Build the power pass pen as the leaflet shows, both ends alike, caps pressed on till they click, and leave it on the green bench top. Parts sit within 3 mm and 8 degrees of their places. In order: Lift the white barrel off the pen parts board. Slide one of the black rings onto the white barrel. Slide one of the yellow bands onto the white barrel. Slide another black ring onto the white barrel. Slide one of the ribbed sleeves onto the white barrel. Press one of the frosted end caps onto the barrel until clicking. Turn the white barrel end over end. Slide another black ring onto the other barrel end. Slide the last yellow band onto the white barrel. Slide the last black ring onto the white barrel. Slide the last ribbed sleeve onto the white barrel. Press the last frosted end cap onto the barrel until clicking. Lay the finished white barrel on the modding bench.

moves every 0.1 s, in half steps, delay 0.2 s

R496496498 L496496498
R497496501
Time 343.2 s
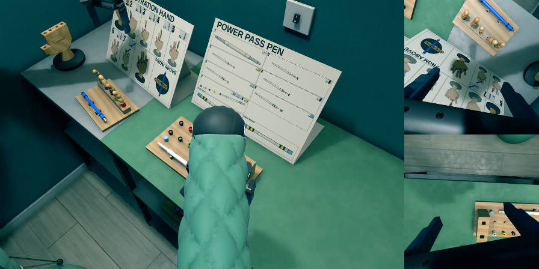C552 R499655326500600500411500545110e479591200 L420641470500600500410500544110e295605452

R497496503 B500500498
R495498507500498500500 L498498499 B500500496
R495496513 B500500495
R493496517500498500500 B500500494
R492496520500496500500 B500500491
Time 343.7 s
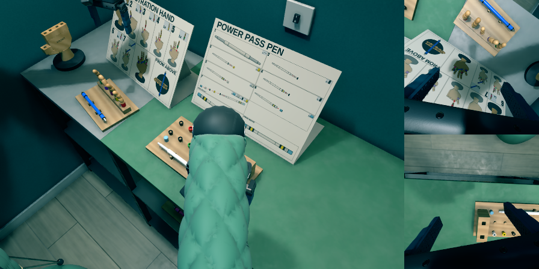C552 R499654326500600500411500545110e480591201 L421641469500600500411500545110e297605452

R491498524501496498500 B500500490
R490498526501496498500 B500500489
R489496530500494500500 B500500487
R490496535500494500500 B500500486
R489498537500494500500 B500500486
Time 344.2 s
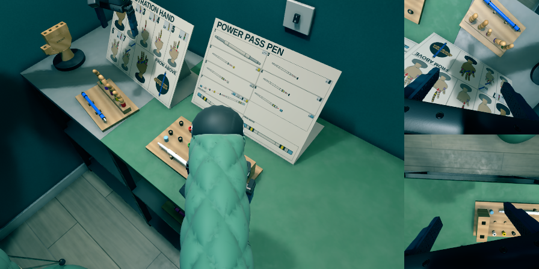C552 R499654326500600500410500544110e482593200 L429641465500600500412500548110e304605453

R487496538502494501500 B500500484
R487496540502494501500 B500500483
R485496539500494500500 B500500483
R485496542500492500500 B500500483
R485496544502492501500 B500500483
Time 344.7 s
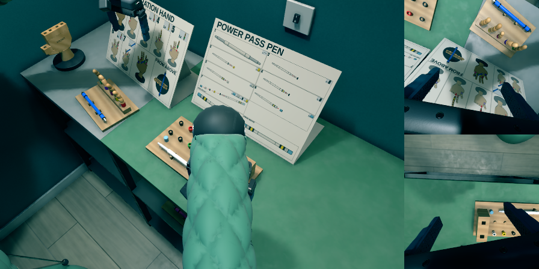C552 R499655326500600500411500545110e483592200 L438641459500600500415500553110e311605453

R486498544502492501500 B500500483
R487496540501494498500 B500500483
R488496540500494498500 B500500483
R487496538500494500500 B500500484
R487496538500494500500 B500500485
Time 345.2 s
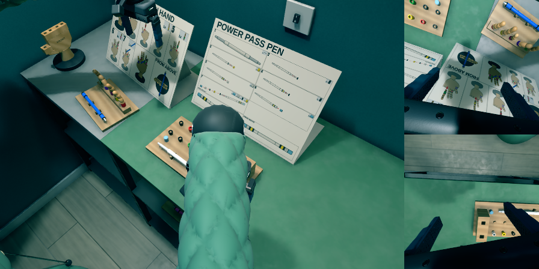C552 R499655326500600500410500544110e480584201 L450641450500600500419500558110e324605453

R489496534502494500500 B500500486
R489496533502494500500 B500500486
R491498529500496500500 B500500488
R489496527500496500500 B500500489
R490496521500496500500 B500500491
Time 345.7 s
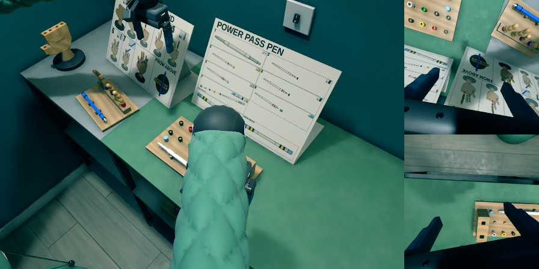C552 R499655326500600500410500544110e478579202 L457641444500600500422500562110e331604453

R493496517 B500500492
R494496515502498498500 B500500494
R494496511 B500500496
R495496505500498500500 B500500497
hold
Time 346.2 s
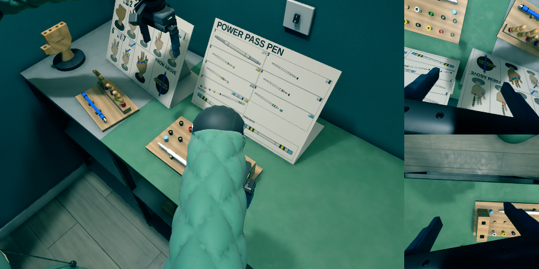C552 R499655326500600500411500545110e476576203 L462641440500600500424500565110e337604452

hold
R496498501500498500492
R487504518500486500500
R479512535500472500484
R474516545500464500500
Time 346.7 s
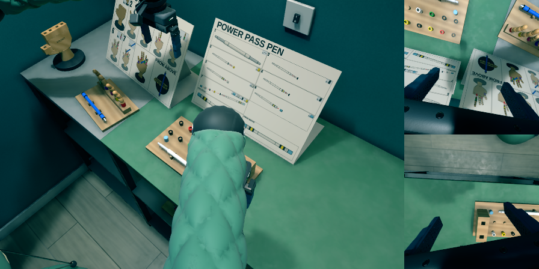C552 R499655326500600500410500543108e476575203 L463641439500600500424500565110e338604452

R474516545500464500492
R474516545500464500500
R474514545502464500492
R474514545502464500500
R474516543500464500492
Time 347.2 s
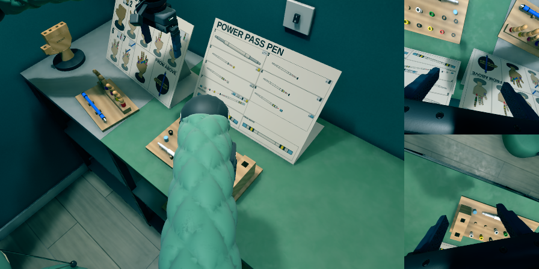C552 R493660338500600499401500512078e480574214 L463641439500600500424500565110e338604452

R474516545500464500500
R474516545502466500492
R474516545502464500500
R474514545500464498492
R474514545500464500500
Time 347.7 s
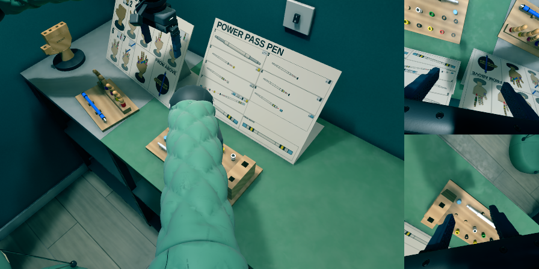C552 R487665350500600500402500480062e484573227 L463641439500600500424500565110e338604452

R474516545502464500492
R474518545502464500500
R474520545500466500492
R471528549500466500500
R471540552502466500495
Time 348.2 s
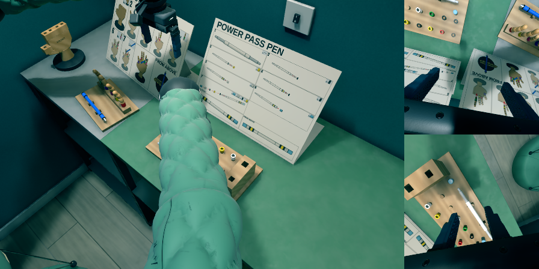C552 R480670362500600500415500448038e487573241 L463641439500600500424500565110e338604452

R471558552502468500500e531542581
R471568550500474500500e540562578
R476568539500484500500e531554569
R485554524e517534553
R490528511
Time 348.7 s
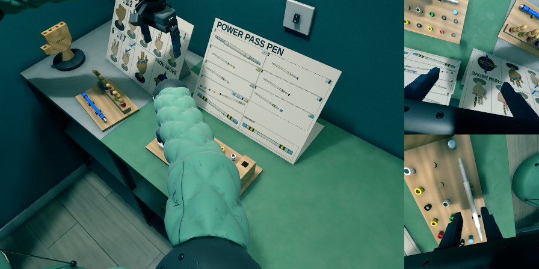C552 R473685376500600499432499427033e492579259 L463641439500600500424500565110e338604452

hold
hold
hold
hold
R498498500500498500500
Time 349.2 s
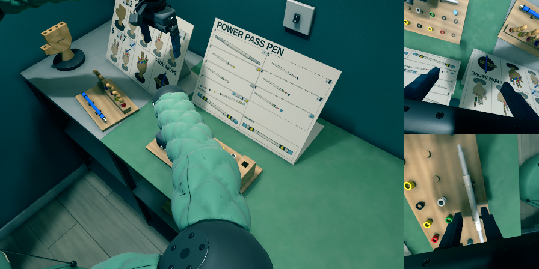C552 R472690378500600500433500426033e494583264 L462641439500600500424500565110e338604452

R498506498
R497524494
R497536492
R497534492500502500500
R497522495
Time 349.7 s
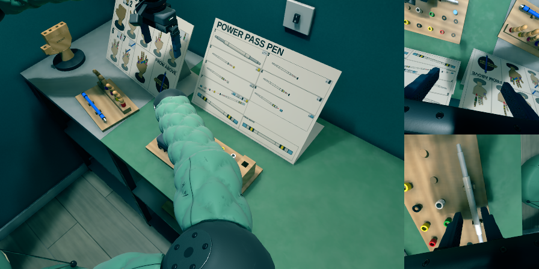C552 R472694377500600500433500425033e494584265 L462641439500600500424500565110e338604452

R496508497
hold
hold
R498496500500500498467
hold
R498498500
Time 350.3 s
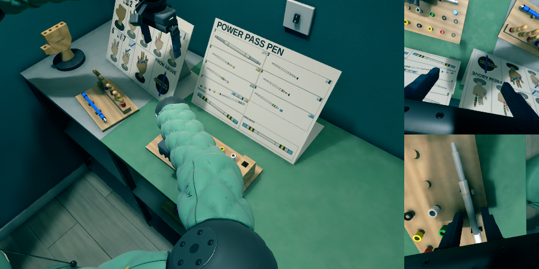C552 R472699376500600500433500426033e495585266 L462641439500600500424500565110e338604452

hold
hold
hold
R496484497
R491460493
R488432482502500502500
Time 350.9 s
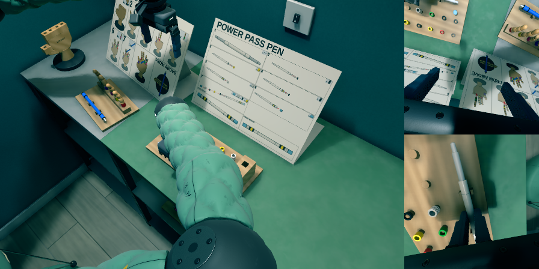C552 R472698376500600500433500426011e495585266 L463641439500600500424500565110e338604452

R492410471503500505500
R508410459509500509500
R532424444516500518500
R554452433523500525500 L501512492500500500486
R568476431524500528500 L507536477
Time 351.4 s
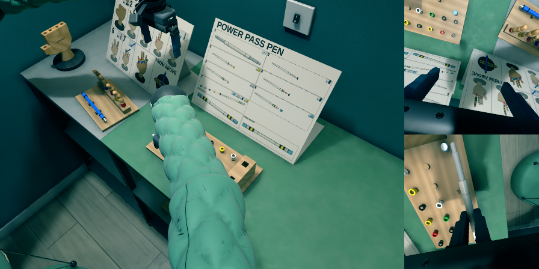C552 R473680369495600505433501426011e493582251 L462641439500600500424500565110e338604452

R572488431524500528500 L509562463500502500473
R572490433526500528500e508616386 L510576455e528540500
R572490435526500528500e500612399 L511584451500502500482e531540498
R572490433526500528500 L513584449500504500500e533544496
R574488432526500530500 L513590451498504500485e535550497
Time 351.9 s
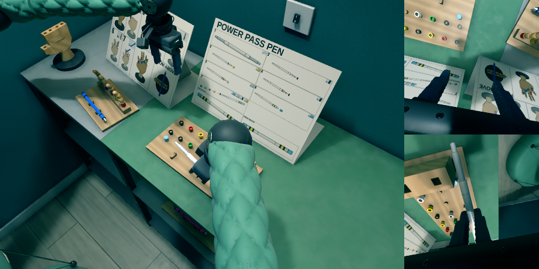C552 R491674351470591528433501426011e497608213 L465655431500600500424499565065e340610453

R574488431526500530500 L511594453
R574488431526500528500 L510594459500500498492
R572488433524500528500 L509590465500502498500
R565488440523500525500 L506582473e529546494
R551488451519500521500 L503568480
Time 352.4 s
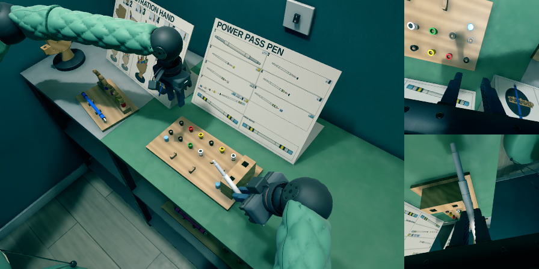C552 R514672331446568549432500426011e491635188 L469683418500600500426500567034e347623453

R533490466513500512500 L499544490
R512494486505500505500 L499520496
R498496498 L498500500500500500497
hold
hold
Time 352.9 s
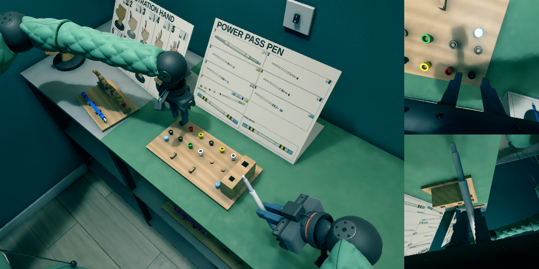C552 R522671323440557556432501426011e489640184 L470693415500600500426500568034e349628453

L498498500
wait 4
L496496499
R496494499 L494494499
R494492499
hold
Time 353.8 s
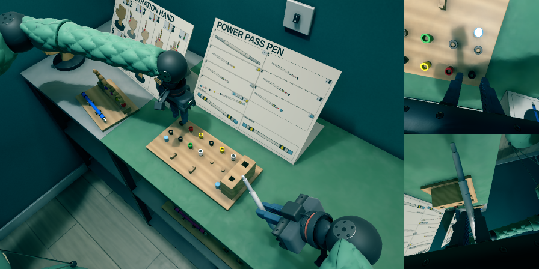C552 R522671323440557556432501426011e489640184 L470693415500600500426500568031e349628453

hold
L498510500
L500522500500498500500
L500526500
L500520500
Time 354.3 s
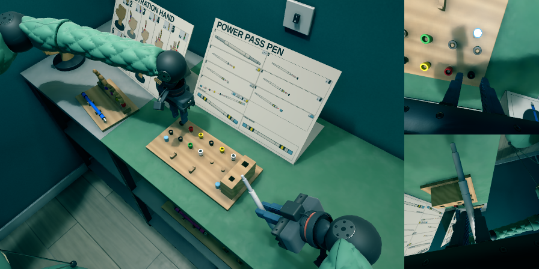C552 R522670323440557556432501426011e489640184 L470694415500600500426500568031e349628453

L498510500
hold
hold
L496498499500500498469
hold
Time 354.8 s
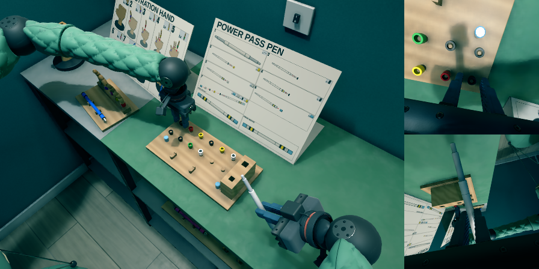C552 R522670323440557556432501426011e489640184 L470699415500600500426500567031e350631453

hold
L498496500
L498492500
L498472500e511490491
L501446496498500500500e512478489
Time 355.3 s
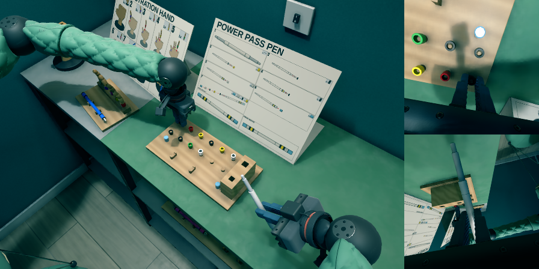C552 R522670323440557556432501426011e489640184 L470699415500600500426500567014e349631454

L509424477497500495500e516474486
L520418454493500493500e525480481
L534424430489500488500e536490477
L544436415486500484500e540498475
L547444410484500482500e544506474
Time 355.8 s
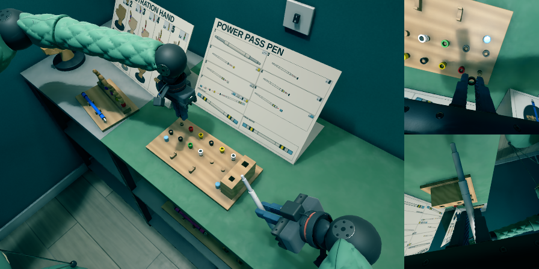C552 R522670323440557556432501426011e489640184 L475681406505600495426507567014e352624451

L547444410484500482500e542508473
L545446411484500484500e547508470
L545444409484500484500e547506468
L545442405484500482500e545508468
L545442407484500482500e549510464
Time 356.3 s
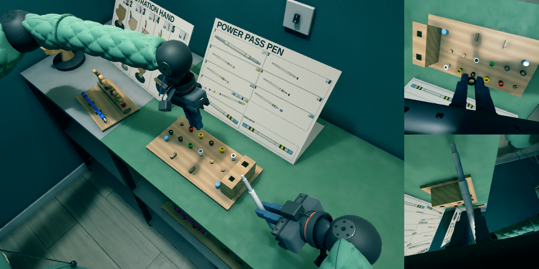C552 R522670323440557556432501426011e489640184 L488667382520596482429527564014e361623444

L547442408482500481500e550508462
L547444410484500482500
L545442407484500482500
L543442407484500482500
L539448408486500484500e551502452
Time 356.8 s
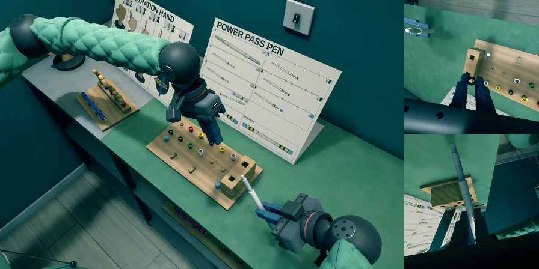C552 R522670323440557556432501426011e489640184 L500654360533589470434545560014e370622438

L531456409489500488500e549498450
L519468420493500493500e543494453
L510482439497500495500e535502462
L503490466e524504475
hold
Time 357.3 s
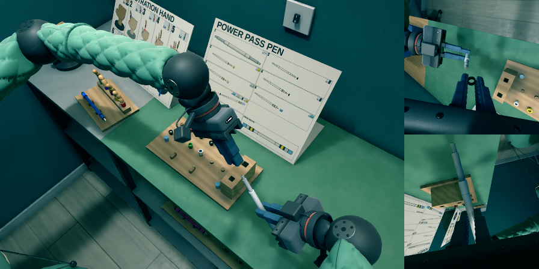C552 R522670323440557556432501426011e489640184 L509644337542582462439557555014e380620427

hold
hold
L501506492
L508518487
L510524487
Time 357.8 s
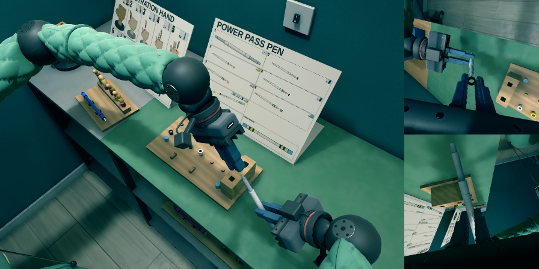C552 R522670324440557556432501426011e489640184 L509644335543582462439557555014e382619425

L510524489
L510524489
L512524487
L512524487
L510522485
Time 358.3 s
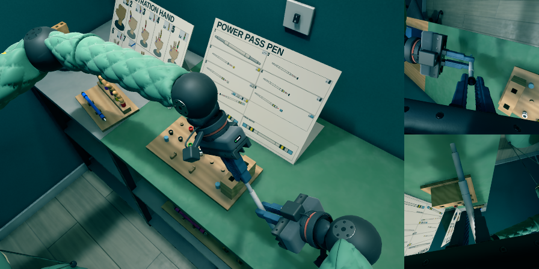C552 R522670323440557556432501426011e489640184 L513652331542582462439557555014e385624422

L510520487
L508520489500498500518
L503512494
hold
hold
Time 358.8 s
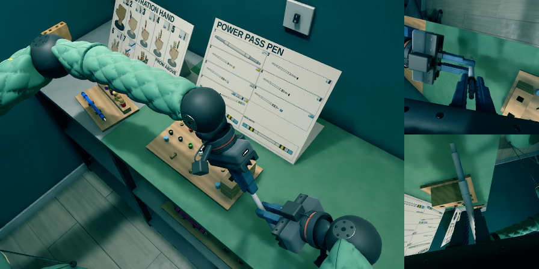C552 R522670323440557556432501426011e489640184 L516657328542582462439557555014e388627420

hold
L498496500
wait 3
L513494522e512506487
L528494548502500500500
L522506576507500507500
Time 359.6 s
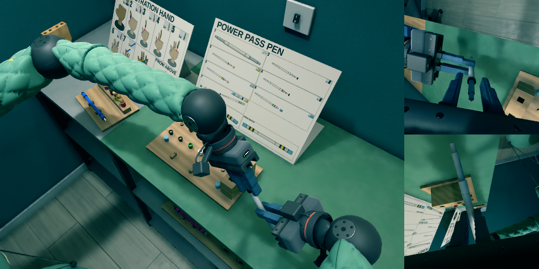C552 R522670323440557556432501426011e489640184 L518657330542582462439557555032e388627419

L502524591514500516500
L480536602519500521500e500500502
L462544600523500523500e495492505
L452550600527500526500e495492505
L452550596524500528500e498496502
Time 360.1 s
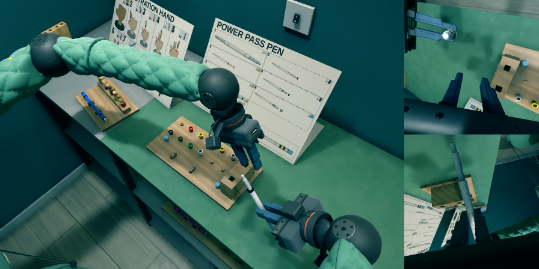C552 R522670324440557556432501426011e489640184 L518664351532590471433543560032e387627421

L454550599524500528500e502498498
L456554599524500528500e500502498
L460562585523500523500
L464572572519500521500
L475572547512500514500
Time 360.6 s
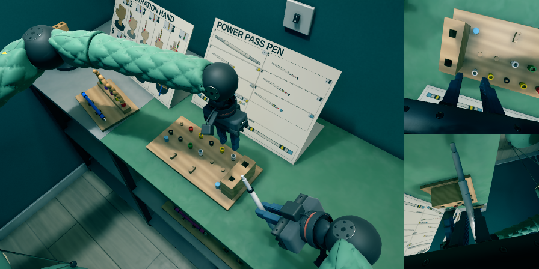C552 R522670323440557556432501426011e489640184 L507678376509599492426512566032e383623425

L487560524507500507500e517534490
L493534509e516520488
hold
hold
hold
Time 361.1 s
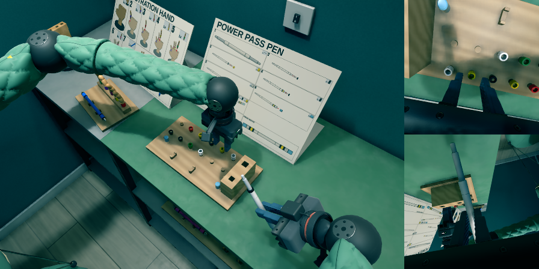C552 R522670323440557556432501426011e489640184 L503693385500600500426500567032e382628427

L498510500
L498522500
L498526500500502500500
L498518500
L498508500
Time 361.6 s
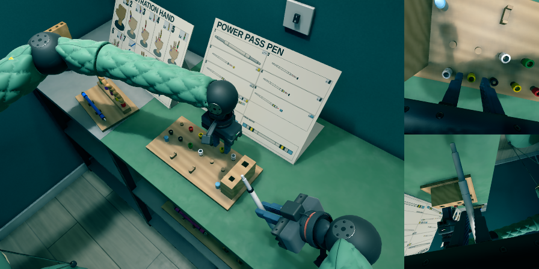C552 R522670323440557556432501426011e489640184 L503697385500600500426500567032e383630427

L496500499
hold
L498496500500500500468
L498496500
hold
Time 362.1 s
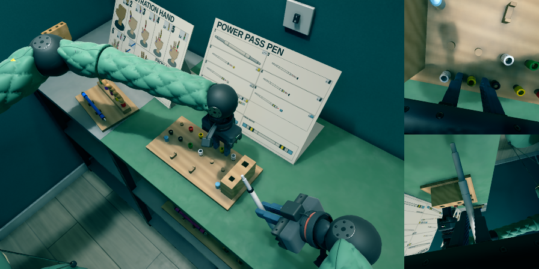C552 R522670323440557556432501426011e489640184 L503699385500600500426500568032e383631427

hold
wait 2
L498486500
L498464500
L499438492498500498500e506478487
L499416478495500493500e504470488
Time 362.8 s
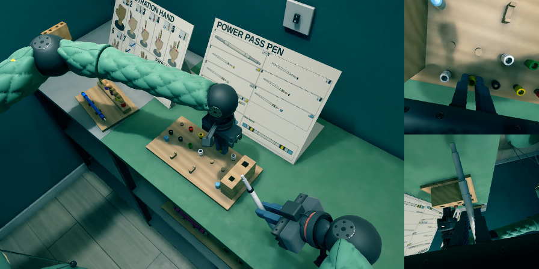C552 R522670323440557556432501426011e489640184 L503697385500600500426500568014e383630427

L502408458490500486500e501478494
L506414440482500481500e498488498
L508420430479500479500e498496500
L508420424477500477500
L509420420477500475500
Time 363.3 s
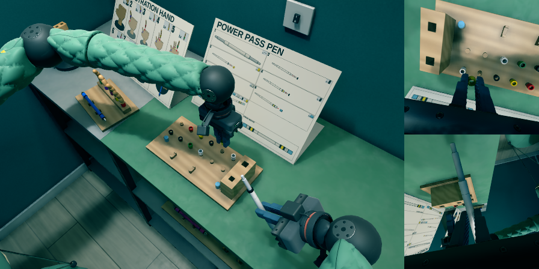C552 R522670323440557556432501426011e489640184 L504679377509599493427511567014e380623428

L507420420477500475500
L507420422477500475500
L508420424479500477500e509504491
L507426422481500479500e514500486
L507434416482500481500e521502479
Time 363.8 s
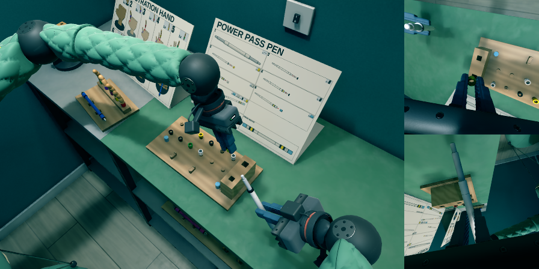C552 R522670323440557556432501426011e489640184 L507656355532591472433542561014e378622429

L504456424488500486500e526502473
L505472436e526500469
L501484460498500498500
L498490482498500498500
hold
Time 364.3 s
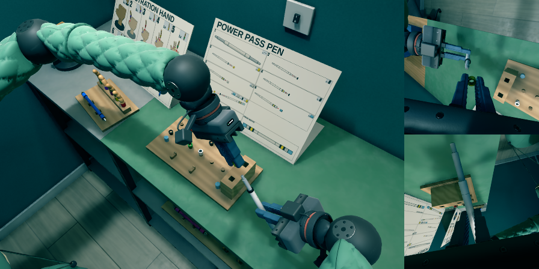C552 R522670323440557556432501426011e489640184 L509644337542583463439556556014e381619426

L496498501
hold
hold
hold
L496496497
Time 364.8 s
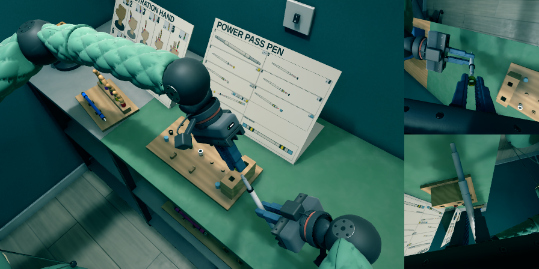C552 R522670324440557556432501426011e489640184 L510644335543582462439557555014e382619425

hold
hold
hold
L503508494
L508520489500502502500
L512528486
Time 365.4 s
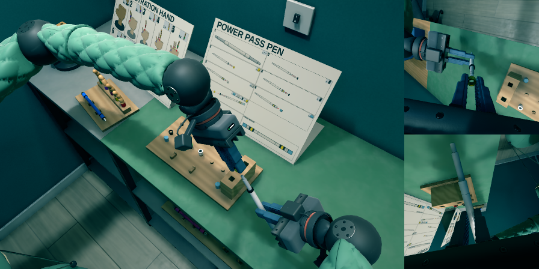C552 R522670323440557556432501426011e489640184 L510644334543582462439557555014e382619425

L514526488
L512526487
L510524487
L510524487
L510520487500498500518
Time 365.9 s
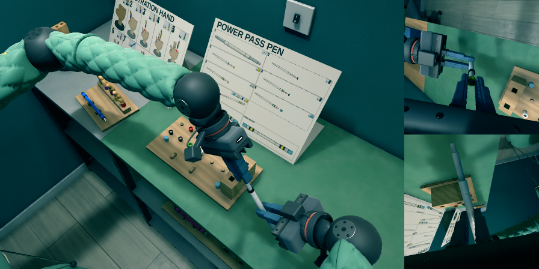C552 R522670323440557556432501426011e489640184 L514652331541583462439556556014e386624421

L505512493
hold
hold
hold
hold
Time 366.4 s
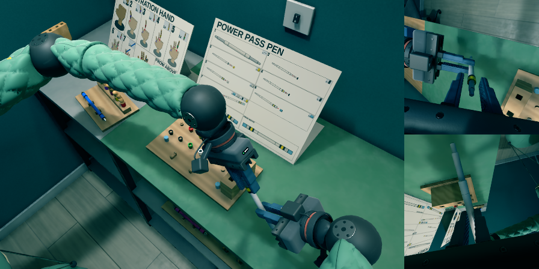C552 R522670323440557556432501426011e489640184 L516656329542583462439556555032e388626420

hold
hold
hold
L496496501
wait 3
L515494520e512512487
L528494546e514514488
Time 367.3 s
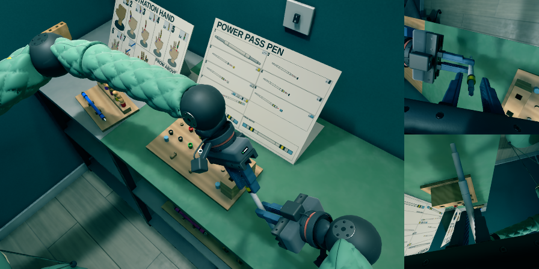C552 R522670323440557556432501426011e489640184 L515656329542583462439556555032e388626420

L520504573505500505500e507512495
L500518589511500512500e500508502
L477530596516500516500e492506511
L459540595519500521500e486500516
L449544594521500523500e481494518
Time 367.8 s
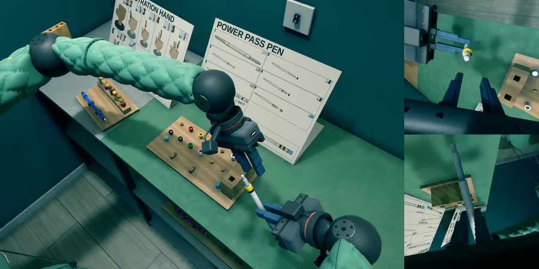C552 R522671324440557556432501426011e489640184 L520658343538586465436552557032e387626421

L447544592521500523500
L449542592521500521500
L449542592521500521500
L449544594521500523500e488500511
L451546590519500523500e495500505
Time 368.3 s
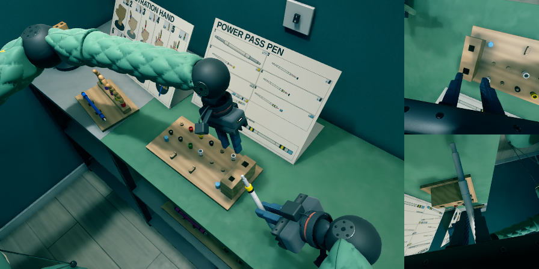C552 R522670323440557556432501426011e489640184 L506671371519597483428525565032e378624430

L457556579517500521500e495512505
L463568566516500516500e501526504
L474568543511500512500e506532501
L485558522e513530496
L493530505e515524492
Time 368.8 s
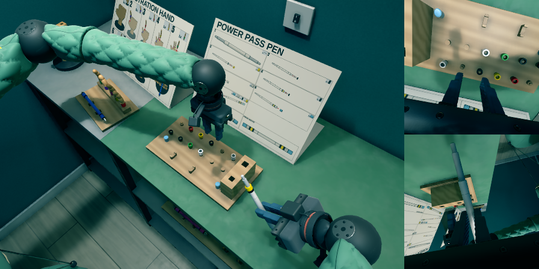C552 R522670323440557556432501426011e489640184 L496687391501600499426502567032e374626434

L496508501502500500500
hold
hold
L498510498
L498522498
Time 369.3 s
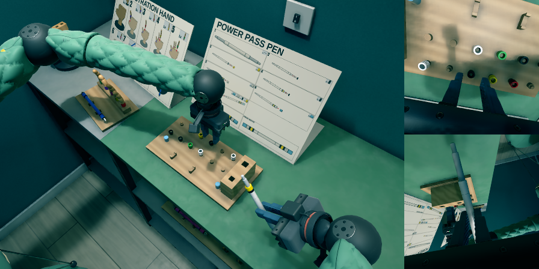C552 R522670323440557556432501426011e489640184 L495693393500600500426500567032e375627434

L498526498
L498520500500500498500
L496510499
L496500499
hold
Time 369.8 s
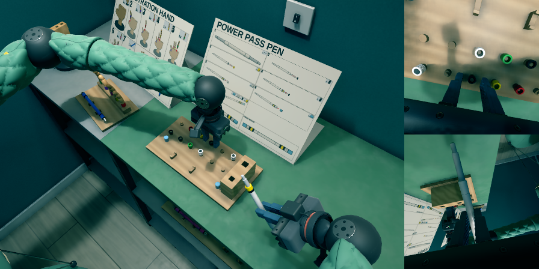C552 R522670323440557556432501426011e489640184 L495699393500600500426500567032e375631435

L498496500498500500468
hold
L498496500500500500500
hold
hold
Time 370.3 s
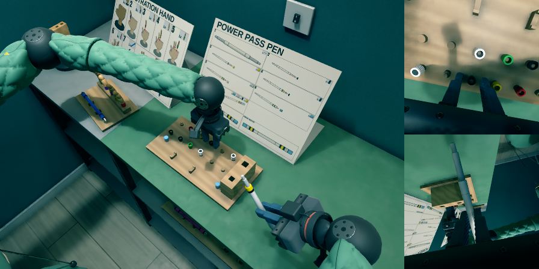C552 R522670323440557556432501426011e489640184 L495699393500600499426500567026e375631435

hold
L496494499
L496472499
L499446496498500498500
L503422480495500493500e510474487
L509412461491500489500e510472485
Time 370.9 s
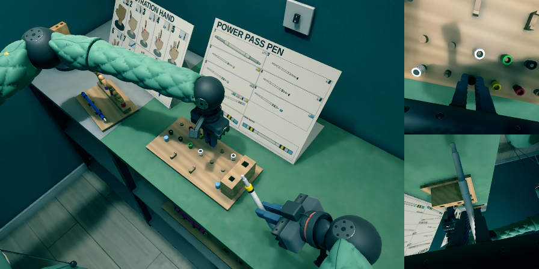C552 R522670324440557556432501426011e489640184 L495695393500600500426500567014e374629435

L515410435486500484500e512486486
L519418420481500479500e512496487
L522424414479500477500
L522424414477500477500
L522424414477500477500
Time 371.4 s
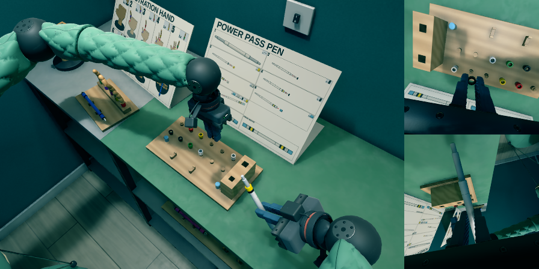C552 R522670323440557556432501426011e489640184 L499674378514598488427518566014e374622433

L522422410477500477500
L522422412479500477500e521504481
L520424412479500477500e521498479
L518430410483500479500e526502473
L517440409484500484500e533504466
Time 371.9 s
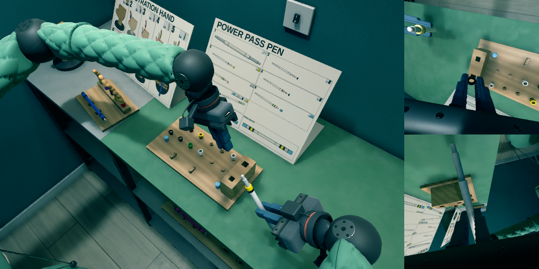C552 R522670323440557556432501426011e489640184 L506654355533589470434545560014e377621431

L510462425491500489500e533504466
L504476440495500493500e533506468
L501488466e523506477
hold
hold
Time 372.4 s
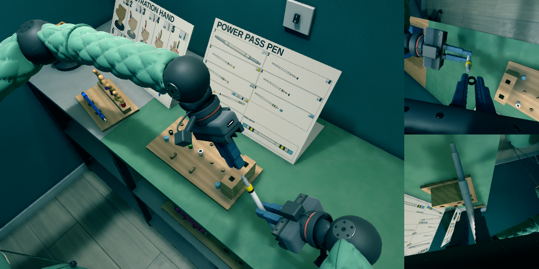C552 R522670323440557556432501426011e489640184 L509644336542582462439557555014e381620426

hold
L501508494
L505518491502502502500
L510522489
L512522489500500500500
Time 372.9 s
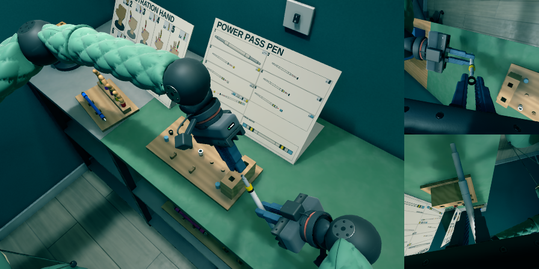C552 R522670323440557556432501426011e489640184 L510644334543582462439557555014e382620425

L510522489
L508522489
L508520489
L508518489500500500518
L503508492
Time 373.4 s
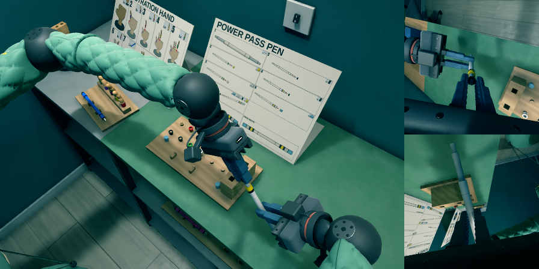C552 R522670323440557556432501426011e489640184 L513651331542582462439557555014e385623422

hold
hold
hold
hold
hold
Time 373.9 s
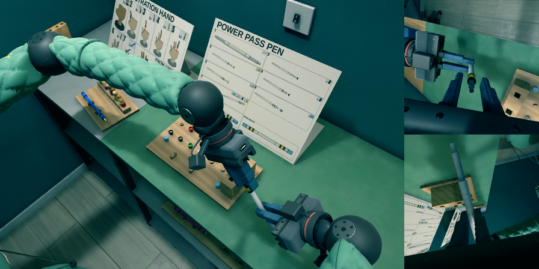C552 R522670323440557556432501426011e489640184 L514654330541583462439556556032e387625421

hold
L513494522e512506487
L528494544502500500500
L527508568507500507500
L515526583514500514500
L498542587519500521500
L483552582523500525500e512498484
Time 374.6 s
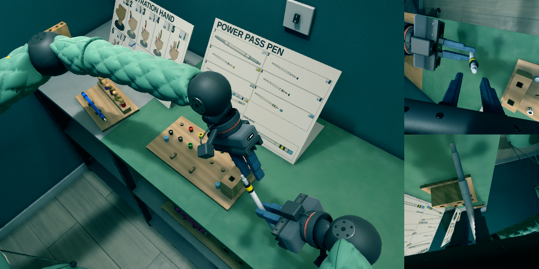C552 R522670323440557556432501426011e489640184 L519655338540584463438554557032e387625420

L475554581525500526500e512494484
L473554581527500526500e513496482
L473558581526500528500e515502478
L473560577524500528500
L476568569523500523500
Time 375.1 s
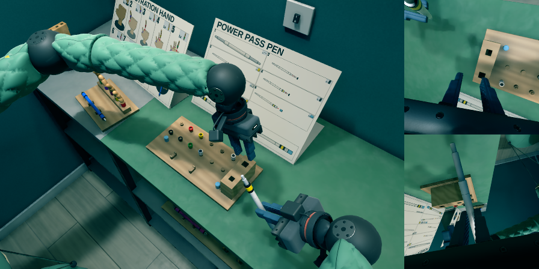C552 R522670323440557556432501426011e489640184 L516669361520596482429527565032e387623420

L480576558520500519500
L487572537513500512500e523536481
L491558519507500507500e516534484
L495530505e516526484
L496510501e514518486
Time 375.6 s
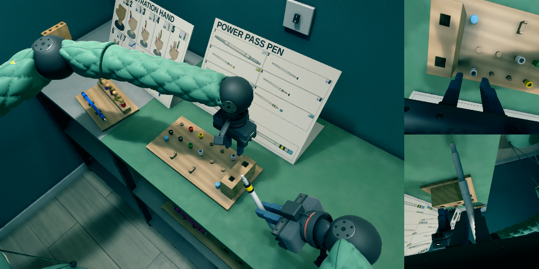C552 R522670323440557556432501426011e489640184 L511688377501600499426501568032e390627418

hold
hold
L498510500
L498524500
L496528499498498498500
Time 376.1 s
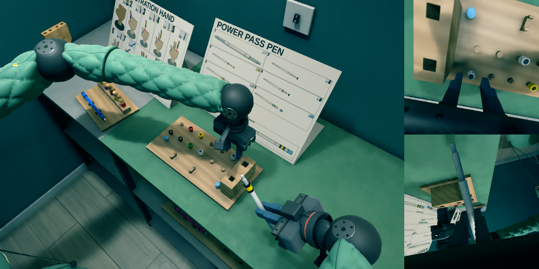C552 R522670323440557556432501426011e489640184 L511692378500600500426500568032e390628418

L496520499
L496510499
hold
hold
L498496500500500500468
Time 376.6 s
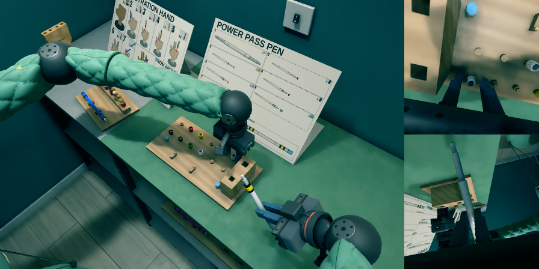C552 R522670323440557556432501426011e489640184 L511698378500600499426501567032e390632419

hold
hold
hold
hold
hold
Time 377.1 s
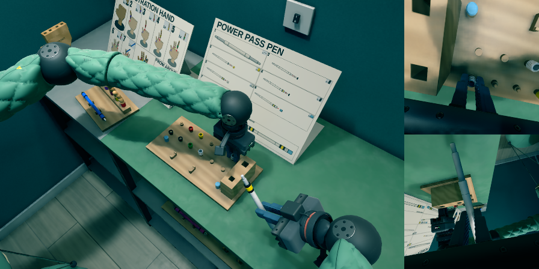C552 R522670323440557556432501426011e489640184 L511698378500600499426501567014e390632419

L498492500
L498472500
L496446497e508480483
L496418483495500493500e501468490
L494402467490500486500e494472501
L493400449482500481500e486482510
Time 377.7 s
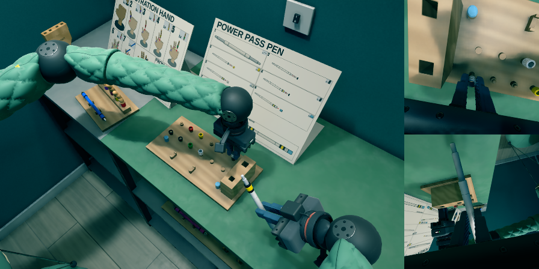C552 R522670323440557556432501426011e489640184 L511693378500600499426501567014e390629418

L493402432475500474500e483492518
L492406426474500472500e483500520
L492406424474500472500e485506518
L492404424474500472500e488504514
L492408424474500472500e495508509
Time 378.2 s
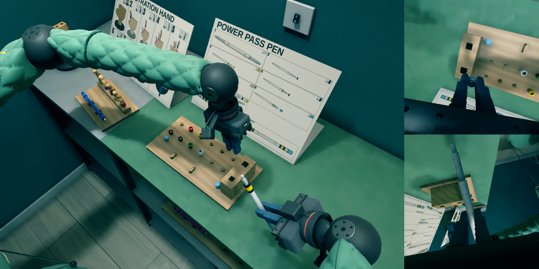C552 R522670323440557556432501426011e489640184 L510666362521596481429528564014e382621425

L493414418475500474500e502508500
L495430417481500479500e514506488
L498452425487502488500e523504477
L500472439495502493500
L501488466498500498500
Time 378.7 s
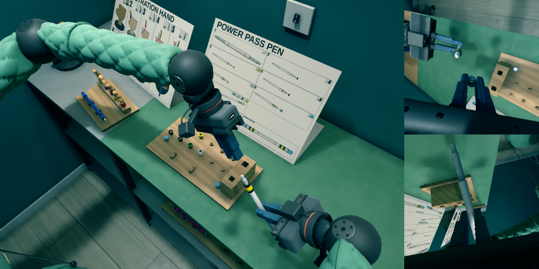C552 R522670323440557556432501426011e489640184 L509645341541584463438555556014e381619426

hold
hold
L496496501
L496498497
L501508494498500498500
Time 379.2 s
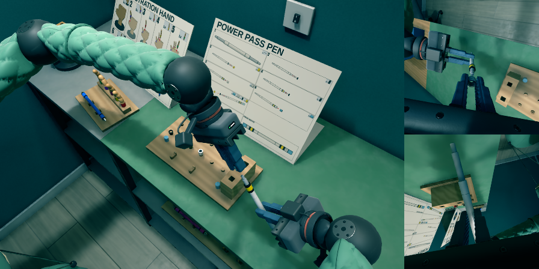C552 R522670324440557556432501426011e489639184 L509643335542583462439556555014e382619425

L506520489
L510528487
L510528487
L510526487
L510520489500500500518
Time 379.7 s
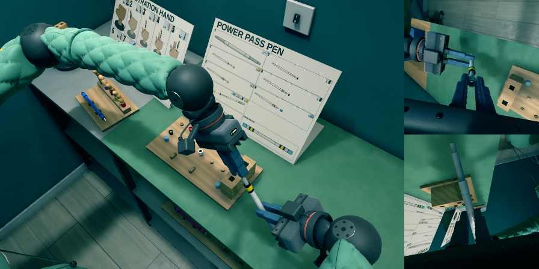C552 R522670323440557556432501426011e489640184 L511647333542582461439557555014e383621424

L505514491
hold
hold
L496496499
hold
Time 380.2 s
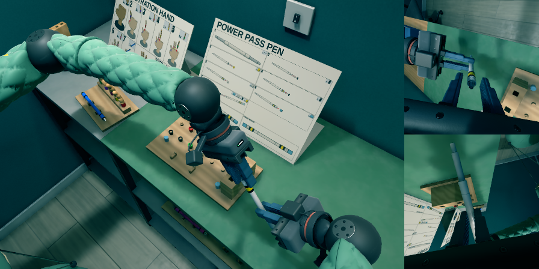C552 R522670323440557556432501426011e489639184 L514652331542582461439557555032e386624422

hold
L515494522e512508487
L526492546
L511502568503500505500
L481516580509500509500
L450526584513500512500e471500532
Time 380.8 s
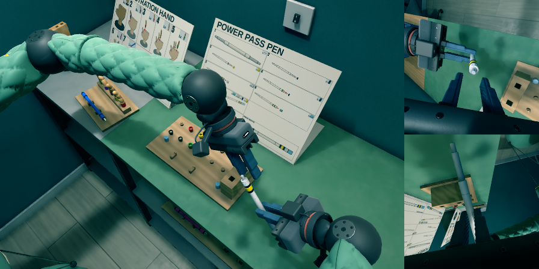C552 R522670323440557556432501426011e489640184 L517652337542582461439557555032e386624422

L429532579514500514500
L419534574516500516500
L419534572516500516500e463500537
L419536574516500516500e459494537
L419536574516500518500e459498535
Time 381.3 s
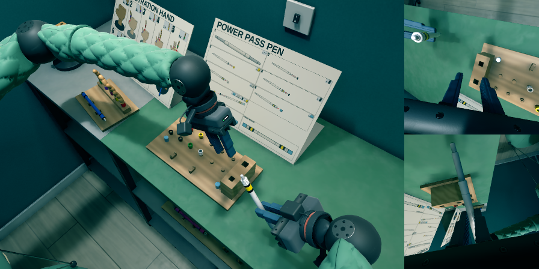C552 R522670323440557556432501426011e489640184 L500662360530592473432540561032e373623435

L421536572516500518500e461500531
L419536574516500518500e459500531
L419536576514500516500e457500530
L421534572514500516500e458500529
L419534576516500518500e460500527
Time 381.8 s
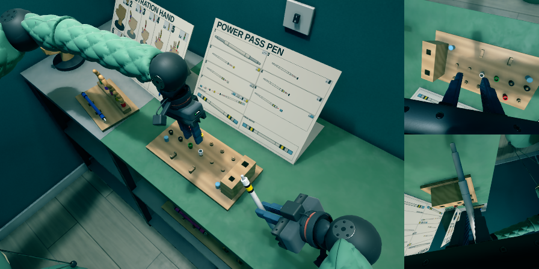C552 R522670323440557556432501426011e489640184 L481671377517597485428523565032e361621444

L422536570516500516500e464504523
L429550563514500514500e467510522
L440564554510500514500e475522519
L463564535507500509500e492530511
L477558519e505534505
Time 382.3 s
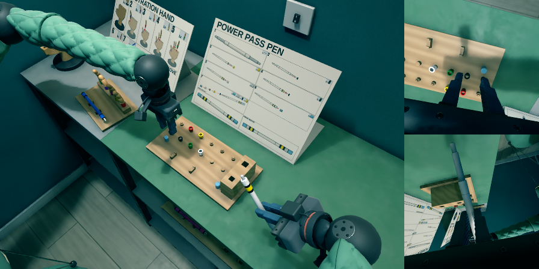C552 R522670323440557556432501426011e489640184 L462683396504600497426505567032e347620453

L491532505e510522499
hold
hold
hold
L498510500500502500500
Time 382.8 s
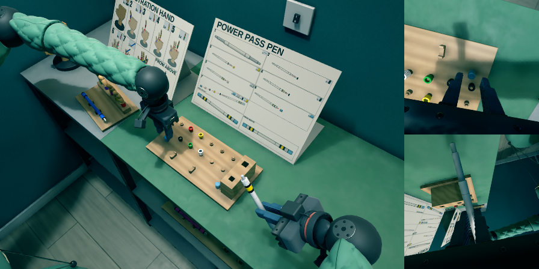C552 R522670323440557556432501426011e489640184 L458693399501600499426501567032e344625455

L498524500502502502500
L498530500
L498522500
L498512500
hold
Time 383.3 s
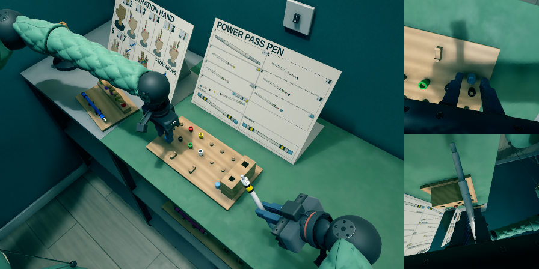C552 R522670324440557556432501426011e489640184 L458698399499600500426499568032e345627455

hold
L496498499500500500468
hold
hold
L498496500
L498492500
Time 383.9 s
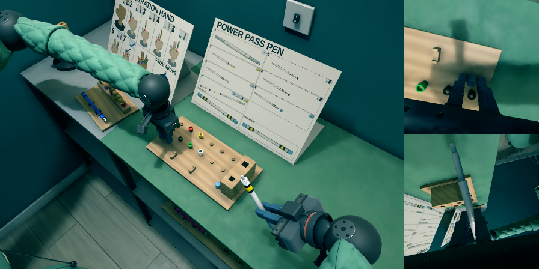C552 R522670323440557556432501426011e489640184 L458700399499600500426499568014e346628455

L498472500
L501450496500500498500
L512428484497500495500e516474486
L527418467493500493500e525476481
L543422449489500488500e536486477
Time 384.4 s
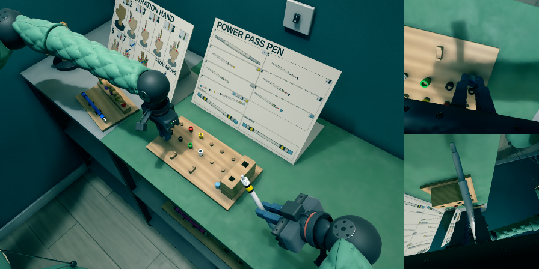C552 R522670323440557556432501426011e489640184 L459693399500600500426500568014e346624454

L553434435486500484500e544496474
L560440430484500482500
L562440428484500482500
L562440428484500482500
L563440426484500482500e555510465
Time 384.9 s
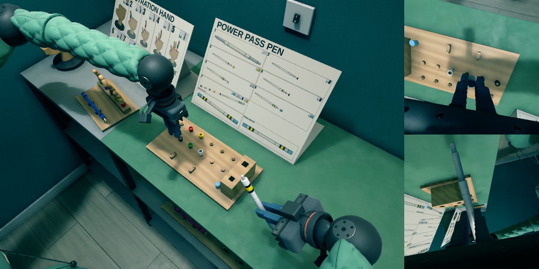C552 R522670323440557556432501426011e489640184 L471676386511599490427514567014e352620450

L560442428484500482500e551506465
L560440428484500482500e552506463
L562438428484500482500e554506459
L560440428484500482500e554510459
L562438428482500481500e554512457
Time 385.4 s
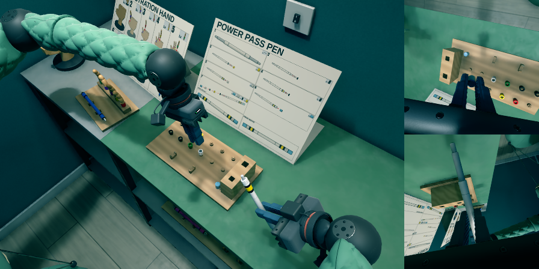C552 R522670323440557556432501426011e489640184 L488661366526594477431535563014e364620442

L558442427484500484500e553512455
L551448424486500484500e555510451
L541454419490500486500e553506449
L526468431e542500455
L511482447497498495500e533500464
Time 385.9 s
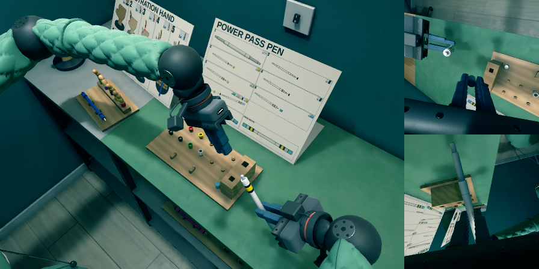C552 R522670323440557556432501426011e489640184 L506646345540584463438554557014e378620429

L502490470
hold
hold
hold
L499504494
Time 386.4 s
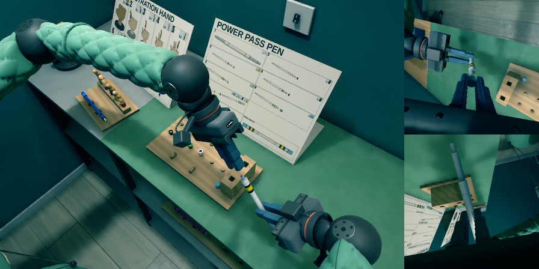C552 R522670323440557556432501426011e489640184 L509642335542582462439557555014e381618425

L501512490
L503516490
L505516493
L505514493
L505514491
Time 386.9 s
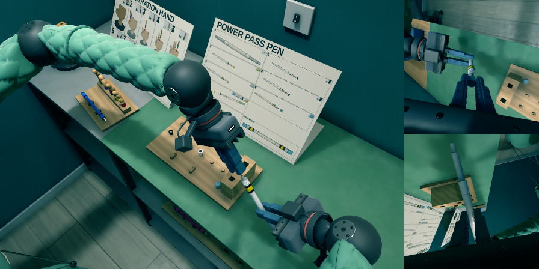C552 R522670323440557556432501426011e489640184 L510645334542582462439557555014e383620424

L505516491
L507514493
L507516491
L508520489
hold
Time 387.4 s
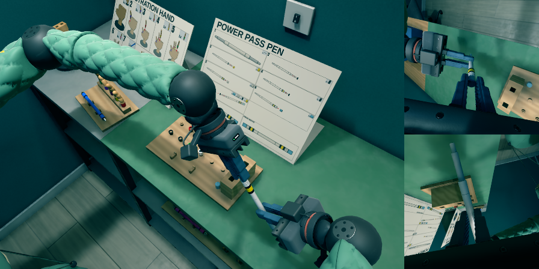C552 R522671323440558556432500426011e489640184 L512649332542582462439557555014e384622423

L503510492
L494496499
L487484504e503498496
L489484505
hold
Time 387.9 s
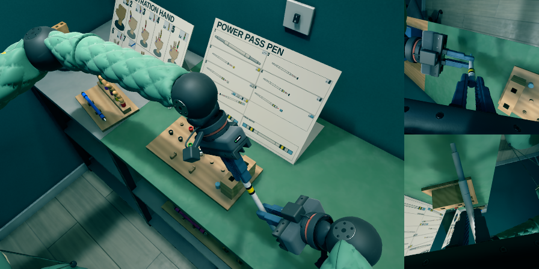C552 R522671323440558555432501426011e489640184 L512649332542582462439557555014e384622423

hold
L496494501
L496494501498502500518
hold
hold
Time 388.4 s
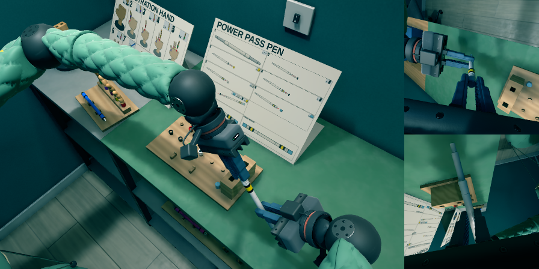C552 R522670324440558556433501426011e489640184 L512649332542582462439557555014e384621423

L496494501
L499496504
L513494522
L524494546502500500500
L511504570505500505500
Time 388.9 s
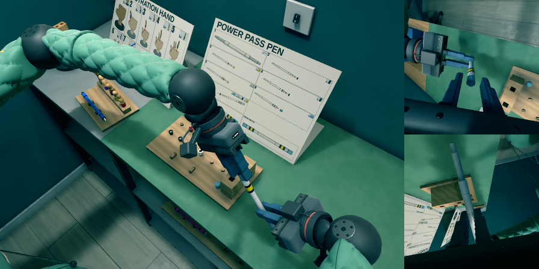C552 R522670323440557556432501426011e489640184 L511648333542582461439557555032e384622423

R498496500495504503500 L485518583509500509500e488508516
R496496499474524525500 L456530587513500512500e474502531
R496494499449548546500 L436536582514500514500e465502538
R496496499438558556500 L427540579514500516500e465506538
R496496497437560560500 L427540579516500516500e463502535
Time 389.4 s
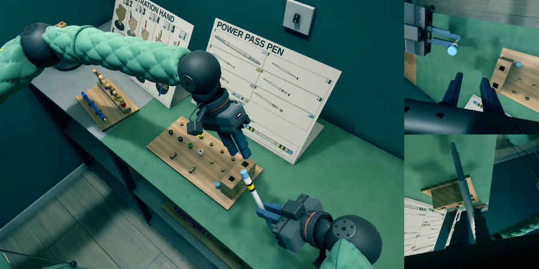C552 R522670324440557556428490432011e489639184 L511652351537586466436550558032e379623429

R498496498437560560500 L429540579516500516500e463502533
R498496498435562560500 L427542579516500518500e463502531
R498496502436560558500 L427540579514500518500e466506530
R496498499438560558500 L427540579514500516500e464506529
R496494499435562560500 L426542581516500516500e464504527
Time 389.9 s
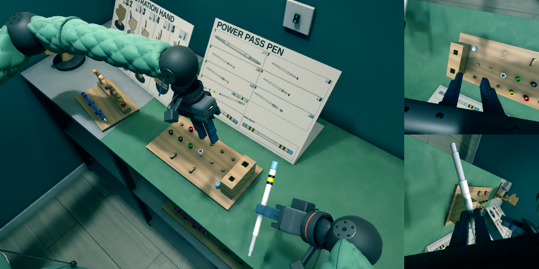C552 R522670323440557556431427500011e489639184 L492664372524595478430532564032e366621441

R496496499435562560500 L427540577516500518500e466502524
R498496500438560558500 L429538577516500518500e464504523
R498498498435562560500 L429544577516500516500e464508523
R498496500438560558500 L436554568512500514500e473518521
R496496499438560558500 L446564557510500514500e482522516
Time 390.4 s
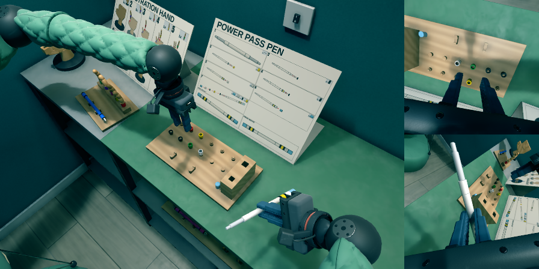C552 R522671323440557556503432573011e489637184 L471676395508599493427510567032e350621451

R496496499435562560500 L462568539507500509500
R498496498440558556500e506484513 L481558520505500505500
R498496498461538535500 L493532505
L496510499
hold
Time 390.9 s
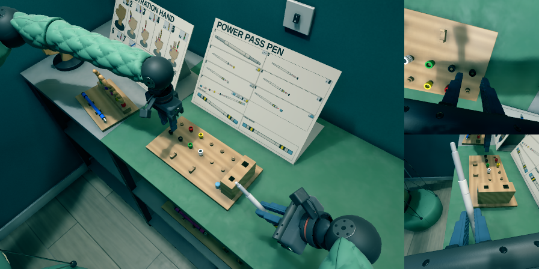C552 R522670323440557556562490578011e489635184 L462691406500600499426500567032e345625455

hold
R496496499500500500500 L498510502
L498522502
L498526502
L498518500498500498500
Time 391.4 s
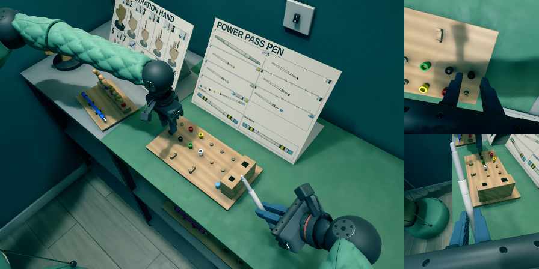C552 R522670323440558556568499574011e489636184 L462695406500600500426500567032e345627455

R496494499 L498510500
hold
hold
L498498500500500500468
hold
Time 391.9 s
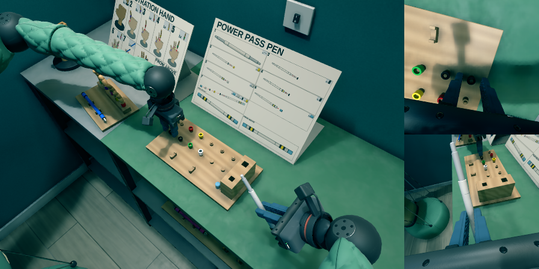C552 R522670323440558556568499574011e489636184 L462699406500600499426501567032e345629455

hold
hold
hold
hold
L498482498
L498460498e511484491
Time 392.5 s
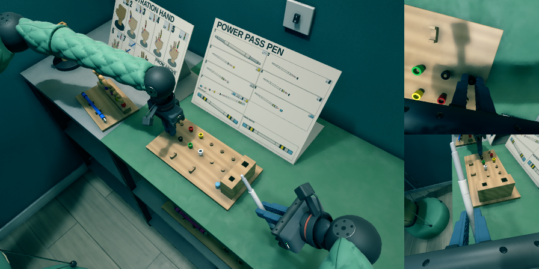C552 R522670323440558556568499574011e489636184 L462699406500600499426501567014e345630455

L506438489498500498500e512476489
L518420472495500493500e520476485
L533420452491500491500e529482480
L547430434488500486500e542494475
L555442423486500484500e548504472
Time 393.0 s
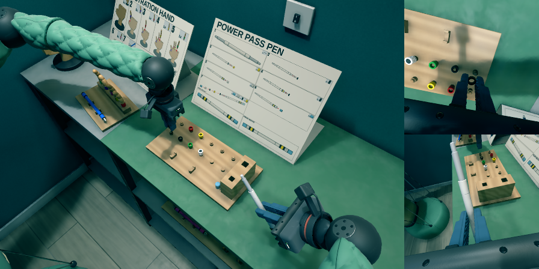C552 R522670323440558556568499574011e489636184 L464688403502600498426503567014e346624454

L560444417484500482500e550508471
L557444421484498482500e550512471
L558442419484500482500e551510469
L556444419484500482500e551508467
L558444419484500482500e551510465
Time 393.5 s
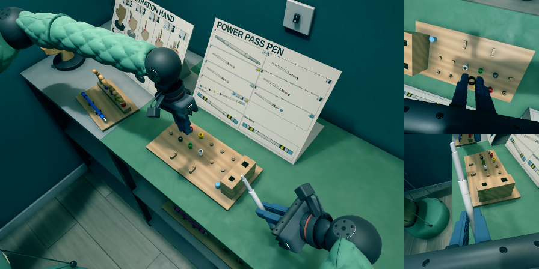C552 R522670323440558556568499574011e489636184 L479672384516598486428522565014e356622448

L558442417482500481500e554510461
L558442419482500481500e554510459
L555444421484500482500
L557442421484500482500
L552446418486500482500
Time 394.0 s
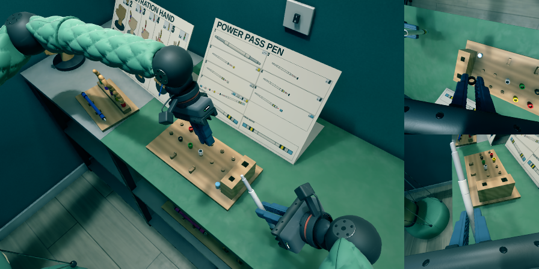C552 R522671323440558556568499574011e489636184 L495657362531591472433542561014e368622439

L544452417488498486500e551502451
L532462418491500489500e549498450
L517474432495500493500e538496459
L506486454e528502470
hold
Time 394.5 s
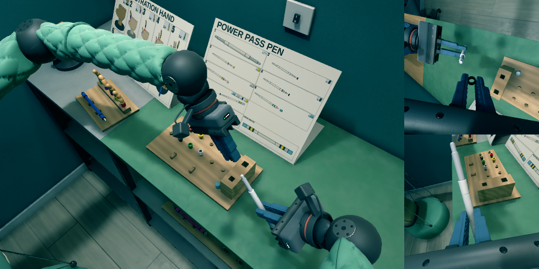C552 R522670323440558556568499574011e489635184 L509645339542582462439557555014e380620427

L496496497
hold
hold
L501508492
L506518489
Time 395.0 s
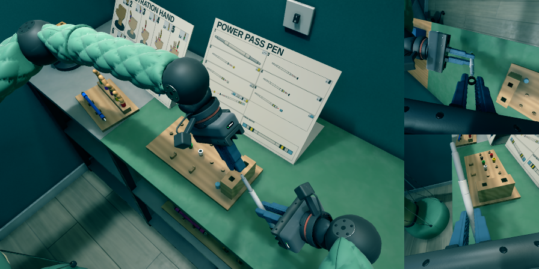C552 R522670324440558556568499574011e489635184 L509644335543581461440558554014e381620426

L510524487502500498500
L510522487
L510522487
L510522487
L512524487
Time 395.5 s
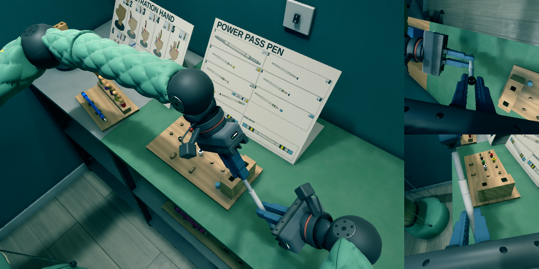C552 R522670323440558556568499574011e489635184 L512649332543582462440558555014e384623423

L514530484
L515534482
L510522487500500500518
L503510492e516514484
Le512506487
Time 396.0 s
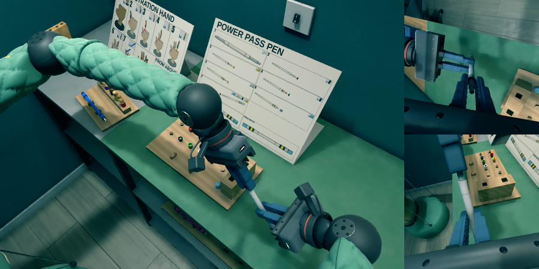C552 R522670323440558556567499574011e489635184 L515655329544582462440558555014e387626421

L496496499
hold
hold
L513494520
L526492544
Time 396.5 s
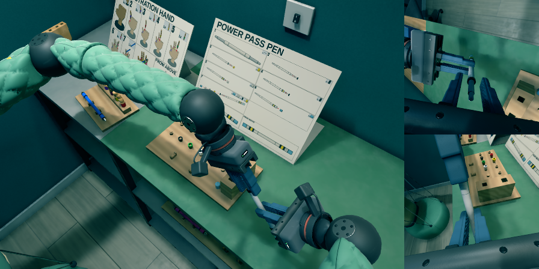C552 R522670323440558556568499574011e489635184 L516657328543582462440558555032e388626420

L520500571503498505500
L500512587509500511500e495506505
L473524595514500514500e488500516
L453530592516500516500e478498525
L443534589518500519500e478500525
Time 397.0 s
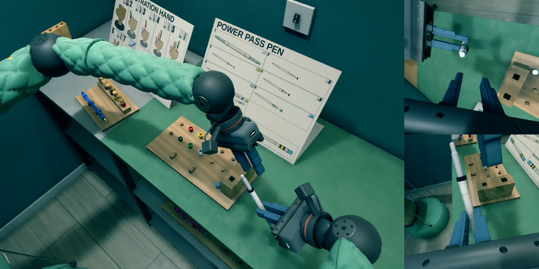C552 R522670324440558556568499574011e489635184 L518660347538586467436550558032e385627423

L443534591517500521500e481498522
L443536591517500521500e479496521
L443536589517500521500
L443534589519500521500
L443534591519500521500
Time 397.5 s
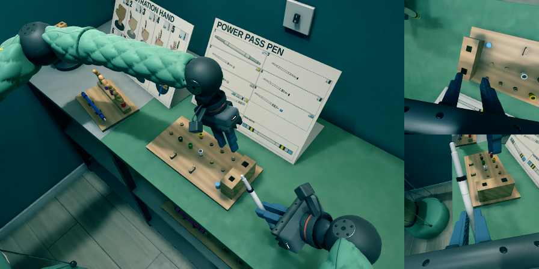C552 R522670323440558556568499574011e489635184 L504670371522596480429529564032e375624433

L445534589518500519500e482498516
L446538587518500519500e484498514
L449550580516500518500e488510513
L457560565512500516500e495522509
L472562541509500509500
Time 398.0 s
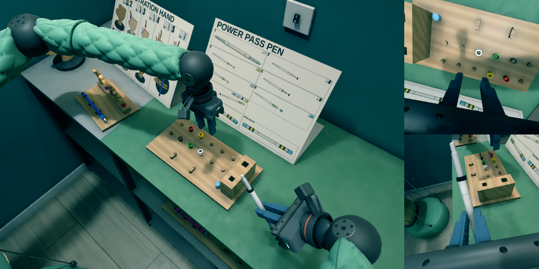C552 R522670323440558556568499574011e489635184 L490682394505600496426506567032e368623439

L487554520505500505500
L493532507
L496510501
hold
hold
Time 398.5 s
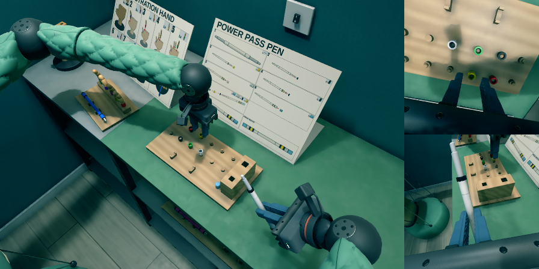C552 R522670323440558556568499574011e489636184 L486693400500600500426500567032e366627441

L498508500
L500520500
L500524502
L498518502
L496508499
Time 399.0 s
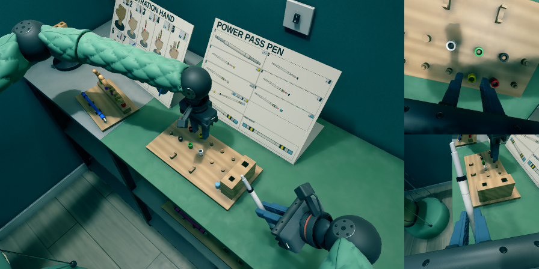C552 R522670323440558556568499574011e489636184 L487696400500600500426500567032e367629441

hold
hold
L498496500500500500468
hold
hold
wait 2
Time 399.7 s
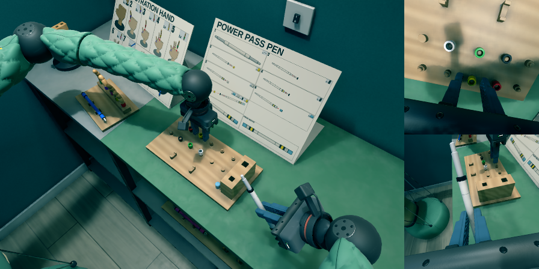C552 R522670323440558556568499574011e489636184 L487699400500600500426500567032e367630442

hold
hold
hold
L498484500
L498462500e510486489
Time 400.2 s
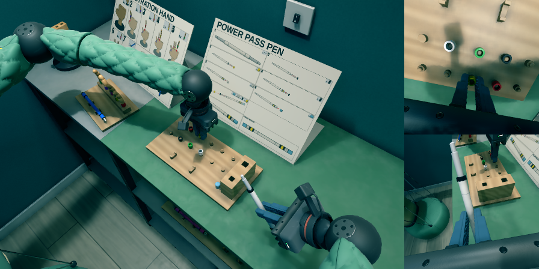C552 R522670323440558556568499574011e489636184 L487699400500600500426500567014e367630442

L501438490499500496500e508476489
L508418473495500493500e508476487
L515416452489500488500e516486484
L524424431484500484500e521494483
L529434419482500481500e521502483
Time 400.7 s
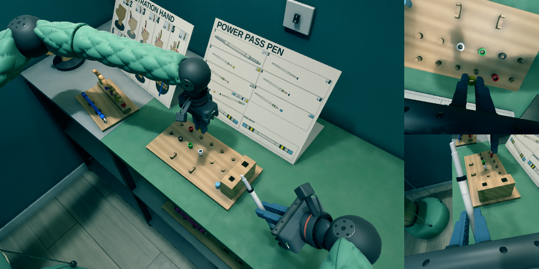C552 R522670323440558556568499574011e489636184 L489683395505600496426506567014e367623440

L530434411481500479500e525506481
L530434413483500479500e523506481
L530434415483500479500e525508479
L530434415481500479500e527508478
L530432413481500477500
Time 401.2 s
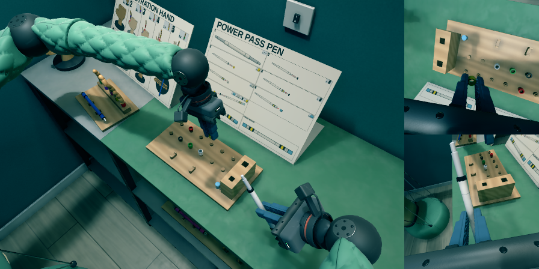C552 R522670323440558556568499574011e489635184 L497667375520596483429527565014e369621438

L530432413481500477500
L530434413481500479500
L528438411482500481500e537508467
L522448414488500484500e537500463
L515458417491500489500e538498461
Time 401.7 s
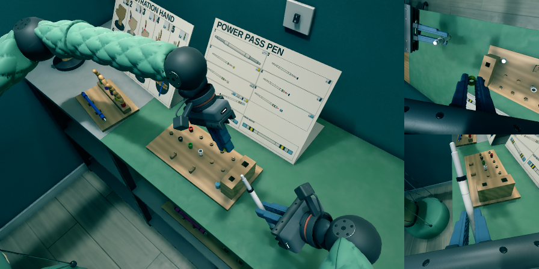C552 R522670323440558556568499574011e489635184 L505651352538587467436550558014e375622433

L509474435495500493500e531498466
L504484456e524500473
L498492482e516510484
Le511514491
hold
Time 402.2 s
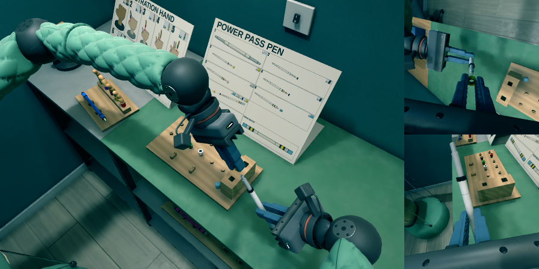C552 R522670323440558556568499574011e489635184 L509643335544582462440558555014e381618426

hold
L503510494500502500500
L508522487
L512528486498500502500
L512526486
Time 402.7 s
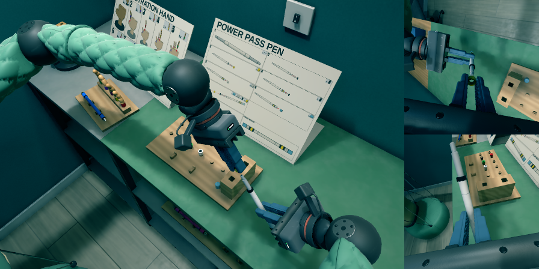C552 R522670323440558556568499574011e489635184 L510646334543582462440558556014e382621425

L512526487500500500500
L512526487e521516479
L510524485
L508520487500500500518
L505512493
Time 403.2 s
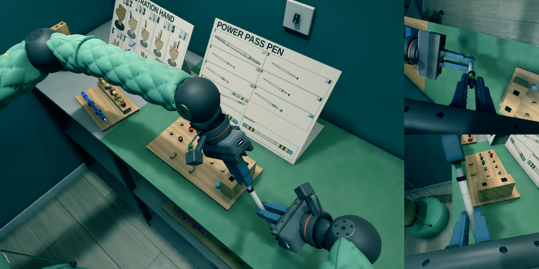C552 R522670324440558556568499574011e489635184 L514653331543582461440558555014e385624422

hold
hold
hold
hold
L515494522
L528492548
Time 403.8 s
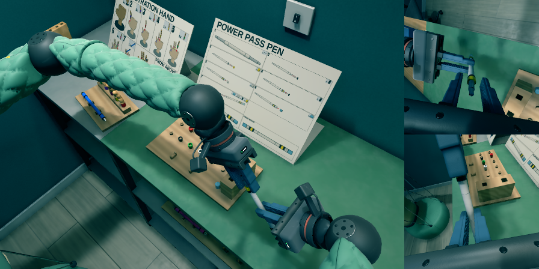C552 R522670323440558556568499574011e489635184 L515656329542582461440557555032e387625421

L510504574505500505500
L480518588511500512500e485504518
L449526592514500514500e476498531
L430532583516500516500e467492536
L422536582518500519500
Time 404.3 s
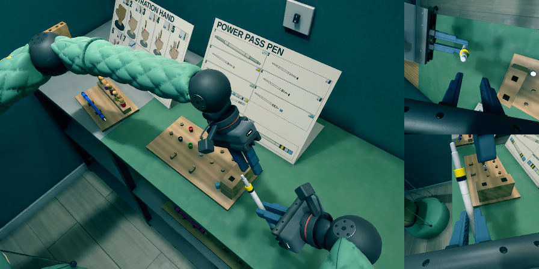C552 R522671324440558556568499574011e489635184 L517658344539585464437553557032e385626424

L424536582518500519500
L426534583518500519500
L424536584517500521500e463494531
L422536584517500521500e464492529
L422534582518500519500e464494527
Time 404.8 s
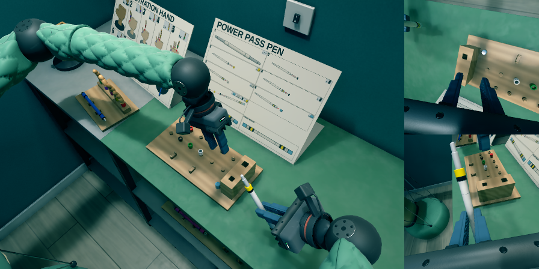C552 R522670323440558556568499574011e489635184 L497669368523595479430531564032e369623438

L424536584518500519500e466498526
L426538583517500521500e466500524
L429550575516500518500e471506522
L439562562512500516500
L460566543509500511500
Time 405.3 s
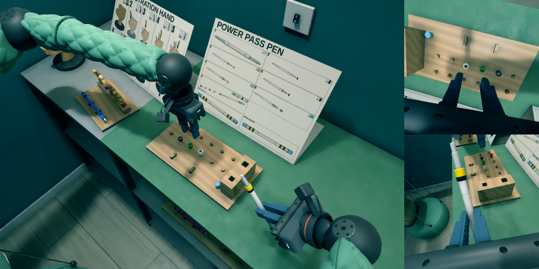C552 R522670323440558556568499574011e489635184 L479678389508599493426511567032e359620446

L479560521
L491534507504500503500
hold
hold
L496496499
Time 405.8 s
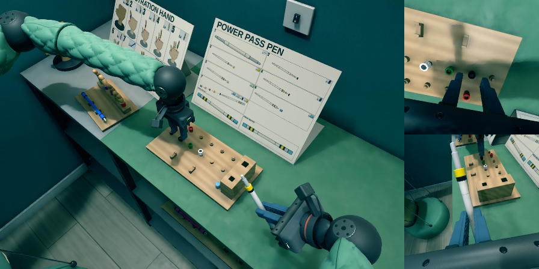C552 R522670324440558556568499574011e489636184 L470693398500600500426500567032e354625449

L498500502
L498510502
L498520500
L498524500500500498500
L498520500e511514495
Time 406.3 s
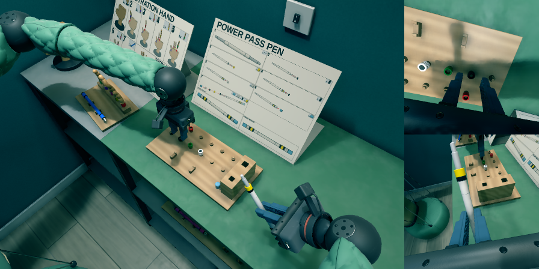C552 R522670324440558556568499574011e489635184 L470695399500600500426500567032e354627450

L496510499
hold
hold
L498498500500500500468
hold
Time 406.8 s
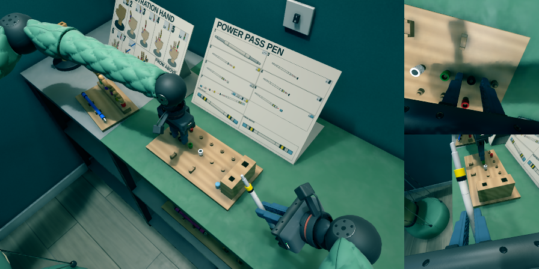C552 R522670323440558556568499574011e489636184 L470699399500600500426500567032e354627450

hold
hold
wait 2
L498492500
L498472500
L501446496498500498500
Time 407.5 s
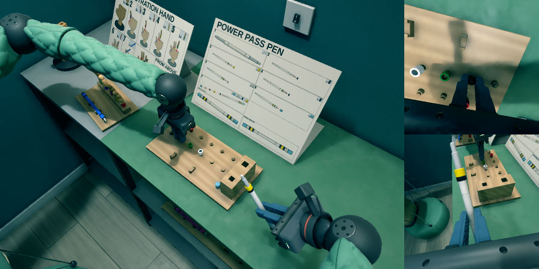C552 R522670323440558556568499574011e489636184 L470699398500600500426500567014e355627450

L511424479495500495500
L524414461491500491500e523478481
L539418439488500486500e534484474
L551428426484500482500e540498473
L556436419483500479500e544508472
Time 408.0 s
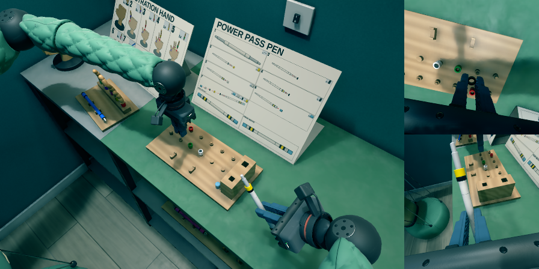C552 R522670323440558556568499574011e489636184 L474683393505600496426507567014e356621447

L556434419481500479500e542508471
L554436419483500479500e543508470
L553434421483500479500e545510468
L554434419483500479500e545510466
L554434419481500479500e547514464
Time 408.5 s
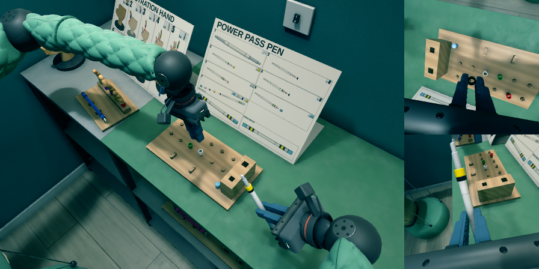C552 R522670324440558556568499574011e489635184 L488668374520596482429527565014e364620442

L554436419481500479500e548514462
L552436418483500479500e546508460
L546440413484500482500
L536450414488500486500
L524466427493500491500
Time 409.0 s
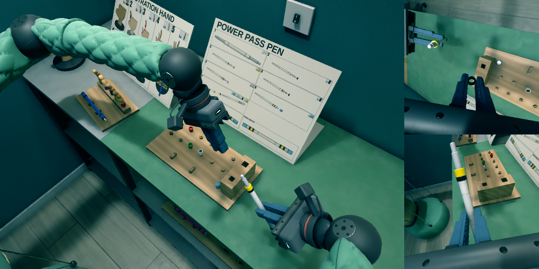C552 R522670323440558556568499574011e489635184 L503651352537587467436549558014e374620433

L512478443497500495500
L503488466
hold
hold
L496498499
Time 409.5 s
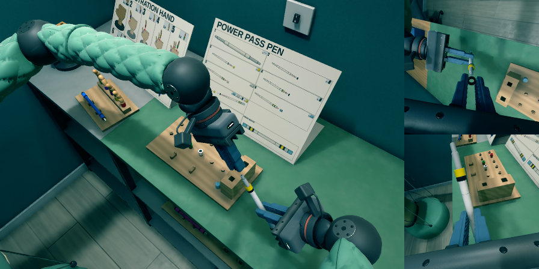C552 R522670323440558556568499574011e489635184 L509644335542582462439557555014e381619425

hold
L496498497500500498500
L498502498
L503512494
L508520489498500500500
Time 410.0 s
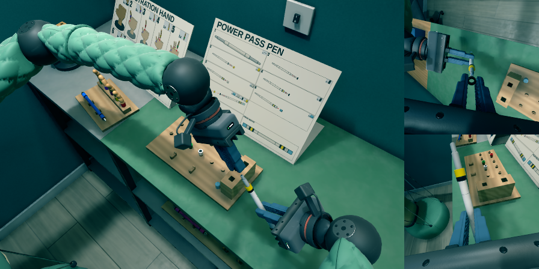C552 R522670323440558556568499574011e489635184 L509644335543582462440558555014e381620425

L510522487e521518483
L510524487
L510520489
L510522489
L510522489
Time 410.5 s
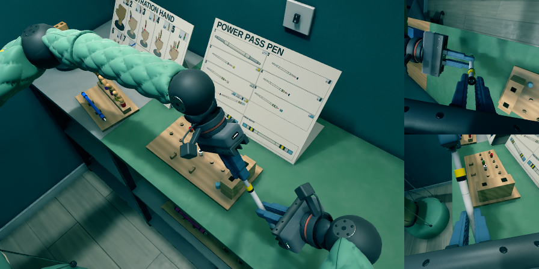C552 R522670323440558556568499574011e489635184 L512649332543581461440558555014e384622424

L510522487500500500518
hold
L501502496
hold
hold
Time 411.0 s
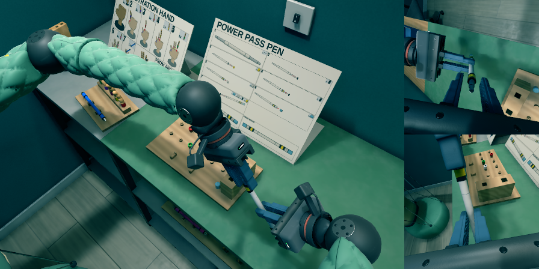C552 R522670324440558556568499574011e489635184 L514654330543581461440558555032e386625422

hold
hold
L513494520
L525494542502500500500
L515506567505500505500e507510495
L495518580511500512500
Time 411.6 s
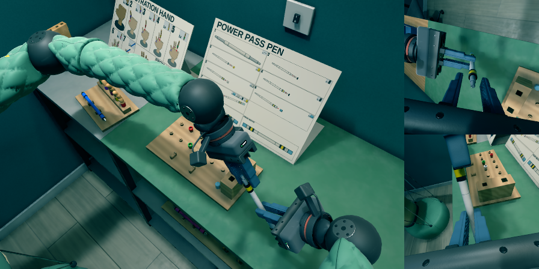C552 R522670323440558556568499574011e489635184 L517654333543581461440558555032e386625422

L468530584516498516500
L447540579519500521500
L437544576521500523500e481488518
L435548574523500523500
L433546578523500523500
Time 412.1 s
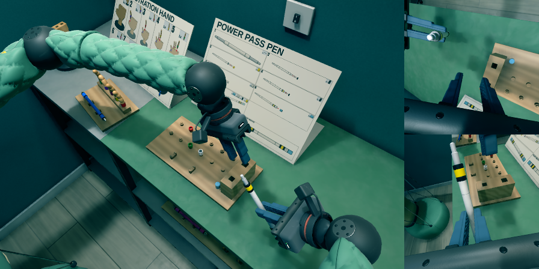C552 R522670324440558556568499574011e489636184 L509663355529592473432540562032e380623428

L433548578523500525500
L437546576521500523500e486496512
L438550572521500523500e488498511
L445560565519500521500e493510509
L457568551514500516500e499520506
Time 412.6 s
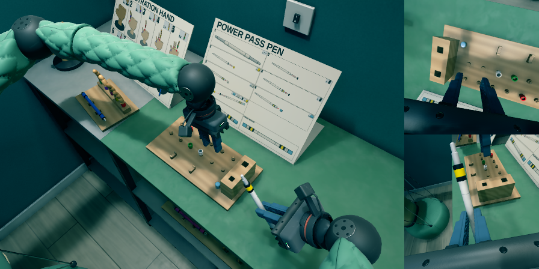C552 R522670324440558556568499574011e489635184 L494675373512599490427515566032e374621433

L469568534509500511500
L483554518505500507500
L493530505
hold
hold
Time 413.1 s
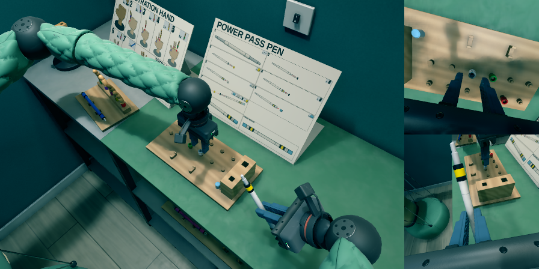C552 R522670323440558556568499574011e489635184 L486692384500600500426500567032e371623437

hold
hold
L496512499
L496524499
L498528500
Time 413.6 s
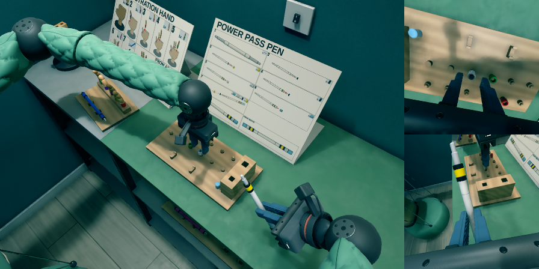C552 R522670323440558556568499574011e489635184 L486692383500600500426500567032e371624437

L498520500
L498512500
hold
hold
L496496499500500500468
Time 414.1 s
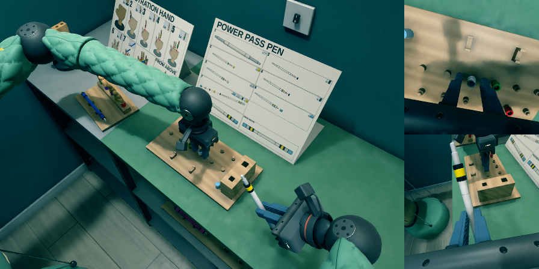C552 R522670323440558556568499574011e489635184 L486698384500600500426500567032e372628437

hold
hold
hold
L498494500
L498474500
L500450498500500498500e508482489
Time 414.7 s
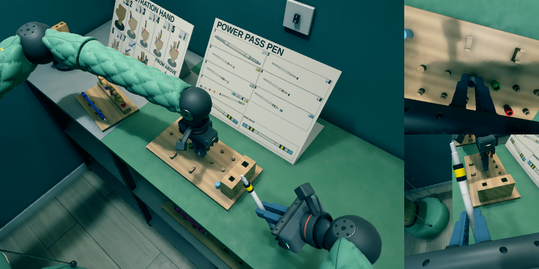C552 R522670323440558556568499574011e489635184 L486698383500600500426500567014e372628437

L506424487497500494500e508472487
L512410469491500491500e508476487
L523412451484500484500e512490487
L533418438481500479500e516502486
L538422430479500477500e518508484
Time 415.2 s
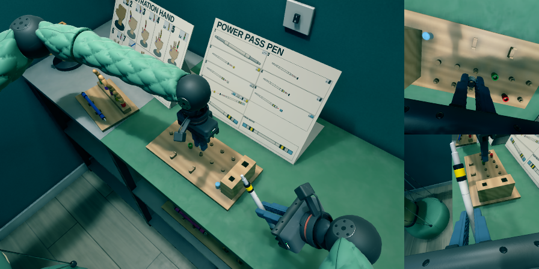C552 R522670323440558556568499574011e489635184 L488685380504600497426505567014e371621436

L538420427477500475500e520510485
L539420425477500475500e518508484
L536422428477500475500
L536422428477500475500
L536422426477500475500
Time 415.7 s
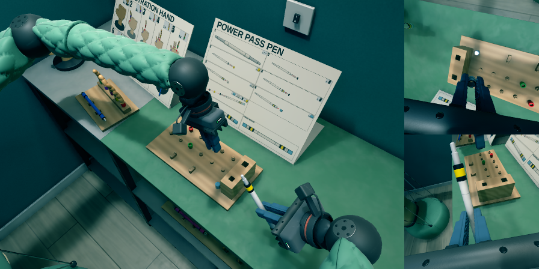C552 R522670323440558556568499574011e489635184 L499662360526594477431535563014e374620433

L533430422481500479500
L525442421486500484500e535502464
L516462429491500489500e533496464
L505478446
L500490470498500498500
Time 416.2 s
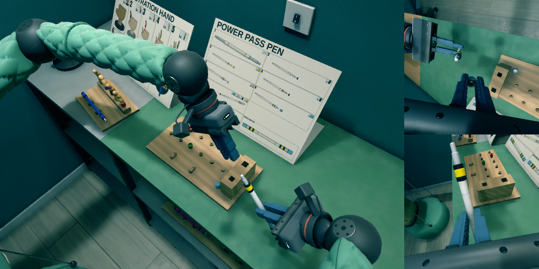C552 R522670323440558556568499574011e489635184 L508646342541583463438555556014e379620429

hold
hold
hold
L501508492
L506518487498500500500
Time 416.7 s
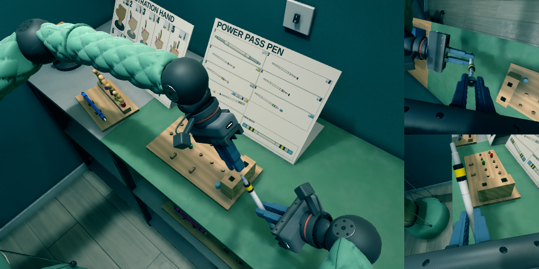C552 R522670324440558556568499574011e489635184 L509644335543582462440558555014e381619426

L510526483
L512526486
L512524487
L509518491500500500518
L505514491
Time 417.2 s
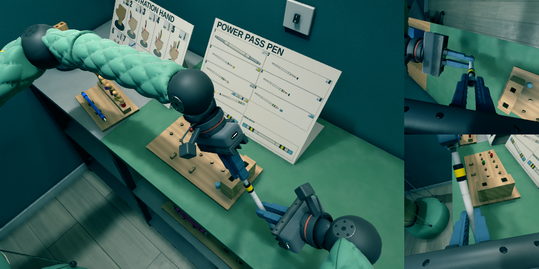C552 R522671323440558556568499573011e489636184 L512650332543581461439558554014e384623423

L503510492
hold
hold
hold
hold
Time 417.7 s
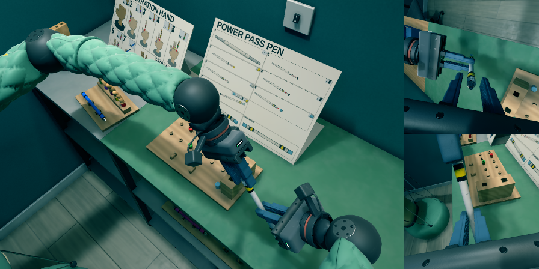C552 R522670323440558556568499574011e489635184 L513652331543581461439558554032e385624422

L515492522e512506487
L530492545502502500500
L525500552508512501500
L510514546512524502500
L494520531516530502500
L481524520518534502500
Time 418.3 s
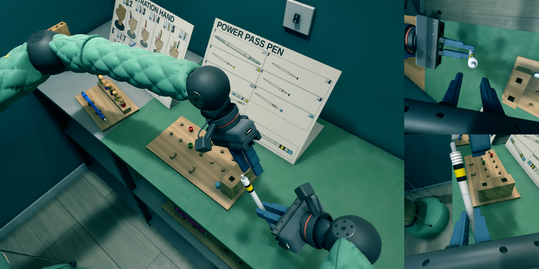C552 R522670323440558556568499574011e489635184 L518653340539584461444555562032e387626421

L474524511518534502500
L472526512518534502500e516514486
L474526513518534502500e514510486
L476526513518534502500e514508484
L476528513518534504500e515508482
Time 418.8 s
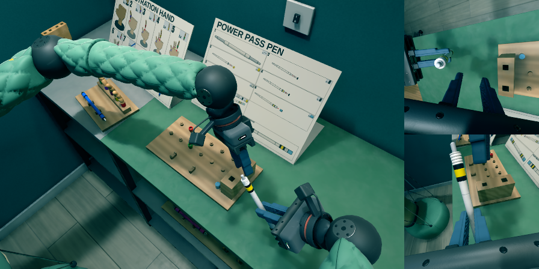C552 R522670323440558556568499574011e489635184 L513661344525590465466542584032e387628421

L476526515518534504500
L474524515518534502500
L474526513520534503500
L476526515520536505500
L478524513518534504500
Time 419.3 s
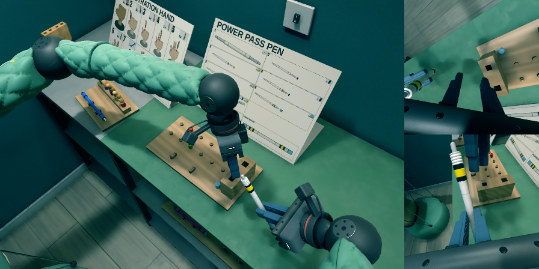C552 R522670323440558556568499574011e489636184 L508668348514595473491528596032e388629420

L476526515518534502500
L476526515518534502500e510500487
L477524517518534502500e512496486
L478526515518534502500
L476544513518534504500
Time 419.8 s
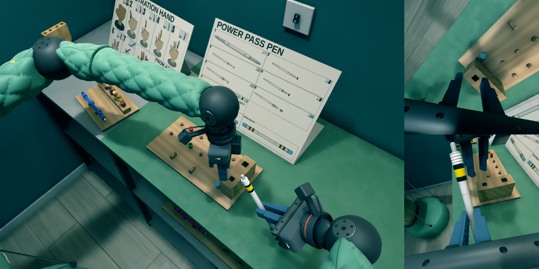C552 R522670324440558556568499574011e489636184 L503676352504599486521512597032e388628420

L480558513518530504500
L486564510512520502500
L491558505506510501500e511530491
L494536501502504500500
hold
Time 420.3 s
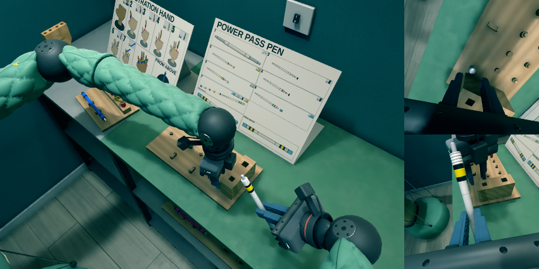C552 R522670323440558556568499574011e489635184 L498690355500600499545501589032e389631420

hold
L498496500
L498500500
L498512500
L496524499
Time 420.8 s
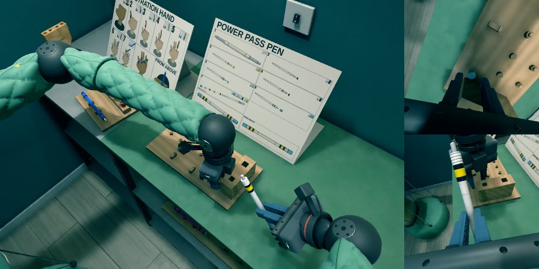C552 R522670323440558556568499574011e489635184 L498693355499600500546500589032e389632420

L496528499500500498500
L498522502
L498510502
hold
hold
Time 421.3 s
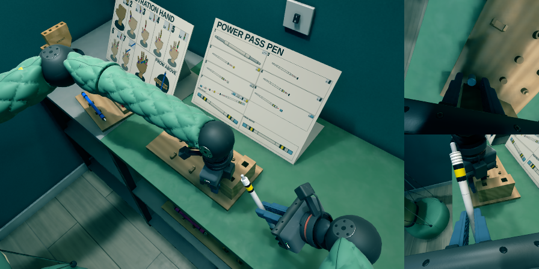C552 R522670323440558556568499574011e489635184 L498699355500600500546500589032e389636420

L498498500500500500468
hold
hold
L496496499
hold
hold
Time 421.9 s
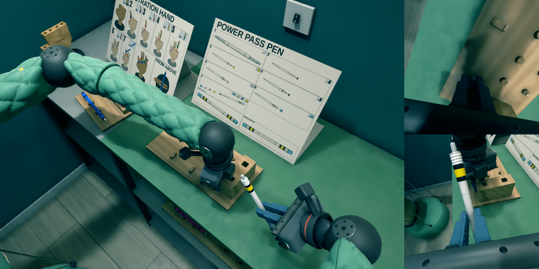C552 R522670323440558556568499574011e489635184 L498700355500600500546500589014e389636420

L498484500
L496460501
L496432501498498500500e503472490
L496408501496494499500e501462490
L498400498492486499500e501466490
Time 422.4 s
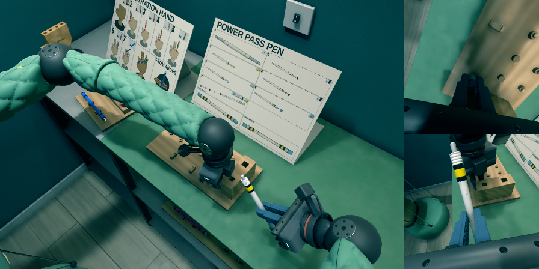C552 R522670323440558556568499574011e489635184 L498695355500600500546500589014e389634420

L499416494488476498500
L503438490484470498500
L503456490482468496500
L505464491482466496500
L506464489482466496500
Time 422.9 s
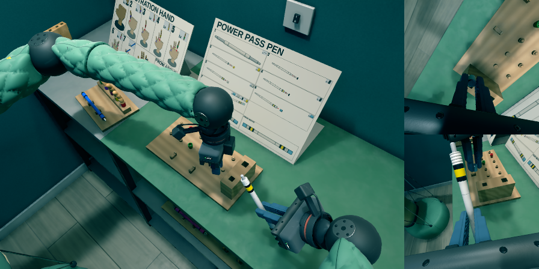C552 R522670323440558556568499574011e489635184 L499674354503599490528509596014e387626421

L504466486482466498500e502508500
L504466486482468498500e500502500
L506464489482468496500e500506502
L507466491482468496500e500508502
L507464491482466496500e497506504
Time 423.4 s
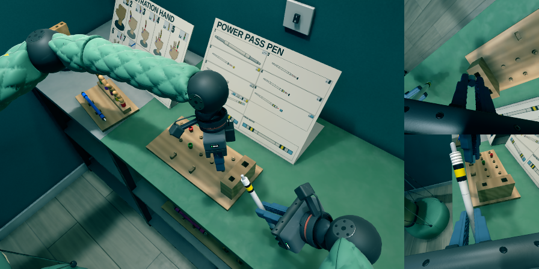C552 R522670323440558556568499574011e489636184 L501665351512596476496525597014e383626425

L505464491482466498500e500506502
L505464491482468498500e500506502
L505464491482466496500e502508502
L507466491484466496500e497508504
L507464491482466496500e500504502
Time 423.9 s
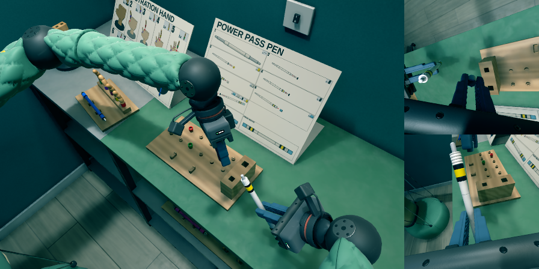C552 R522670323440558556568499574011e489635184 L503657349522592467471539587014e381625427

L507462491482468496500e498500502
L505464491482468496500
L506464483482468498500
L510462469484468498500
L510466455488476496500
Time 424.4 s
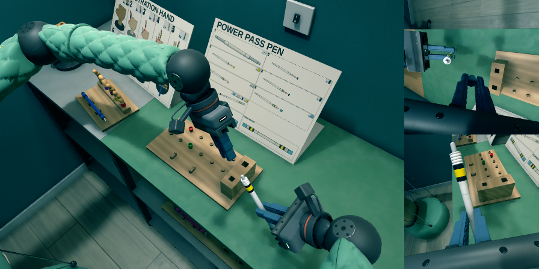C552 R522670323440558556568499574011e489635184 L506648345538584461446554565014e378623430

L509474449494488497500
L506484458
L501492480
hold
hold
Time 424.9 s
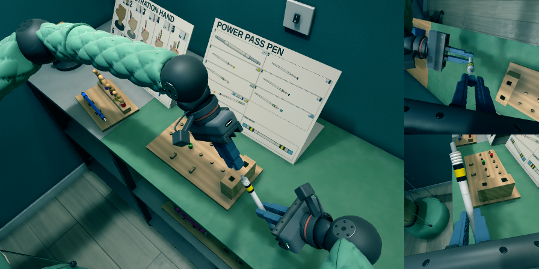C552 R522670323440558556568499574011e489635184 L509643335543582462440557555014e381619426

L496496499
L499500496
L501506492e516510486
L505512491e516508484
L505514491
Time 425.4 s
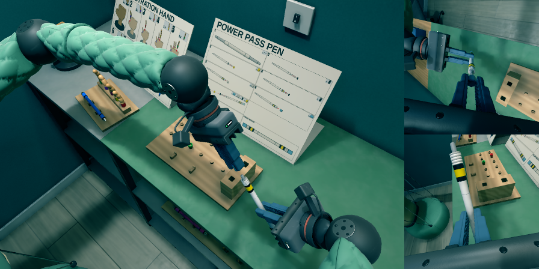C552 R522670323440558556568499574011e489635184 L509643335543582462440558555014e381619426

L505514491
L505514491
L507514491
L507516491
L505514491
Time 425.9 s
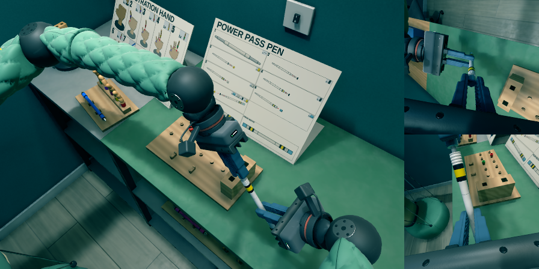C552 R522670323440558556568499574011e489635184 L512648333543582462440558555014e383621424

L508518489
L508518489
L505516491
L499506496
L489490505
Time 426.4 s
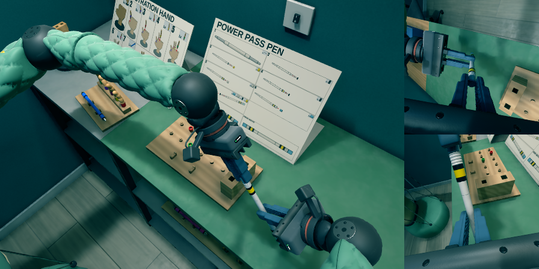C552 R523672323441559555568499573011e489636184 L513650332543582462440558555014e384622423

L487484506
L491488505
hold
hold
hold
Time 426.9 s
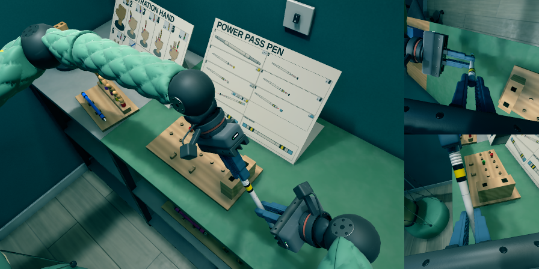C552 R522670324440558556568499574011e489635184 L512648332543582462440558555014e384621423

L494494503498500500518
hold
hold
hold
hold
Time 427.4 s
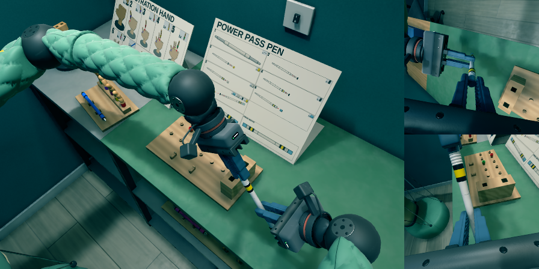C552 R522670324440558556568499574011e489635184 L512648333543581461440558555024e383622424

hold
L491486505
L479466517e495490503
R502500498495500493500 L463452531e479482517
R514510500484500484500 L450452542
R522516499477500477500 L447460545
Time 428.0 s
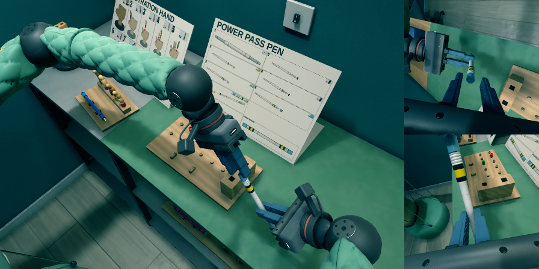C552 R522671323440558556568499574011e489635185 L509644335543581461440558555032e379618427

R526518500474500472500 L450472542
R529520496474500472500 L464482527
R529518496476500472500e513452538 L484492512
R529518496474500472500e513452540
R529516496474500472500e512448544
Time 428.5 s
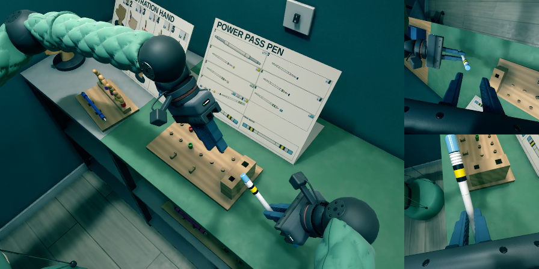C552 R529676323455579541568500574011e491624191 L498637345543581461440558555032e371617435

R527514498474500472500
R527514498476500472500
R527514498476500472500
R529514496476500472500
R529526496476500472500
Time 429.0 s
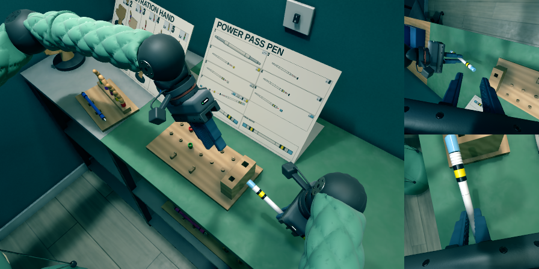C552 R536681323475594523567500574011e492614198 L498637345543581461440558555032e371617435

R527546498476500472500
R521566497481500479500
R510576499489500488500
R503570496497500494500
R498550498
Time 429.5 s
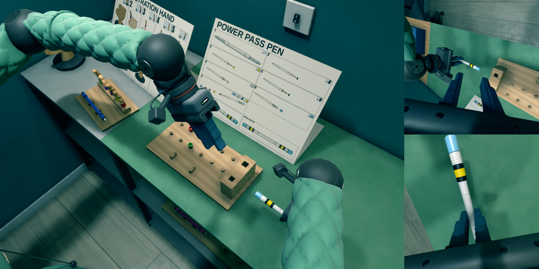C552 R545694322498600501567501574011e494603211 L498637345543581461440558555032e371617435

R496526499
R496508499500500500500
R498500500500500500525
R498500500
hold
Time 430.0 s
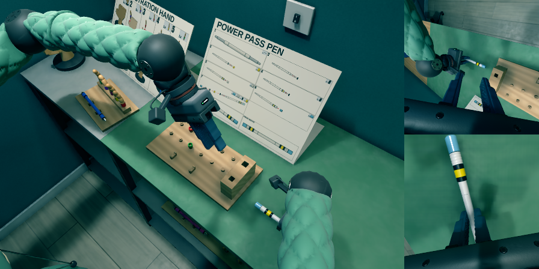C552 R545704322500600500567500574011e496604213 L498637345543581461440558555032e371617435

hold
hold
hold
hold
hold
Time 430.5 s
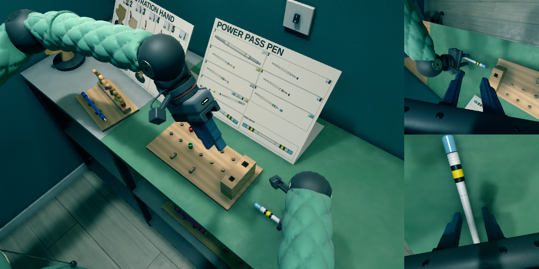C552 R545704322500600500567500574036e496604213 L498637345543581461440558555032e371617435

R496474499
R496450497
R498426500e496490499
R498418500
R498420500
R496434499
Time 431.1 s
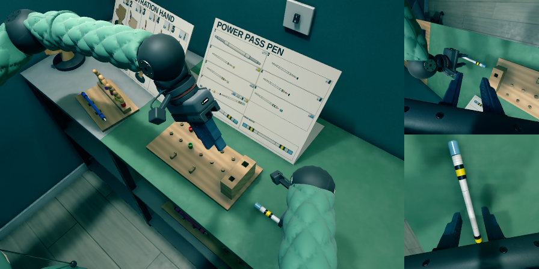C552 R545694322500600501567500574036e494602210 L498637345543581461440558555032e371617435

R496460499
hold
hold
hold
hold
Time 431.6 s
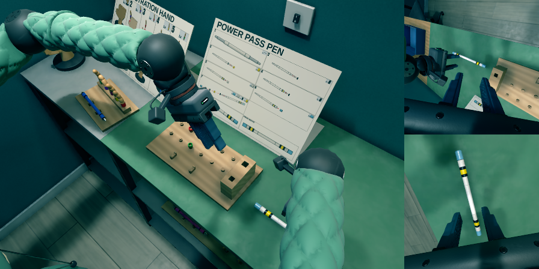C552 R545683322500600500567500574036e492599209 L498637345543581461440558555032e371617435

hold
hold
hold
hold
hold
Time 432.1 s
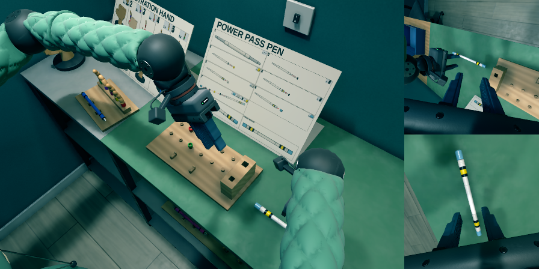C552 R545683322500600500567500574036e492599209 L498637345543581461440558555032e371617435

hold
L496496499
hold
hold
hold
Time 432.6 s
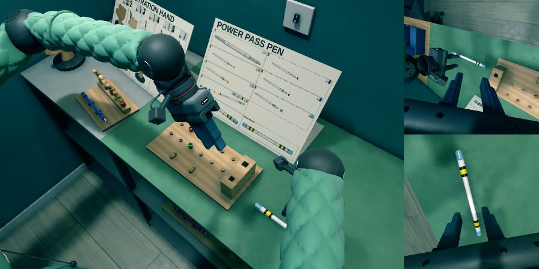C552 R545683322500600500567500574036e492599209 L498637345543581461440558555032e371617435

done
